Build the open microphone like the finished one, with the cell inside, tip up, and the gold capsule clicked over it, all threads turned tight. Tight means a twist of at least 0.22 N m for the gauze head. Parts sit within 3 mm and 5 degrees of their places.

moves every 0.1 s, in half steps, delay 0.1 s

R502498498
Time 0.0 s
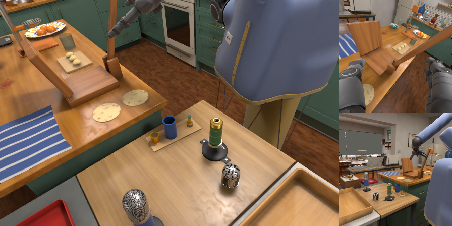C542 R451562451421550535529481594152t500408677i515590678m485590678e530455508

B497502502
B490508508
B480516515
B471523522
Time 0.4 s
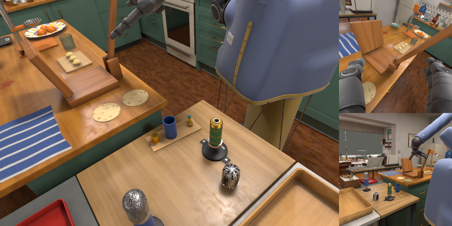C542 R454563448420550533527481594152t500408677i515590678m485590678e532455506

B463529528
B456533533
B453535535
R502498502 B451537536
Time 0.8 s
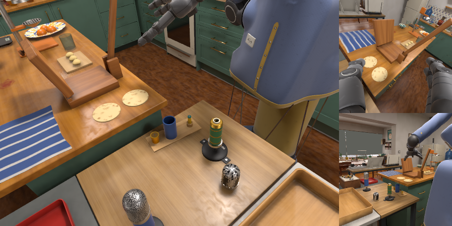C542 R481562428417550526518480596152t500408677i515590678m485590678e551455494

B451537536
B454535535
B460531531
B466526525
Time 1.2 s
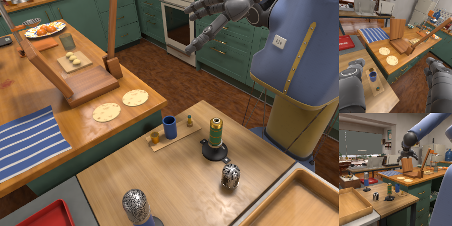C542 R514562408415550517508480598152t500408677i515590678m485590678e575455481

B474520519
B485512512
hold
hold
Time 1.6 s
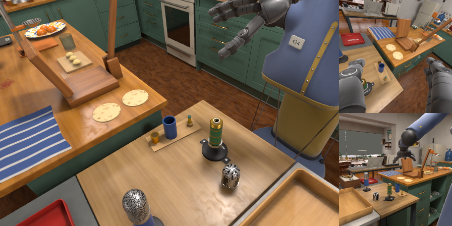C542 R530562399414550513503480598152t500408677i515590678m485590678e589455475

hold
hold
hold
hold
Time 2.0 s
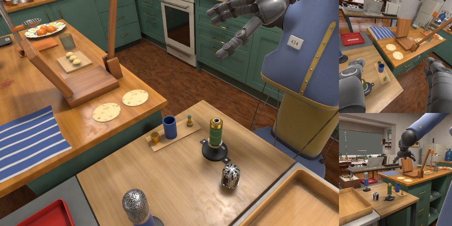C542 R528562400414550512503481598152t500408677i515590678m485590678e589455475

hold
hold
R488510498500494498500t500505500i500495500m500495500e498498510
R472522496499488494500t500512500i500488500m500488500e476498522
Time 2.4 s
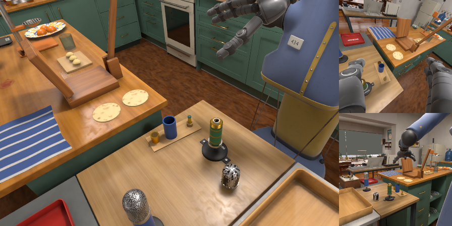C542 R528563400414550512502481598152t500408677i515590678m485590678e589455475

R456542495498480489500t500511500i500489500m500489500e432504534
R446562495498474486500t500510499i500490499m500490499
R440576496497470483500t500507499i500490499m500490499
R442582497497468483500t500506500i500489500m500489500
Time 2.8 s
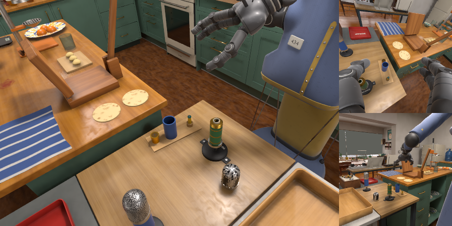C542 R517574398418558498485482597130t500423677i515575678m485575678e577456481

R448584498497468483500t500506500i500488500m500488500e376540555
R452584494497468483500t500507500i500488500m500488500
R454586495497468483500t500508500i500488500m500488500
R452588494497468483500t500508500i500488500m500488500e365572571
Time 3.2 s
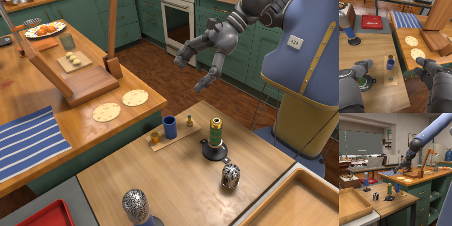C542 R505594397429567479461487591106t500431677i515560678m485560678e549464492

R452590494497468483500t500508500i500488500m500488500e370582576
R456588495497468483500t500509500i500488500m500488500e367598584
R462580494496472485500t500509500i500495500m500495500e371610584
R469568493496476487500t500510500i500495500m500495500
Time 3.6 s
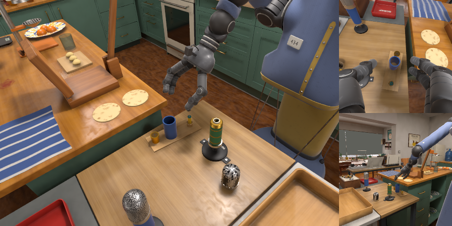C542 R495614395445575463440494580082t500441677i515546678m485546678e521481507

R481548493497482491500t500510500e426580555
R491526494499488496500t500501500i500499500m500499500e447562540
R499514496498494498500t500509499i500491499m500491499e459550530
R500508498t500503500i500499500m500499500e468542521
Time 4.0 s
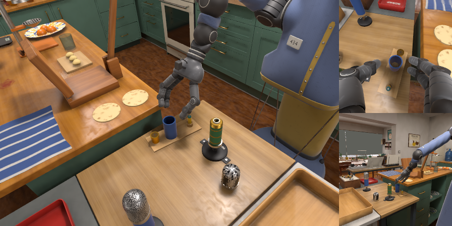C542 R491624393454577457431499572071t500450677i515543678m485543678e504498518

R500502498498498500500t500505500e475534518
Re477530515
hold
hold
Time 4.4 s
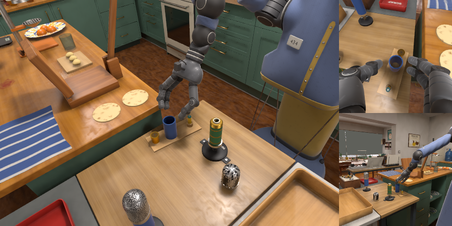C542 R490625393455577455430500571064t500455677i515542678m485542678e499504521

hold
hold
hold
R504496501
R506496499
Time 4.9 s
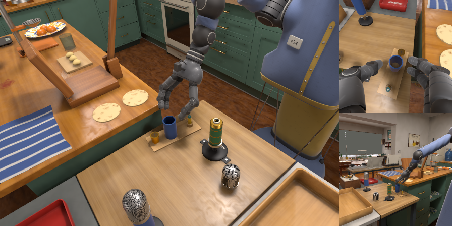C542 R490625393455577455430500571064t500456677i515542678m485542678e499505521

hold
hold
hold
R498512498
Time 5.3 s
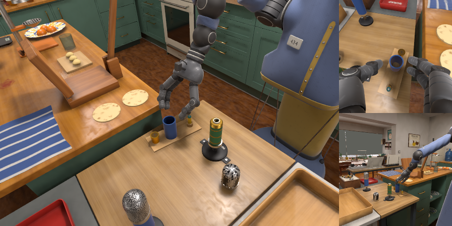C542 R491625393455577455430500571064t500456677i515542678m485542678e499505521

R495528493
R491538491502500500500
R492540489
R494536489500500500500e469548493
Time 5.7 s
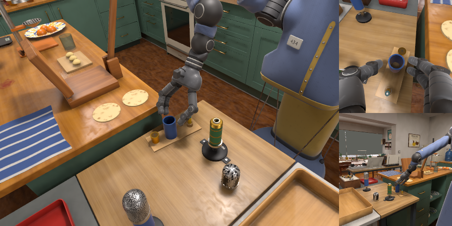C542 R489632392455578456430499571064t500456677i515542678m485542678e497508517

R495528491t500504500i500496500m500496500e463562504
R496518497t500505500i500495500m500495500e473546506
R500508498t500505500i500495500m500495500
R503502496t500505500i500495500m500495500
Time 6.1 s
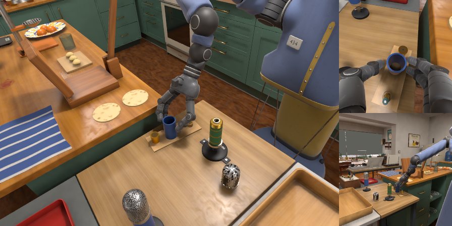C542 R487638390455578456430500571057t500459677i515539678m485539678e491517516

Rt500505500i500495500m500495500
R502498498t500505500i500495500m500495500
Rt500505500i500495500m500495500
Rt500505500i500495500m500495500
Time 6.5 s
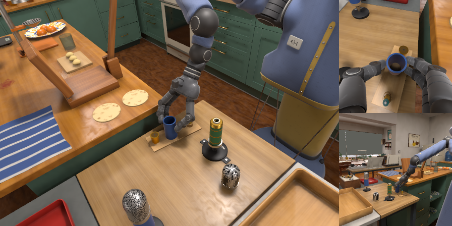C542 R487638390455578456430500571045t500465677i515533678m485533678e490518515

Rt500505500i500495500m500495500
Rt500503499i500498499m500498499
Rt500508497i500494498m500494498
R504496499t500513496i500490497m500491497
R504480499t500514496m500490497
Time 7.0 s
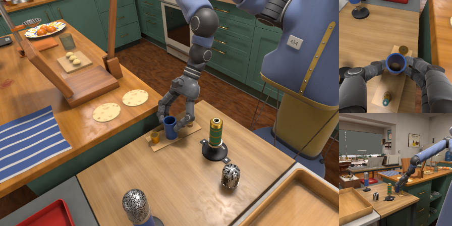C542 R487638390455578456430500571041t500468677i515531678m485531678e490518515

R509460497500498500500i500489497m500489497
R520438491500494500500
R533424483500490500500e524464516
R545418475500490500500e529456507
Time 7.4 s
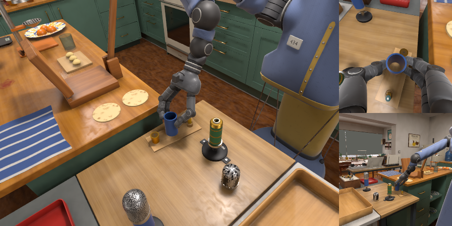C542 R489631389456578455428500570039t500469676i515530678m485530678e493515518

R553418470500490500500e529458499
R558424469500490500500e527462496
R560424467500488500500e529462495
R562430466500488500500e528464490
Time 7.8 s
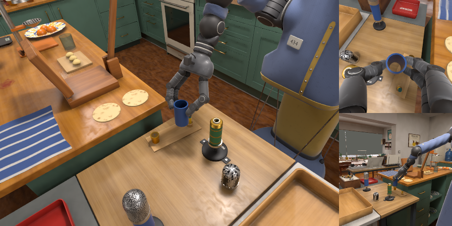C542 R500613383460578451423500564039t500469676i515530678m485530678e500504517

R565432464500490500500e529464484
R569438463500490500500e528466480
R571448463500490500500e524472476
R560470467500490500500e516482474
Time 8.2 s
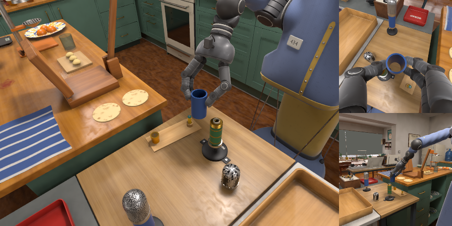C542 R514599375464578448418500557039t500469676i515530678m485530678e508494513

R549492471500492500500e508492475
R529508482
R518518491498496500500
R509516495
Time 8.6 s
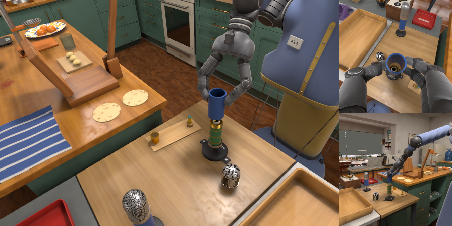C542 R525596370466578447415499553039t500469676i515530678m485530678e511491506

R504510499
R504504501500498500500
hold
R504498501
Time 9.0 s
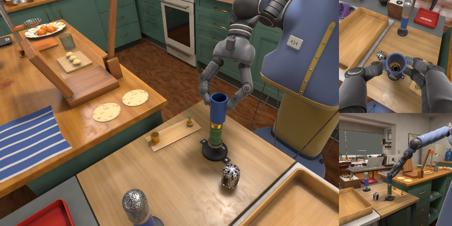C542 R525600369467577446414500551039t500469676i515530678m485530678e510493505

hold
hold
R500498498502500498500
R500500500504500499500
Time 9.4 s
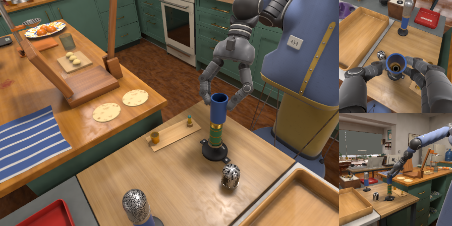C542 R526600369468578446414500551039t500469676i515530678m485530678e509493505

R500502500506500499500
R500504500
R500510498502500498500
R502518500
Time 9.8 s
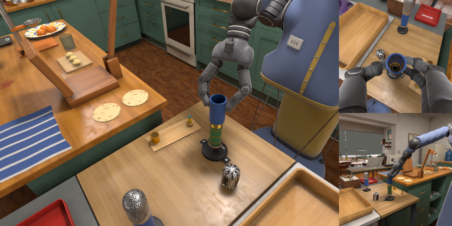C542 R525601369469580448414499551039t500469676i515530678m485530678e509493504

R502524500
R502530498e490512486
R504540499
R504550501
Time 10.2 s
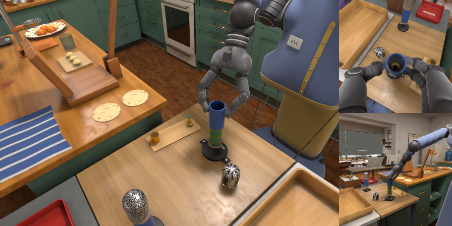C542 R525608369469580449414500551039t500469676i515530678m485530678e508495502

R504558501
R502556500
R502548500e483526479
R504536499
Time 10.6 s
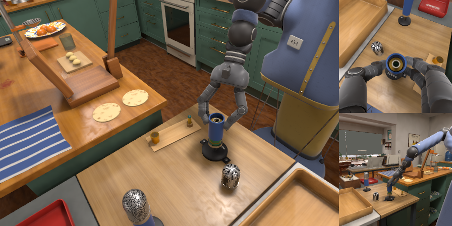C542 R525621369469580449414500551039t500469676i515530678m485530678e503501496

R504522499
R502514500
R502506500
R504502501
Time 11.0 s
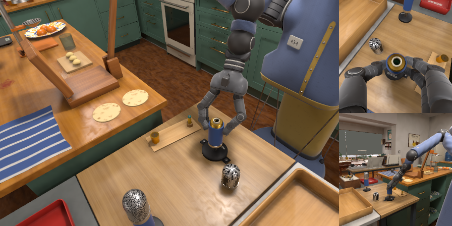C542 R525626369469580449414500551039t500469676i515530678m485530678e502504493

R504500501
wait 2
Rt500507498i500495499m500495499
Rt500501500i500500501m500500501
Rt500499500i500502500m500502500
R502496500t500497500i500503500m500503500
R504490501t500496500i500503500m500504500
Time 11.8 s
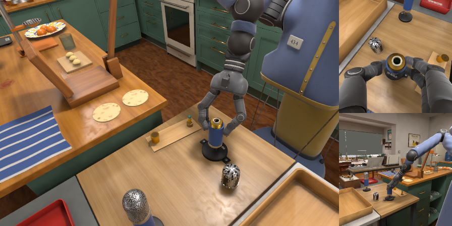C542 R525626369469580449414500551042t500467676i515532678m485531678e501504493

R508480503t500492500i500507500m500508500
R511462510t500491500i500509500m500509500
R512446516502502500500e519472533
R506440523509504493500e526464539
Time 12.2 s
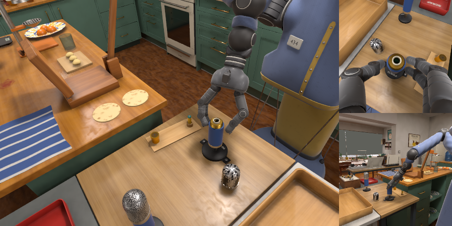C542 R526622371469580449414500551056t500460676i515538678m485539678e503502496

R499442530518508489500e522468538
R483462544523510485500e510484538
R467488553525510484500t500504500i500496500m500496500e498500538
R451512563530512480500t500512500i500488500m500488500e487512528
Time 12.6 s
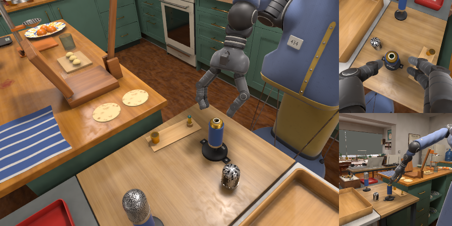C542 R525611378473587459417500556063t500456676i515542678m485542678e508495504

R445534564532514479500t500512500i500488500m500488500e480522511
R446552558534514479500t500512500i500488500m500488500e477528492
R451560551533512481500t500512500i500488500m500488500e476530476
R461560538529512482500t500502500i500498500m500498500e477530464
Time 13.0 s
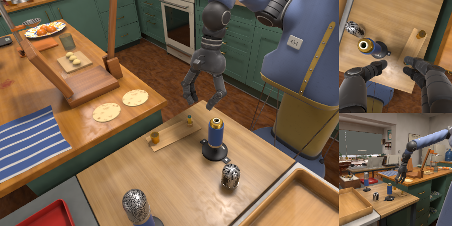C542 R513618392484597482422499563038t500469677i515530678m485530678e504498508

R473556526523510485500t500507498i500495499m500495499
R486542514516506490500t500501500i500499500m500499500
R495526507511504496500t500506499i500495499m500495499
R500512502506502499500t500501501i500498500m500498500
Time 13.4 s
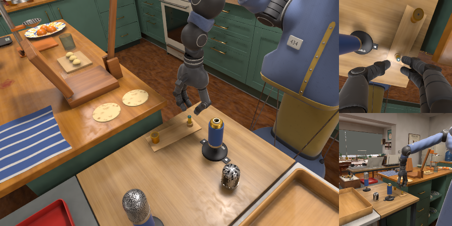C542 R507630399495600500427496568024t500477676i515523678m485524678e500504501

R502504500504502499500t500502500i500498500m500498500
R502500498t500507498i500494499m500494499
R502500498t500501500i500499500m500499500
Rt500505499i500496499m500496499
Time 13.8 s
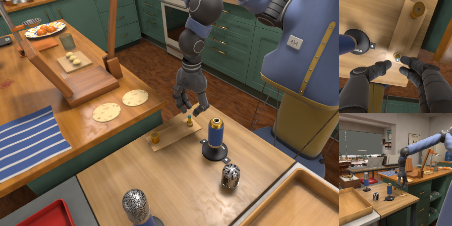C542 R506633400497600504428495569017t500480676i515520677m485520677e500505498

Rt500496502i500502501m500502501
Rt500496501
hold
R502500500
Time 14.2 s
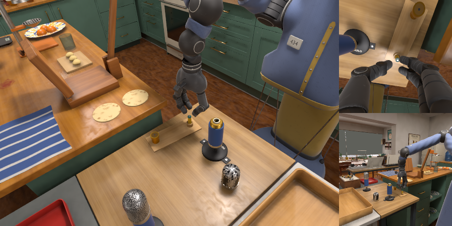C542 R506633400496600504428495569017t500480676i515519678m485519678e500505498

R500512500
R498526500
R498530500
R500528500t500504500i500496500m500496500
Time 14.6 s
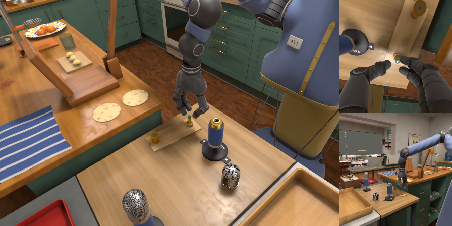C542 R506636400496600504428495569020t500478676i515520678m485520678e499507497

R504518501i500495500m500495500
R504508501t500504500i500495500m500495500
Rt500504500i500495500m500495500
R502500500t500504500i500495500m500495500
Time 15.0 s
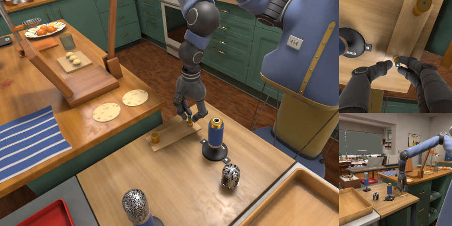C542 R506641400496600504428495569012t500482676i515516678m485516678e497510496

Rt500504500i500495500m500495500
Rt500504500i500495500m500495500
Rt500504500i500495500m500495500
Rt500501499i500498499m500499499
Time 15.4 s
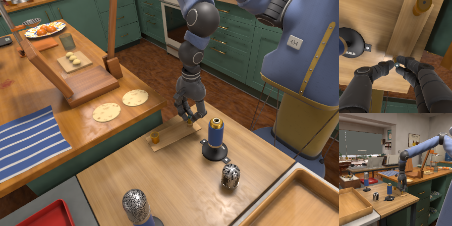C542 R505641400496600504428495569002t500486677i515511678m485511678e497510496

Rt500502499m500499499
Rt500504499i500496499m500497499
R502494498i500496499
R502480498e508488503
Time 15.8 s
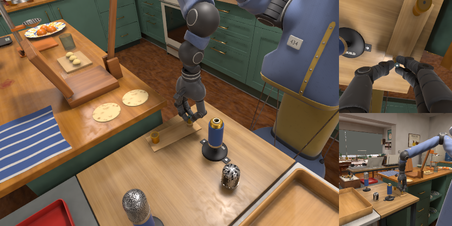C542 R505641400496600504428495569000t500487676i515510678m485509678e497510496

R504460499
R509440491
R516428478
R524420463
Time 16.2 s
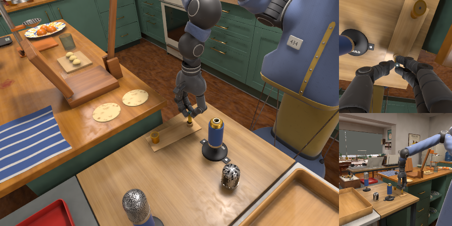C542 R506633399496600504428495569000t500487677i515509679m485509678e500506497

R532418451e538460468
R536422443
R540424438
R541430436
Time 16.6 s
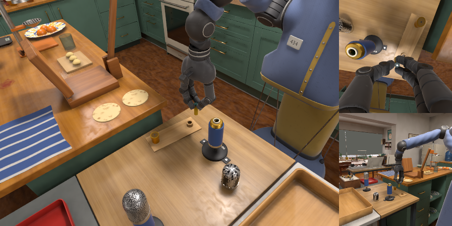C542 R512616389496600504428495569000t500487677i515509679m485509678e508497491

R541436434
R541448436
R539460437e535484447
R530482452
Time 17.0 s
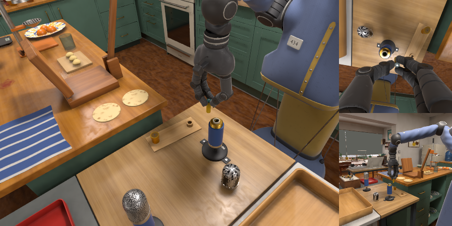C542 R521602375496600504428495569000t500487677i515509679m485509678e517491479

R521500469
R510510485
R505508495
R504504501
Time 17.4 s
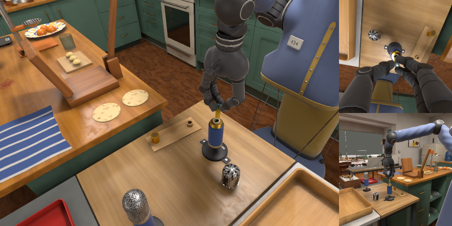C542 R525601367496600504428494569000t500487677i515509679m485509678e521490472

R504500501
hold
hold
hold
R502502500
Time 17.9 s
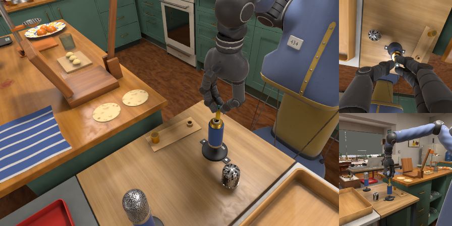C542 R525602367496600504428495569000t500487677i515509679m485509678e520490472

R500506502498500500500
R498506502496500499500
R500508500
R504508499
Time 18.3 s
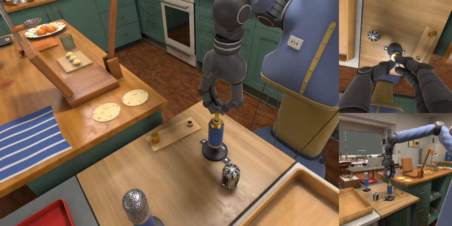C542 R525604367497600502428496569000t500487677i515509679m485509678e519492474

R504508499
R502508498
R502508498
R502508500
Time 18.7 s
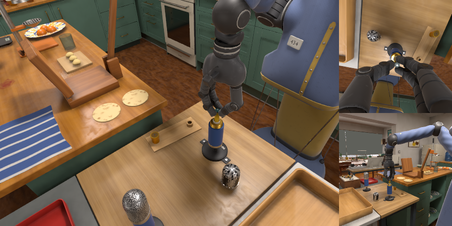C542 R525606367497600502428496569000t500487677i515509679m485509678e517493473

R504508501
R504508501
R504508499
R502508498
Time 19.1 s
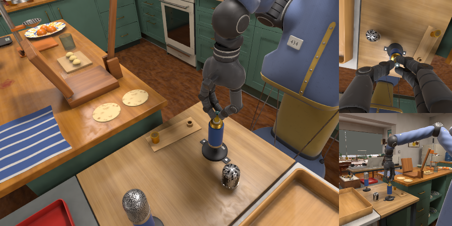C542 R525608367497600502428496569000t500487677i515509679m485509678e516494473

R502508500
R504510501
R504510501
R502508498
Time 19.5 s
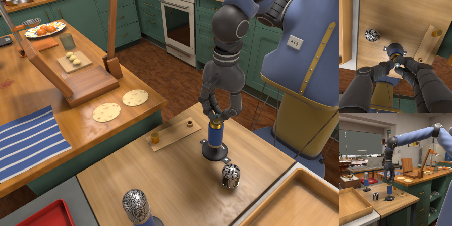C542 R525611367497600502428496569000t500487677i515509679m485509678e515495472

R502506498
R502504498
R502502500
R504498501
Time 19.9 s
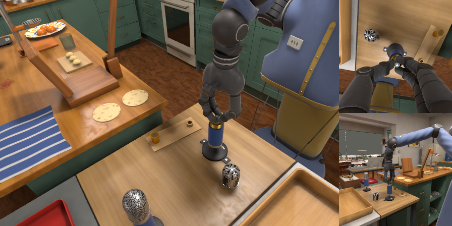C542 R525612367497600502428496569000t500487677i515509678m485509678e515496472

hold
hold
hold
R502498498
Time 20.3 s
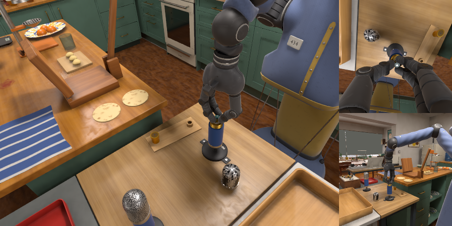C542 R525612367497600502428496569000t500487677i515509678m485509678e515496472

hold
Rt500502499i500498499m500499499
R504496501t500494500i500507500m500507500
Rt500484500i500518500m500518500
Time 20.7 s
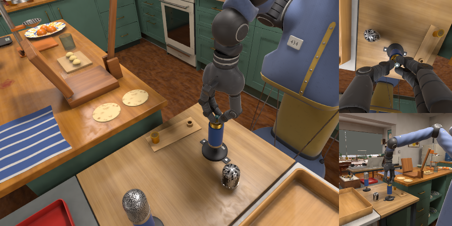C542 R525612367497600502428496569000t500487677i515509678m485509678e515496472

R502496498t500480500i500522500m500522500
R502494498m500517500
R504486499
R500476500500498500500
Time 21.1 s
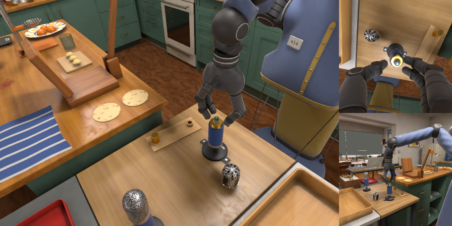C542 R525612367497600502428496569040t500467677i515530678m485530678e515496472

R493468503500494500500
R478470509500490500500
R453480515500486500500
R430494521500482500500
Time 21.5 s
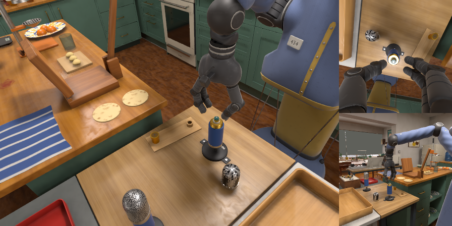C542 R521606369497600502424497564043t500466677i515532678m485532678e516493474

R415510525500478500500
R410522528502474500500
R410530528500474502500
R415536527500474502500e479518517
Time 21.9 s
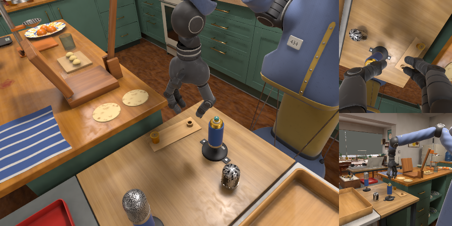C542 R501609374498600502413497550043t500466677i515532678m485532678e513495480

R417544527500474500500e478522511
R421550524500476500500
R425558522500476502500
R436560520500476502500
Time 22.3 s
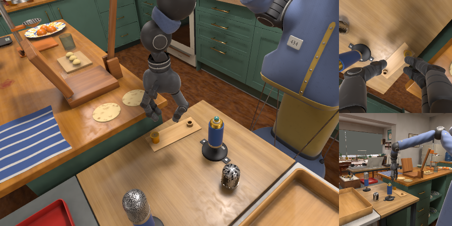C542 R482620380498600501405498532043t500466677i515532678m485532678e508500483

R453560515500478502500
R470552509500482502500
R485536506500490502500
R497522504500494502500
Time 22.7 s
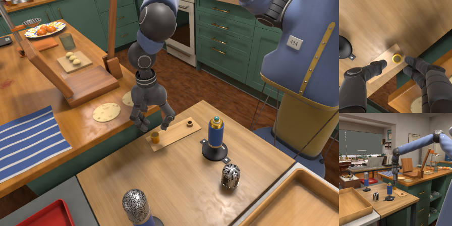C542 R472633383498600501402498517043t500466677i515532678m485532678e503506483

R502510500
R502502498500498500500
R502500498
hold
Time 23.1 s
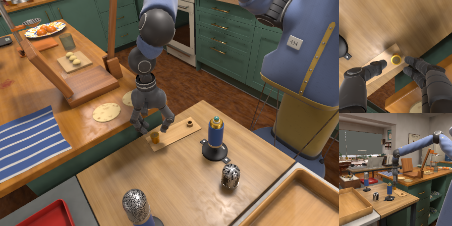C542 R472636383498600501401498515043t500466677i515532678m485532678e501508483

hold
hold
R502512500
R500528500
R500532500
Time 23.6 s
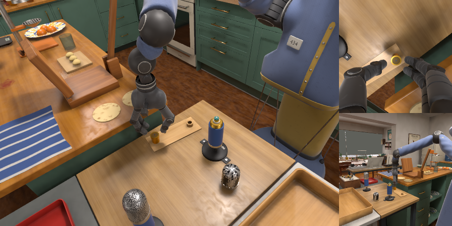C542 R472637383498600501401497515043t500466677i515532678m485532678e501509483

R502528500t500505500i500495500m500496500
R504516501m500495500
R502506498t500505500i500495500m500495500
R502502498t500505500i500494500m500495500
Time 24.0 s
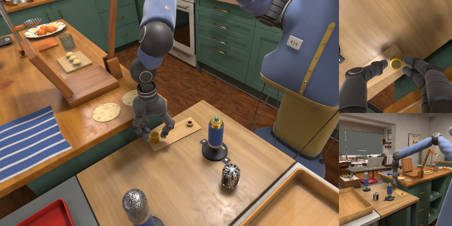C542 R471644383498600501401498515037t500470677i515529678m485529678e499512482

Rt500505500i500495500m500495500
Rt500505500i500494500m500495500
Rt500502500i500494500m500495500
Rt500507497i500495498m500495498
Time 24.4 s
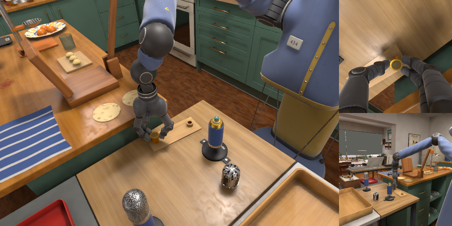C542 R471644383498600501401498515026t500475677i515523679m485524678e498513482

Rt500522491i500484494m500484494
R504496499t500535482i500474488m500475489
R506480499t500538479i500471486m500471487
R511460498t500537480i500470486
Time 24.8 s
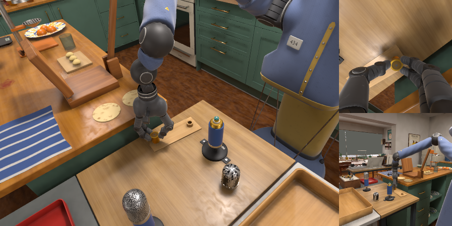C542 R472644383498600501401498515021t500478675i515522678m485522677e499513482

R528440492t500536481m500470487
R547428487
R561424484500500500500e531458499
R568426479e533458495
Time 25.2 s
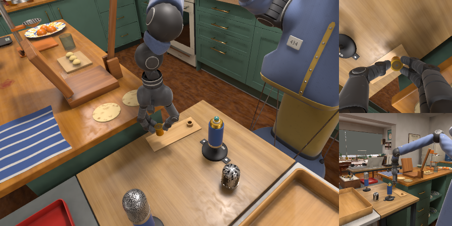C542 R479631381497600500401497515021t500478675i515521678m485522677e503506483

R573430477
R577434478
R579436476
R581438477
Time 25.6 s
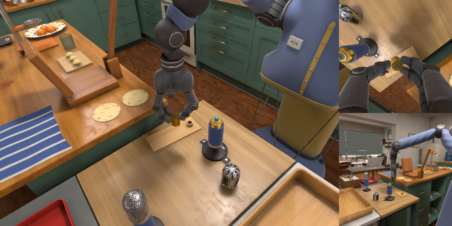C542 R495616376497600500401497515021t500478675i515521678m485522677e511496483

R583442477
R585446475
R583454475
R577466478
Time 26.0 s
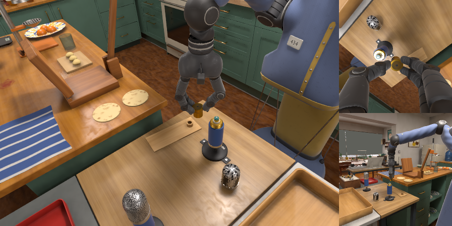C542 R513604371497600500401497515021t500478675i515521678m485522677e518489480

R559484483
R540500488
R521508493
R509508497
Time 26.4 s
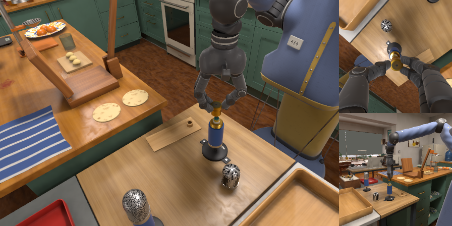C542 R524601368497600500401497515021t500478675i515521678m485522677e522487477

R504504499
hold
hold
hold
hold
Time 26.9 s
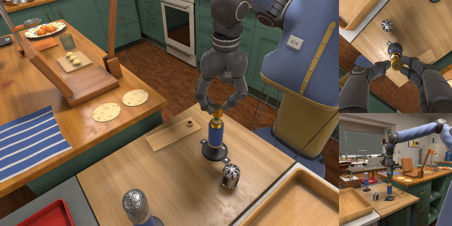C542 R525603368498600500401498515021t500478675i515521678m485522677e521488476

R504500501500500502500
R504504501501500506500
R504506499501500506500e512494488
R505506497501500504500e508498489
R504510499
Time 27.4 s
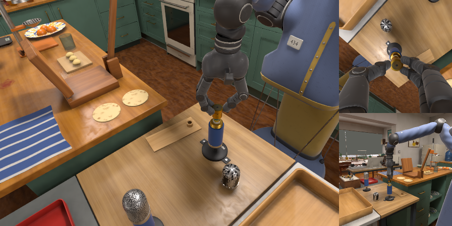C542 R525604368495600501401495515021t500478675i515521678m485522677e523487475

R502516500
R502516500
R502516498
R504518499
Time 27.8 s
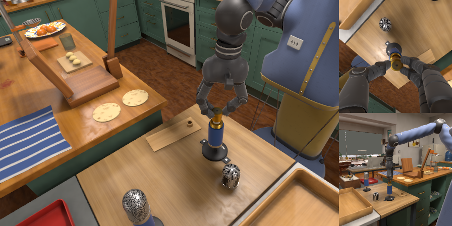C542 R525607368494600501401494515021t500478675i515521678m485522677e522488474

R504522501
R504524501t500535482i500469486
R504532501t500536481i500470487
R502534498
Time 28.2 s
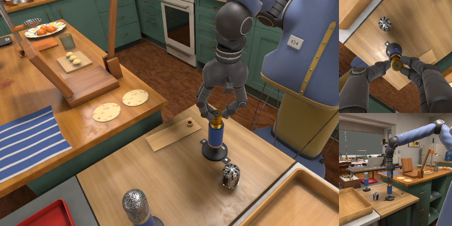C542 R525610368493600501401493515021t500479675i515522677m485523677e521489473

R502536500
hold
R502532500
R502520500
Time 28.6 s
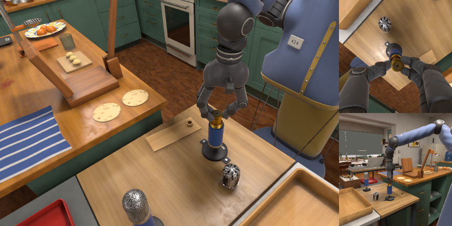C542 R525610368493600500401493515020t500480674i515522677m485523677e521490472

R502508500
R502502500
R502498500
R502496500
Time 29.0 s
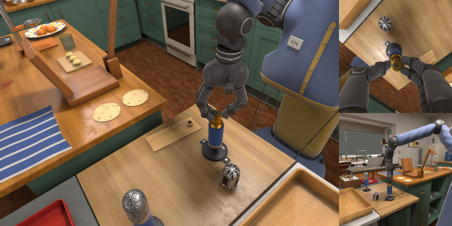C542 R525610368494600501401494515021t500479674i515522678m485523677e521490473

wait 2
Rt500519493i500484495m500484495
R502496500t500500499i500499500m500499500
Rt500499500i500501500m500501500
R504494499t500498500i500502500m500503500
R504488499t500498500i500503500m500504500
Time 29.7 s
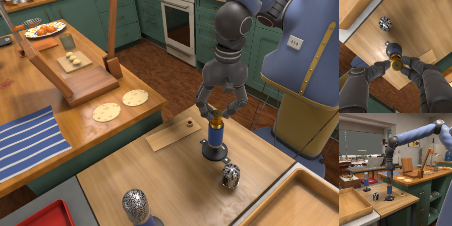C542 R525609368494600501401494515025t500476675i515523678m485524678e521489473

R504478499t500492500i500509499m500508499
R505464495500498500500t500481501i500518499m500516500
R508458487500496500500t500484501i500515500m500513500
R512470463500494500500i500509500
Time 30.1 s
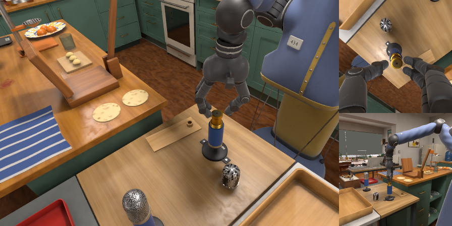C542 R525605367494600501401494514043t500467676i515533678m485533678e523488474

R516492442500490498500e523502445
R517522422500486498500
R518544414500486498500
R517562418500486498500
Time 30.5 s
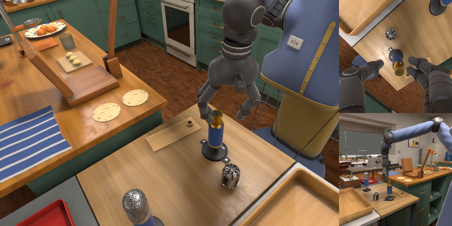C542 R528603356495600501400495506061t500458676i515542678m485541678e528488463

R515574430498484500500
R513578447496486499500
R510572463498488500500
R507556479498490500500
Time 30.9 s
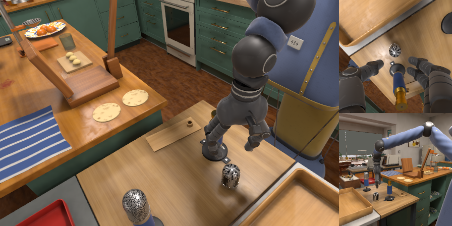C542 R531619340497600501400497496061t500458676i515542678m485541678e529497447

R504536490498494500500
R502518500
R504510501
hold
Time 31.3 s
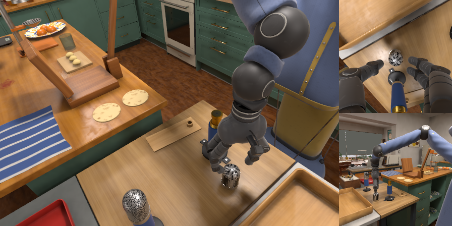C542 R531628337497600500400497490061t500458676i515542678m485541678e527502442

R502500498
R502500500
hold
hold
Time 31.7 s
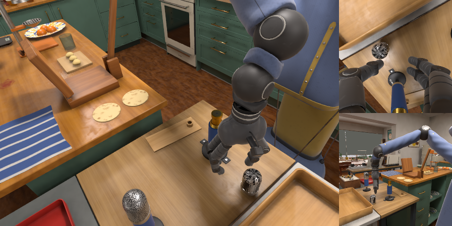C542 R531629337497600500400497490061t500458676i515542678m485541678e527503442

hold
R519492493500490500500
R536486488500480500500
R552488482500474500500
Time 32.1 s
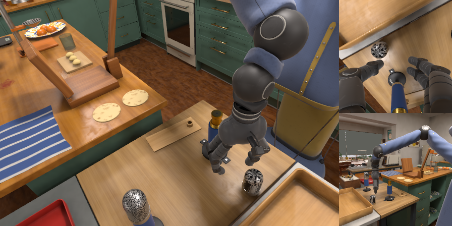C542 R533629337498600500401498487061t500458676i515542678m485541678e527502442

R558492481500472500500
R545500485500478500500
R526506490500486500500
R513508496500492500500
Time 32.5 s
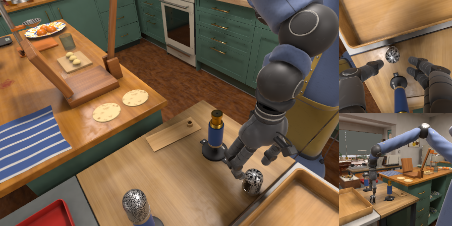C542 R543627333497600499405497469061t500458676i515542678m485541678e533500438

R506504499
hold
R502500500500498500500
hold
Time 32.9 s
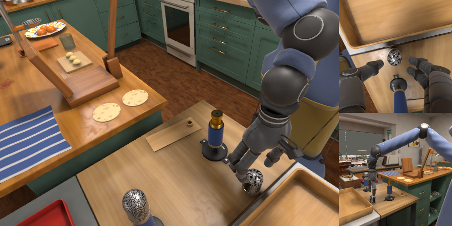C542 R545629332497600499406497466061t500458676i515542678m485541678e534500437

hold
hold
R504512499
R508528499
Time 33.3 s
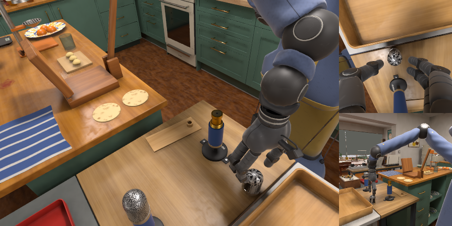C542 R545629332498600499406497465061t500458676i515542678m485541678e534501437

R506538499
R504540499
R504538499
R502530500498502500500t500504500i500496500m500496500
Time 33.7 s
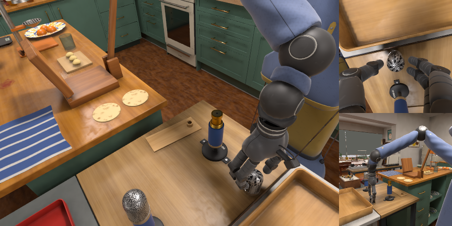C542 R546638332498600499407498465061t500458676i515542678m485541678e532505434

R502518502i500495500
R502508500500500500500t500504500m500495500
R502502500t500504500i500495500m500495500
R502502500t500504500i500495500
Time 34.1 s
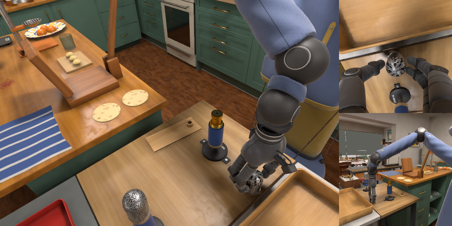C542 R546642332498600499406498465053t500462676i515538678m485537678e530508433

Rt500504500i500495500m500495500
Rt500504500i500495500m500496500
Rt500504500i500495500m500496500
Rt500499500i500499500m500496500
Rt500503499i500498499m500498499
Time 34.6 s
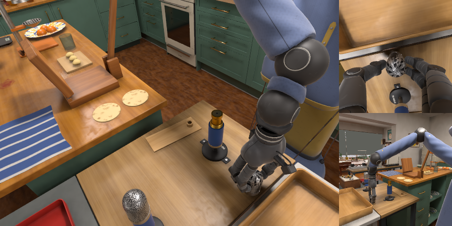C542 R546643332498600499406498465043t500466677i515532678m485532678e530508433

Rt500511497i500492498m500493498
R502494500t500519495i500487497m500488497
R502478500t500520494i500486496m500486496
R502458500500502500500i500485496m500485496
R499434504500504500500
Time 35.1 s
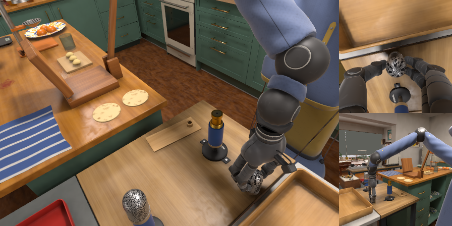C542 R545641332498600499406498465040t500468676i515531678m485531677e530507434

R498414510500506500500
R493404519500506500500
R487404528500506500500
R482406536502506500500
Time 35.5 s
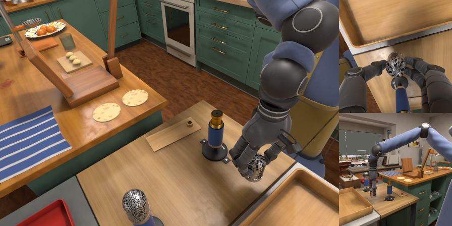C542 R544624335498600499405497469040t500468676i515531678m485531677e533498441

R477410543502508500500
R471418552500508500500
R466424559502506500500
R463432567502506500500
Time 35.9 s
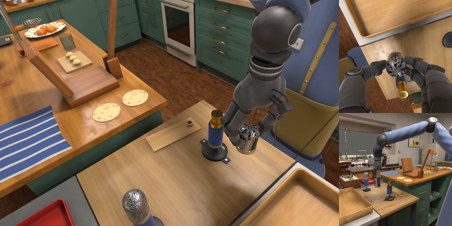C542 R539604344498600498403497474040t500468676i515531678m485531677e534488455

R462446571502506500500
R462464575502506500500
R463480569502506500500e488486563
R472500550502506500500
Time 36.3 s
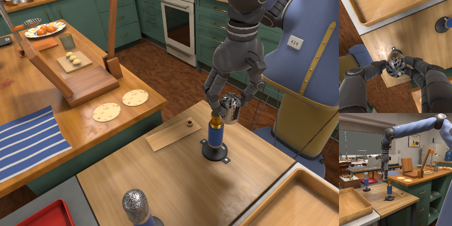C542 R529592360498600499402497479040t500468676i515531678m485531677e532481472

R485514530
R496516512
R502510502
R502504500
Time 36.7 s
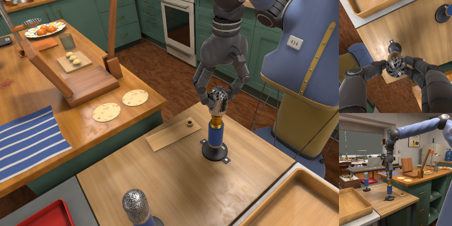C542 R524594368498600499402498481040t500468676i515531678m485531677e529481479

R502500500500502500500
hold
R502498500
hold
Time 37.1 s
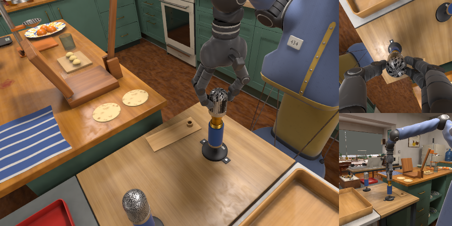C542 R524595368498600500402498482040t500468676i515531678m485531677e528481479

hold
R504506501500500502500
R502516500
R502524500
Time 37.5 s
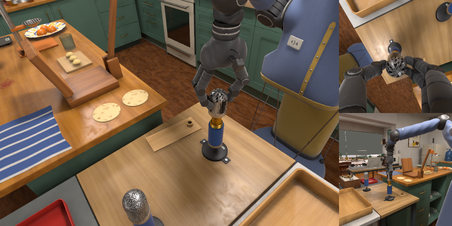C542 R524597368497600499402497482040t500468676i515531678m485531677e528481479

R502530500
R504532501
R504528499
R504520499498500500500
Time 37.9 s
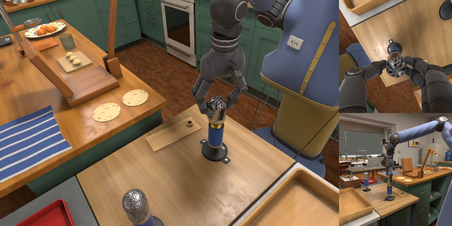C542 R524604368497600500402497482040t500468676i515531678m485531677e525484477

R502514498
R502510500
R504508501
hold
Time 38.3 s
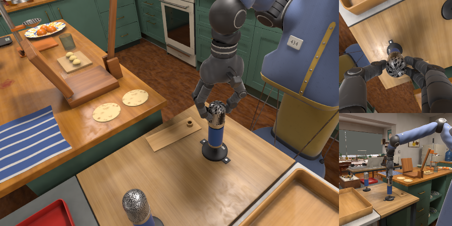C542 R524607368497600499402497482040t500468676i515531678m485530677e523486477

hold
hold
R502498498500526500500
R502500498500556500500
R503500496500578500500
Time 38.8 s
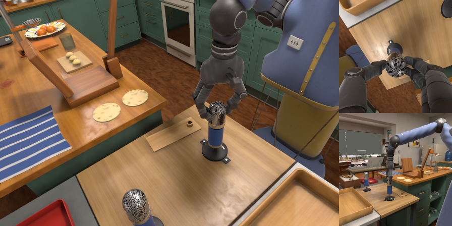C542 R524608368497600499401497490040t500468676i515530678m485530677e522487476

R503500496500592500500e482524485
R503500496500598500500
R503500496500598500500
R500500498500596500500
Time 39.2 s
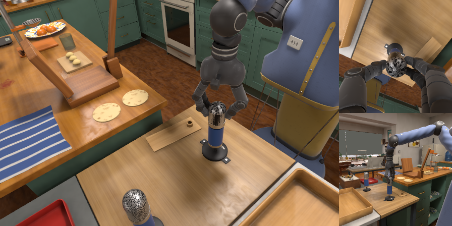C542 R524608368497600501416497554040t500468676i515531678m485530677e518492475

R500500498500598500500
R500500498500600500500e477528490
R500500498500598500500
R500500498500596500500
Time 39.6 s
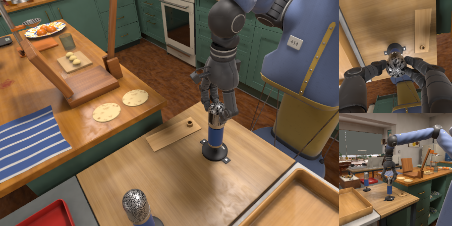C542 R524608368499600502476497597040t500468676i515530678m485530677e512498473

R500498498500596500500
R500500498500596500500e476530498
R500500500500596500500
R500498500500594500500
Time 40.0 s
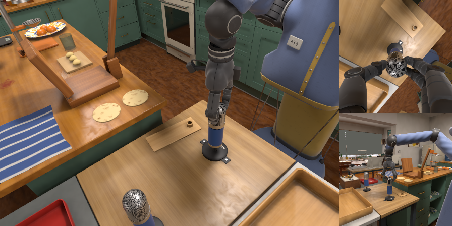C542 R524608368501600503548497588040t500468676i515531678m485531677e507505473

R500498500500590500500e479528503
R500500500500588500500e495506507
R500498500500588500500e501494508
R502498500500590500500
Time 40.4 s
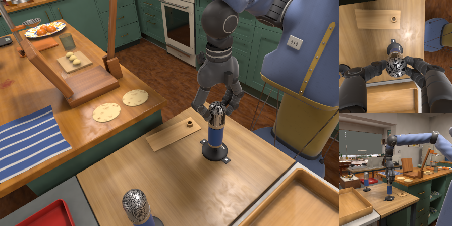C542 R523608368503600502593497535039t500469676i515531678m485531677e504509474

R502500500500592500500e483522507
R500498502500588500500
R502498500500584500500e497500508
R502500500500584500500e503490509
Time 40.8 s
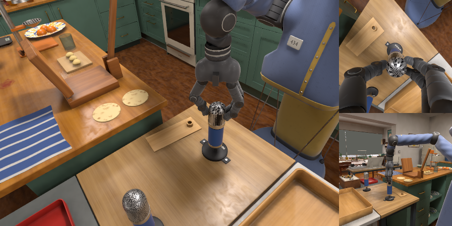C542 R523608368503600500595497467040t500469676i515531678m485531678e501512476

R504498501500588502500
R502498500500590500500e487518504
R502498500500588500500e501498504
R504498501500584500500e508488503
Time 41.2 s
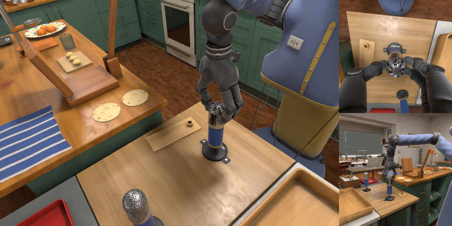C542 R523608369502600498553497416040t500469676i515531678m485531678e500512477

R504498501500584500500
R504498501500584500500e490514496
R504498501500584500500e503498496
R504500499500578500500e522468500
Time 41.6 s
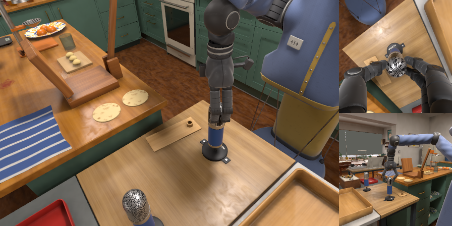C542 R524608369501600497491497400040t500469676i515531678m485531678e501511477

R504500499500566500500t500515496i500487497m500488497e538448502
R502500500500544500500t500506499i500495499m500495499e532458501
R502498500500520500500t500499500i500501500m500501500e518476501
R502500500500484500500t500498500i500502500m500502500
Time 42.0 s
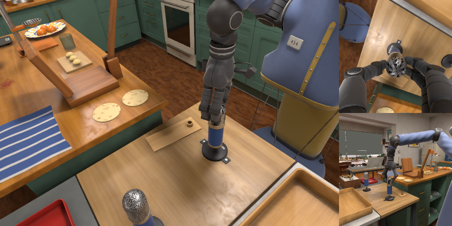C542 R524608369499600497445497416040t500468676i515531678m485531678e507502478

R500500500500452500500t500497500i500503500m500503500e508490503
R500498500500428502500t500497500i500504500m500504500
R502496500500412502500t500494500i500506500m500506500e515482505
R502496498500406500500
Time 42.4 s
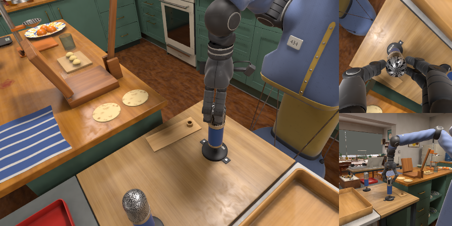C542 R523608369500600497473497404047t500464676i515535678m485534678e510499479

R502496498500408500500e518480499
R500498498500408500500i500501500
R500498498500406500500e523478496
R500498498500408500500
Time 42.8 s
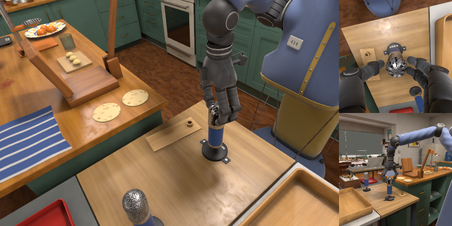C542 R523608369502600498544497410057t500460676i515539678m485539678e514494479

R502496498500406500500e528476490
R502498498500404502500
R503498496500402502500e533474485
R503498496500402500500
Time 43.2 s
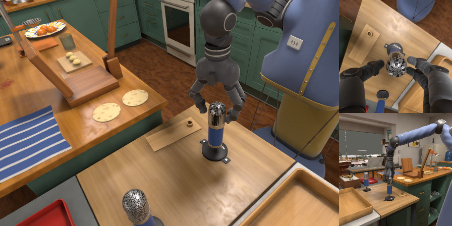C542 R523608368503600499592497462057t500459676i515539678m485539678e521488477

R503498496500404500500e539474484
R502498498500404500500
R504496499500400500500
R504496499500400502500e546472481
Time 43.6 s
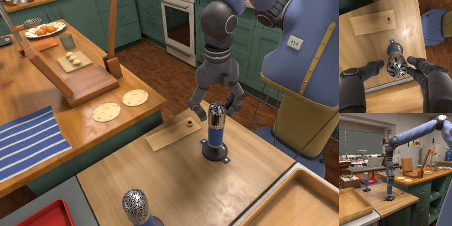C542 R523608368503600502593496536057t500459676i515539678m485539678e530482474

R506498499500400502500
R507498497500400500500e550474482
R504498499500398500500
R504498499500398500500
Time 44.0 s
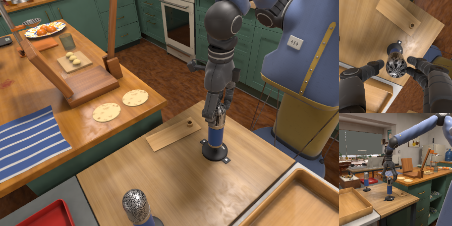C542 R524608368501600503541497591057t500459676i515539678m485539678e542475470

R504498501500400500500e549478486
R504498501500398500500
R506496501500402500500
R506498501500414500500e506496501
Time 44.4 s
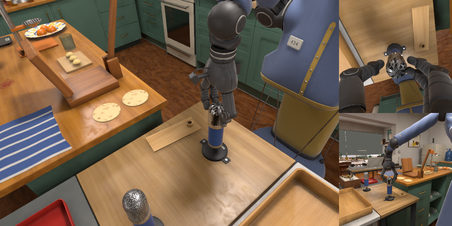C542 R524608368498600503464497593057t500459676i515539678m485539678e554469467

R504498501498434500500t500504500i500496500m500496500e468510513
R500498500498458500500i500495500e464514512
R500498500500478500500t500504500i500495500m500495500e475510504
Rt500504500i500495500m500496500
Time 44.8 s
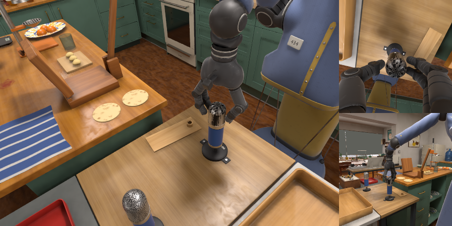C542 R524608368498600501422497563052t500462676i515536678m485536678e552470469

Rt500504500i500495500m500496500
Rt500504500i500495500m500496500
R504498501500500500500t500504500i500499500m500501500
R504498501500504500500i500497499m500497499e488508498
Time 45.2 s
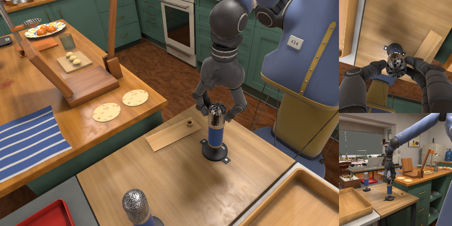C542 R524608368497600501420497560044t500466676i515532678m485533678e551470469

R502498498500526500500t500511497i500491498m500492498e450526506
R502498498500554500500t500517495i500485496m500486497e427540511
R500498498500578500500t500518494i500484495m500485496
R500498498500596500500t500519494i500483496m500485497
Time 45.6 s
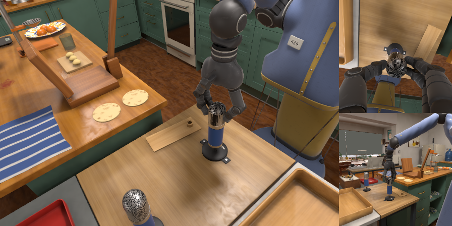C542 R524608368498600502434498575040t500468676i515531678m485531677e542474471

R502498498500602500500i500484496
R500498498502602500500
R500498498502602500500e460532500
R500498498500602500500
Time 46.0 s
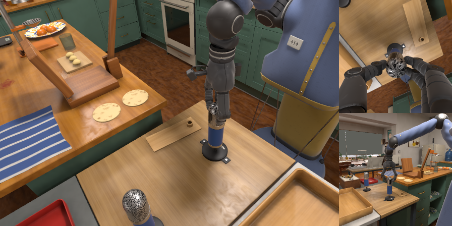C542 R524608368500600503505497600040t500468676i515530678m485531678e531481472

R500498500500602500500
R500498500500598500500e459532505
R500498500500596502500
R502498500500598502500
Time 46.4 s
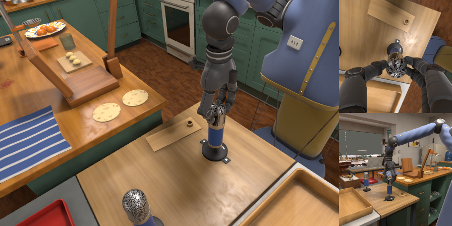C542 R523608368503600502573497568040t500468676i515531678m485531678e522488474

R502498500500598500500e465534506
R500498500500594500500
R502498500500594500500
R502498500500594500500e471530505
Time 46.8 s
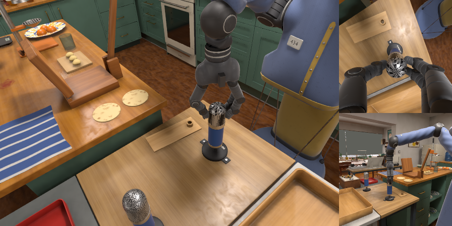C542 R523608368503600500600497500040t500469676i515531678m485531678e514495476

R502498500500592500500
R502498500500592502500
R502498500500594500500e480524501
R502498498500594500500
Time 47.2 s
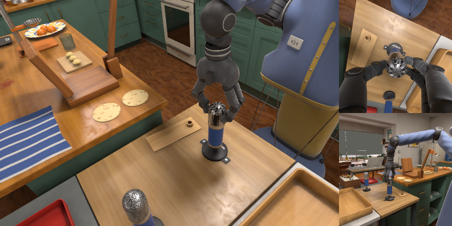C542 R523609369503600498575497434040t500469676i515531678m485531678e507502478

R502498498502592500500
R502498498502592500500e485522495
R502498498500592500500
R504498499500594502500e490518496
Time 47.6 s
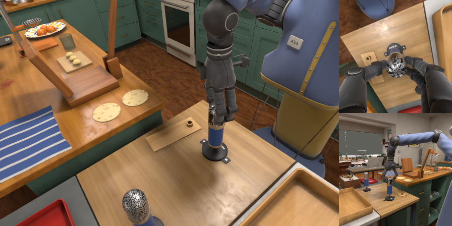C542 R524609369501600497513497401040t500469676i515531678m485531678e504507478

R502498498500584500500e511488496
R502498498500568500500t500516495i500486496m500487496e533458499
R502498500502546500500t500507499i500494499m500495499e529464499
R502498500500524500500t500499500i500501500m500501500
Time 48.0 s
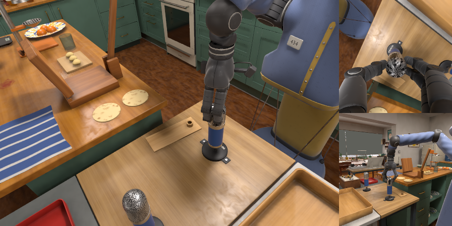C542 R524609369499600497452497412040t500468676i515530678m485531678e506504478

R500498500500488500500t500498500i500502500m500502500
R500498502500454500500t500498500i500503500m500503500
R502498500500430502500t500497500i500504500m500504500e512484502
R502498498500414502500t500493500i500507500m500506500
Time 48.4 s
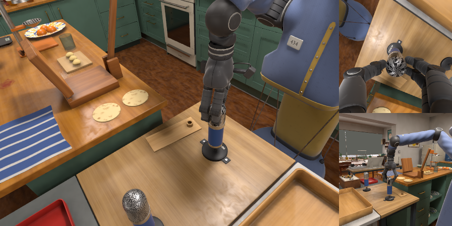C542 R524609369500600497457497410045t500465677i515533679m485533678e507502478

R502496498500408500500t500494500e518480501
R500498498500406500500t500497500i500503500
R500498498500406500500e519478497
R500498498500406500500
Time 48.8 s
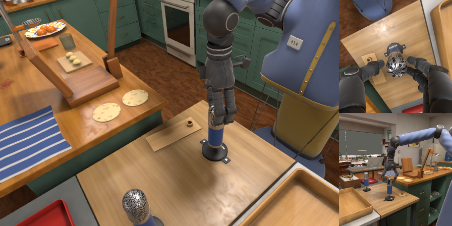C542 R523609369501600497525497403057t500460677i515540679m485538678e512497479

R502496498500408500500
R502496498500406502500e530476491
R502498498500404502500
R503498496500404500500e535474485
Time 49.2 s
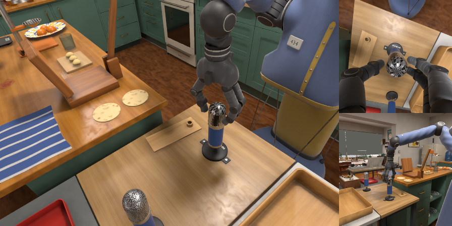C542 R523609368503600499583497444057t500460677i515540679m485539678e518491478

R503498496500404500500
R503496496500402502500
R504498499500404500500e539472482
R504498499500402500500
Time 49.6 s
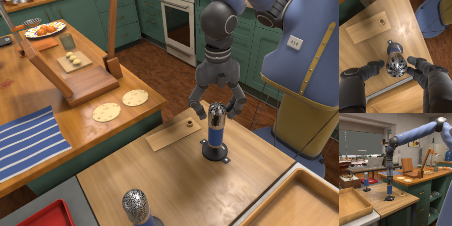C542 R523609368503600501599497516057t500460677i515540679m485539678e526485475

R504498499500400500500
R502498498500398502500e548472481
R504498499500398502500
R506496499500398500500e549474484
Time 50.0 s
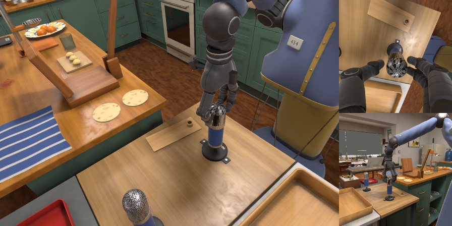C542 R523609368501600503559497580057t500460677i515540679m485539678e537478471

R506496499500400500500
R504498499500400500500e549478486
R504498501500398500500
R506498501500400500500
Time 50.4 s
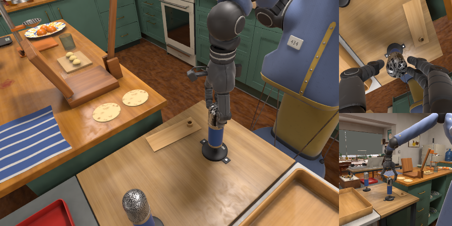C542 R524609367499600503485497599057t500460677i515540679m485539678e549472468

R504496501498414500500e508494501
R504496501498430500500t500503500i500496500m500496500e472510512
R502498502500454500500t500505500i500494500m500495500e462516510
R502500500500478500500t500505500m500495500
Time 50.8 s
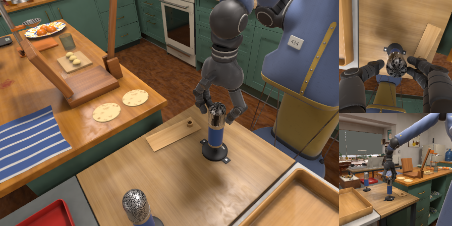C542 R524608368498600501427497568056t500460677i515539679m485538678e552470469

R504498499500492500500t500505500i500494500m500495500e486508498
Rt500505500i500494500m500495500
Rt500499500i500494500m500495500
Rt500503499i500496499m500497499
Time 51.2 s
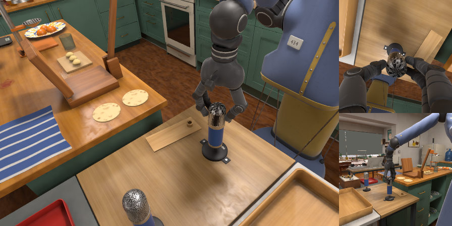C542 R524609368498600501420497560044t500466677i515533679m485533678e549471470

R502498498500502500500t500511497i500491497m500493498
R502498498500524500500t500519494i500487495m500488496e457524505
R502498498500552500500t500520494i500485495m500486496e417548513
R500498498500576500500t500519494i500483495m500484496e419550509
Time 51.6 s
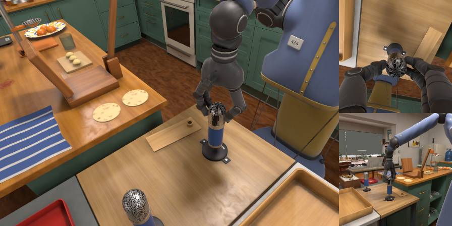C542 R524609368498600502429497570040t500468676i515531678m485531678e545473470

R500496498500594500500m500485496
R500496498500602500500i500484496
R500496498500604500500t500519494
R500496498502602500500e462532498
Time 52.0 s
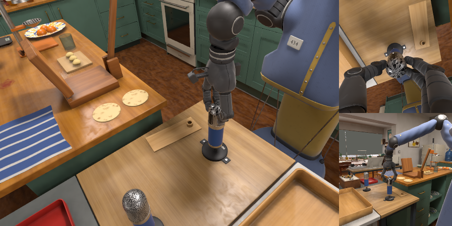C542 R524609368500600502492498600040t500468676i515531678m485531678e530482473

R500496498502600500500
R500496498500600500500
R500496500500598500500e461532506
R500496500500596500500
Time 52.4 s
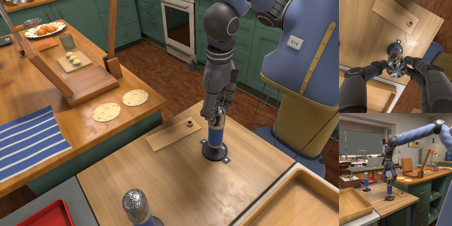C542 R523609368502600502564497577040t500468676i515531678m485531678e521489474

R500496500500596502500
R500496500500598500500e473526506
R502496500500592500500e485516506
R502496500500586500500
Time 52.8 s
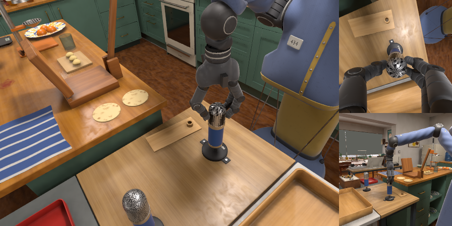C542 R523609368503600501599497514040t500469676i515531678m485531678e514495476

R502496500500586500500e475526506
R502496500500590500500
R502496500500592500500e475528504
R502496500500592500500
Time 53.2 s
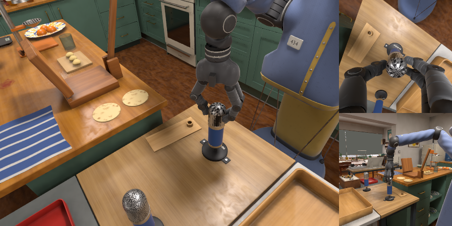C542 R523609368503600499586497448040t500469676i515531678m485531678e509500477

R504496501500594500500e480526501
R502496500500594500500
R504496501500592500500e482522499
R504496501500594500500
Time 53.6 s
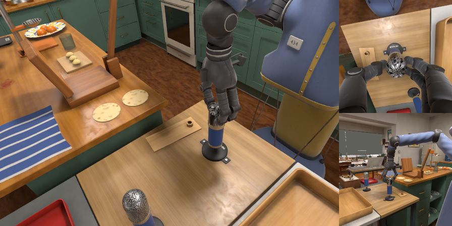C542 R524609369502600497531497405040t500469676i515531678m485531678e504506478

R504496499500594500500e487520494
R504496499500588500500e499506494
R502496498500576500500e523474498
R502496498500558500500t500511497i500490498m500491498e533458499
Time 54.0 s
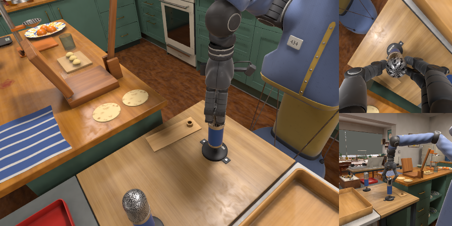C542 R524609369500600497463497407040t500468676i515531678m485531678e502509478

R502496500500536502500t500502500i500498500m500499500
R502496500500508500500t500499500i500501500m500501500
R500496500500472500500t500498500i500502500m500502500e506494501
R500498500500440500500t500497500i500503500m500503500
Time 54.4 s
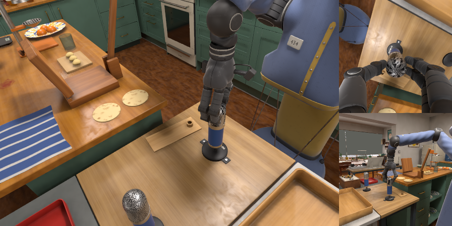C542 R524609369499600497447497415043t500466677i515532679m485532678e506503478

R502496500500420500500t500495500i500507500m500506500e512484504
R502498500500408500500t500494500m500506500
R502498498500404502500t500496500i500504499e518478501
R500498498500404502500
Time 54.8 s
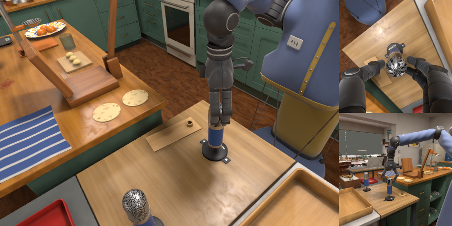C542 R524609369501600497508497400055t500460677i515539679m485538678e509499479

R500496498500402500500e521478495
R500498498500402500500
R502498498500406500500e526476492
R502496498500404500500
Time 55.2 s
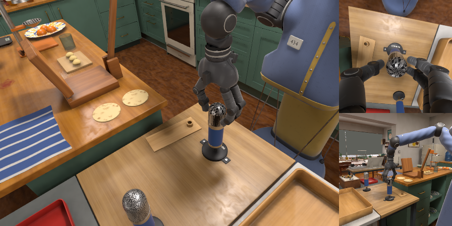C542 R523609368503600498574497432057t500460677i515539678m485539678e515494478

R503496496500404502500e532474487
R503498496500404502500
R502498498500402500500e537474484
R502498498500402500500
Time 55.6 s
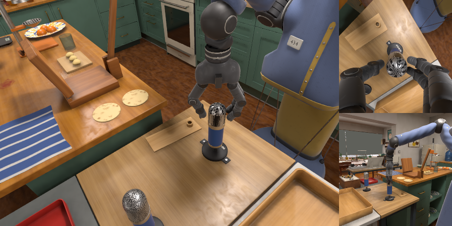C542 R523609368503600501600497501057t500460677i515539678m485539678e522487476

R504498499500402500500
R505498497500400502500e546470481
R505498497500400502500
R506496499500398500500e548472481
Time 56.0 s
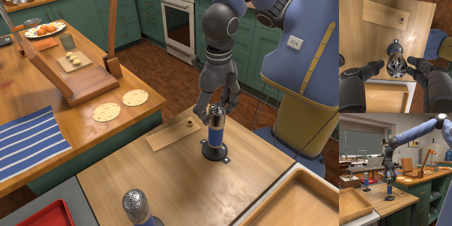C542 R523609368502600503572497570057t500460677i515539678m485539678e532480473

R504498499500398500500
R504498499500398500500
R504496501500396500500e551476486
R506498501500396500500
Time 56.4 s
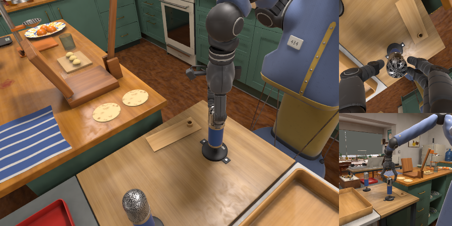C542 R524609367500600503500497600057t500460677i515539678m485539678e543474469

R506498501498396500500
R504498501498394500500e549480488
R504498503500396500500
R506496501500414500500e506496501
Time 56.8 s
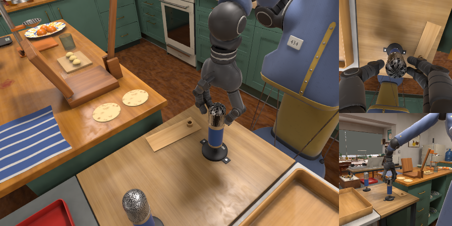C542 R524609368498600502427497569057t500460677i515539678m485539678e555469467

R504496501500434500500t500504500i500496500m500496500e463512516
R500498502500458500500t500505500i500495500m500495500e459514514
R502500500500478500500t500505500m500495500
R504498499t500505500i500495500m500495500e488506500
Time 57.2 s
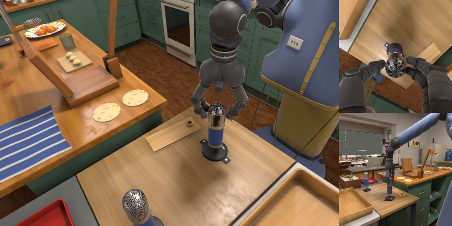C542 R524609368498600500405498531050t500463677i515536678m485535678e553469469

Rt500499500i500495500m500495500
Rt500499500i500495500m500495500
Rt500501500i500501500m500499500
R504498499500504500500t500510498i500495499m500494498
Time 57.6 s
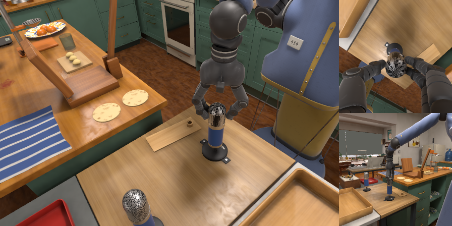C542 R524609368497600501404497529045t500464677i515532678m485532679e552469469

R504498499500526500500t500520495i500487497m500486496e452522508
R505498497500554500500t500528490i500479494m500477493e404548517
R500498498500578500500t500527490i500478493m500476492e390564515
R500498498500594500500t500528489i500476492m500474491
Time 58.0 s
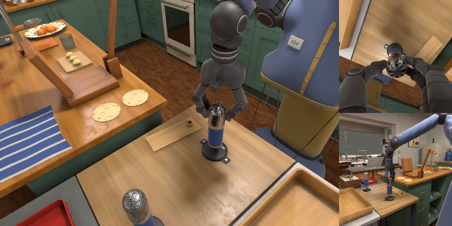C542 R524609368498600501416497555040t500468676i515531678m485531678e542474471

R501496496500602500500i500477493m500475492
R501496496502604500500i500478493
R500496498502602500500
R500496498500602500500e462534500
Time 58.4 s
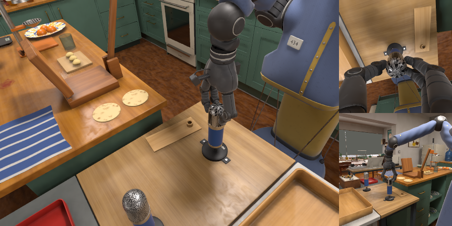C542 R524609368499600503479497598040t500468676i515530678m485531678e528484472

R500496498500602500500
R500496500500598500500
R500496500500598500500e465532502
R500496500500598500500
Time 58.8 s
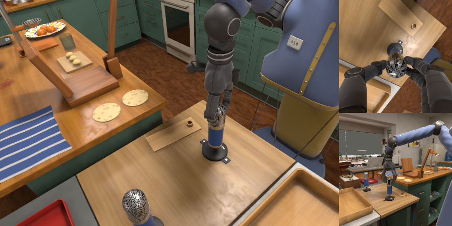C542 R523609368502600502553497585040t500468676i515530678m485531678e519491474

R500496500500594500500e475524502
R500496500500588500500e483516503
R500496500502584500500
R500496500500586500500
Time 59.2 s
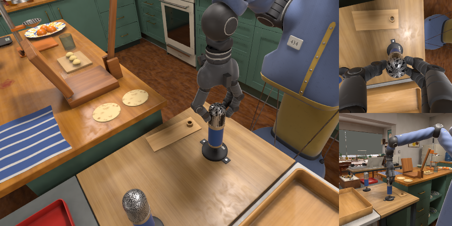C542 R523609368503600501595497530040t500468676i515530678m485531678e514496475

R502496500500590500500e472528508
R502496500500592500500
R502496500500594500500
R502496500500594500500e477526504
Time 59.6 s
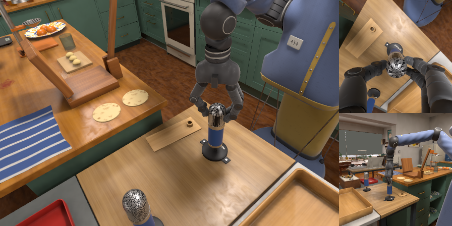C542 R523609368503600499593497462040t500468676i515531678m485531678e508502477

R502496500500592500500
R502496500500592500500e486520502
R502496500500588500500e510488504
R504496501500582500500e528462503
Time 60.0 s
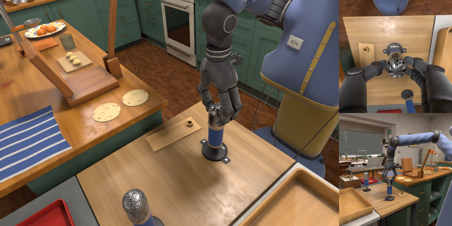C542 R523610369502600497545497411040t500469676i515531678m485531678e503507478

R504496501500572500500e516478501
R502496500500560500500
R502496500500548500500e502500498
R502496500500542500500
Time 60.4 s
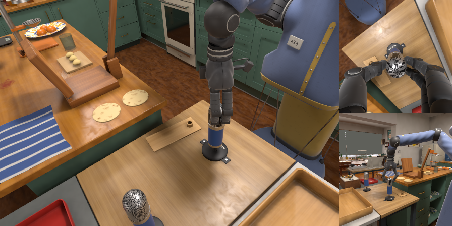C542 R524610369501600497495497400039t500469676i515530678m485531678e506503478

R502496498500532500500e500502498
R502496500500522500500
R502496500500514502500
hold
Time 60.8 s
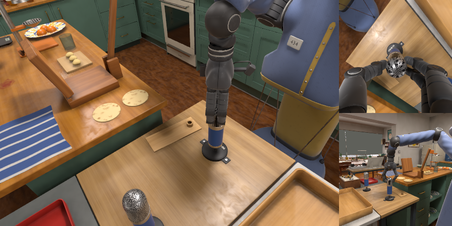C542 R524610369500600497475497403039t500469676i515530678m485531678e507502478

hold
R502494500t500524492i500480494m500479494
Rt500510497i500492498m500491498
Rt500499500i500501500m500501500
R502492500t500498500i500502500m500502500
R502486500t500498500i500503500m500503500
R502478500t500497500i500503500m500503500
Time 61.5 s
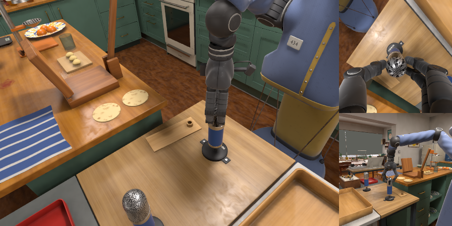C542 R524609369499600497473497404044t500466676i515533678m485533678e507502479

R504464499t500489500i500510500m500510500e524470504
R504452499t500488500i500512500m500511500e539452508
R506452503495500503500i500509500e527462523
R507460507489500506500e506480537
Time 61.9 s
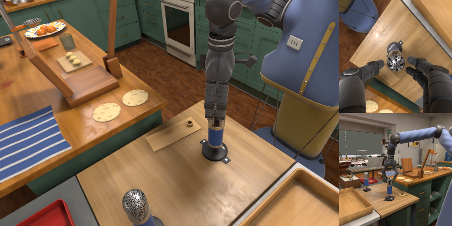C542 R524602369499600497473497404062t500457676i515541678m485541678e512495480

R510460516482500511500
R516458525475500516500
R525456532471500518500e479504590
R530458537471500518500e481508592
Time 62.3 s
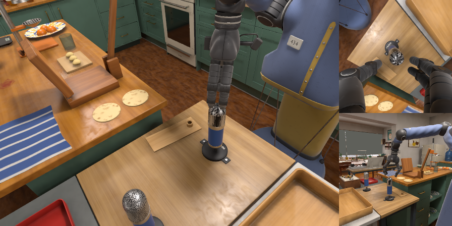C542 R525593372491598483474482405069t500453676i515545678m485545678e513491493

R530464541473500518500e490502588
R528470539473500516500e497500583
R525478532478500513500
R518484525484498510500
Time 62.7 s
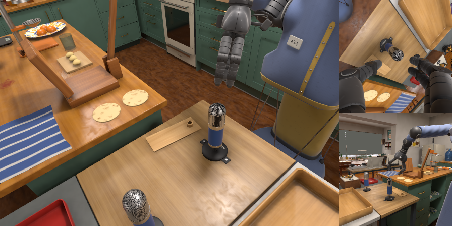C542 R531585380478590462478458412069t500453676i515545678m485545678e511491513

R512490514491500507500
R507494505
R506496501
hold
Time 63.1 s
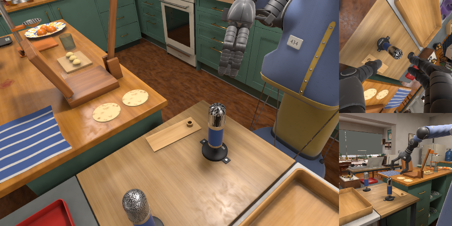C542 R533583384474585455480449416069t500453676i515545678m485545678e511490519

hold
hold
hold
hold
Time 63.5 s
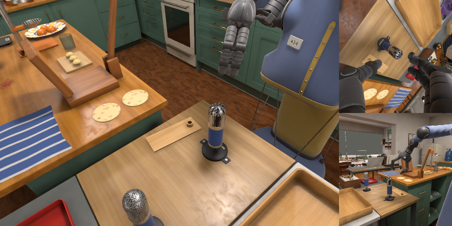C542 R533583384474585455480449416069t500453676i515545678m485545678e511490520

hold
hold
hold
hold
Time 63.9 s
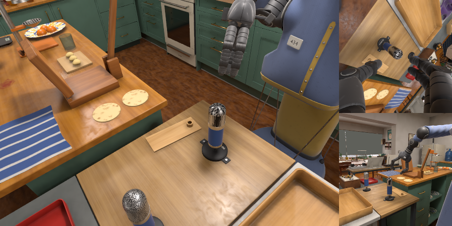C542 R533583384474585455480450416069t500453676i515545678m485545678e511490519

done
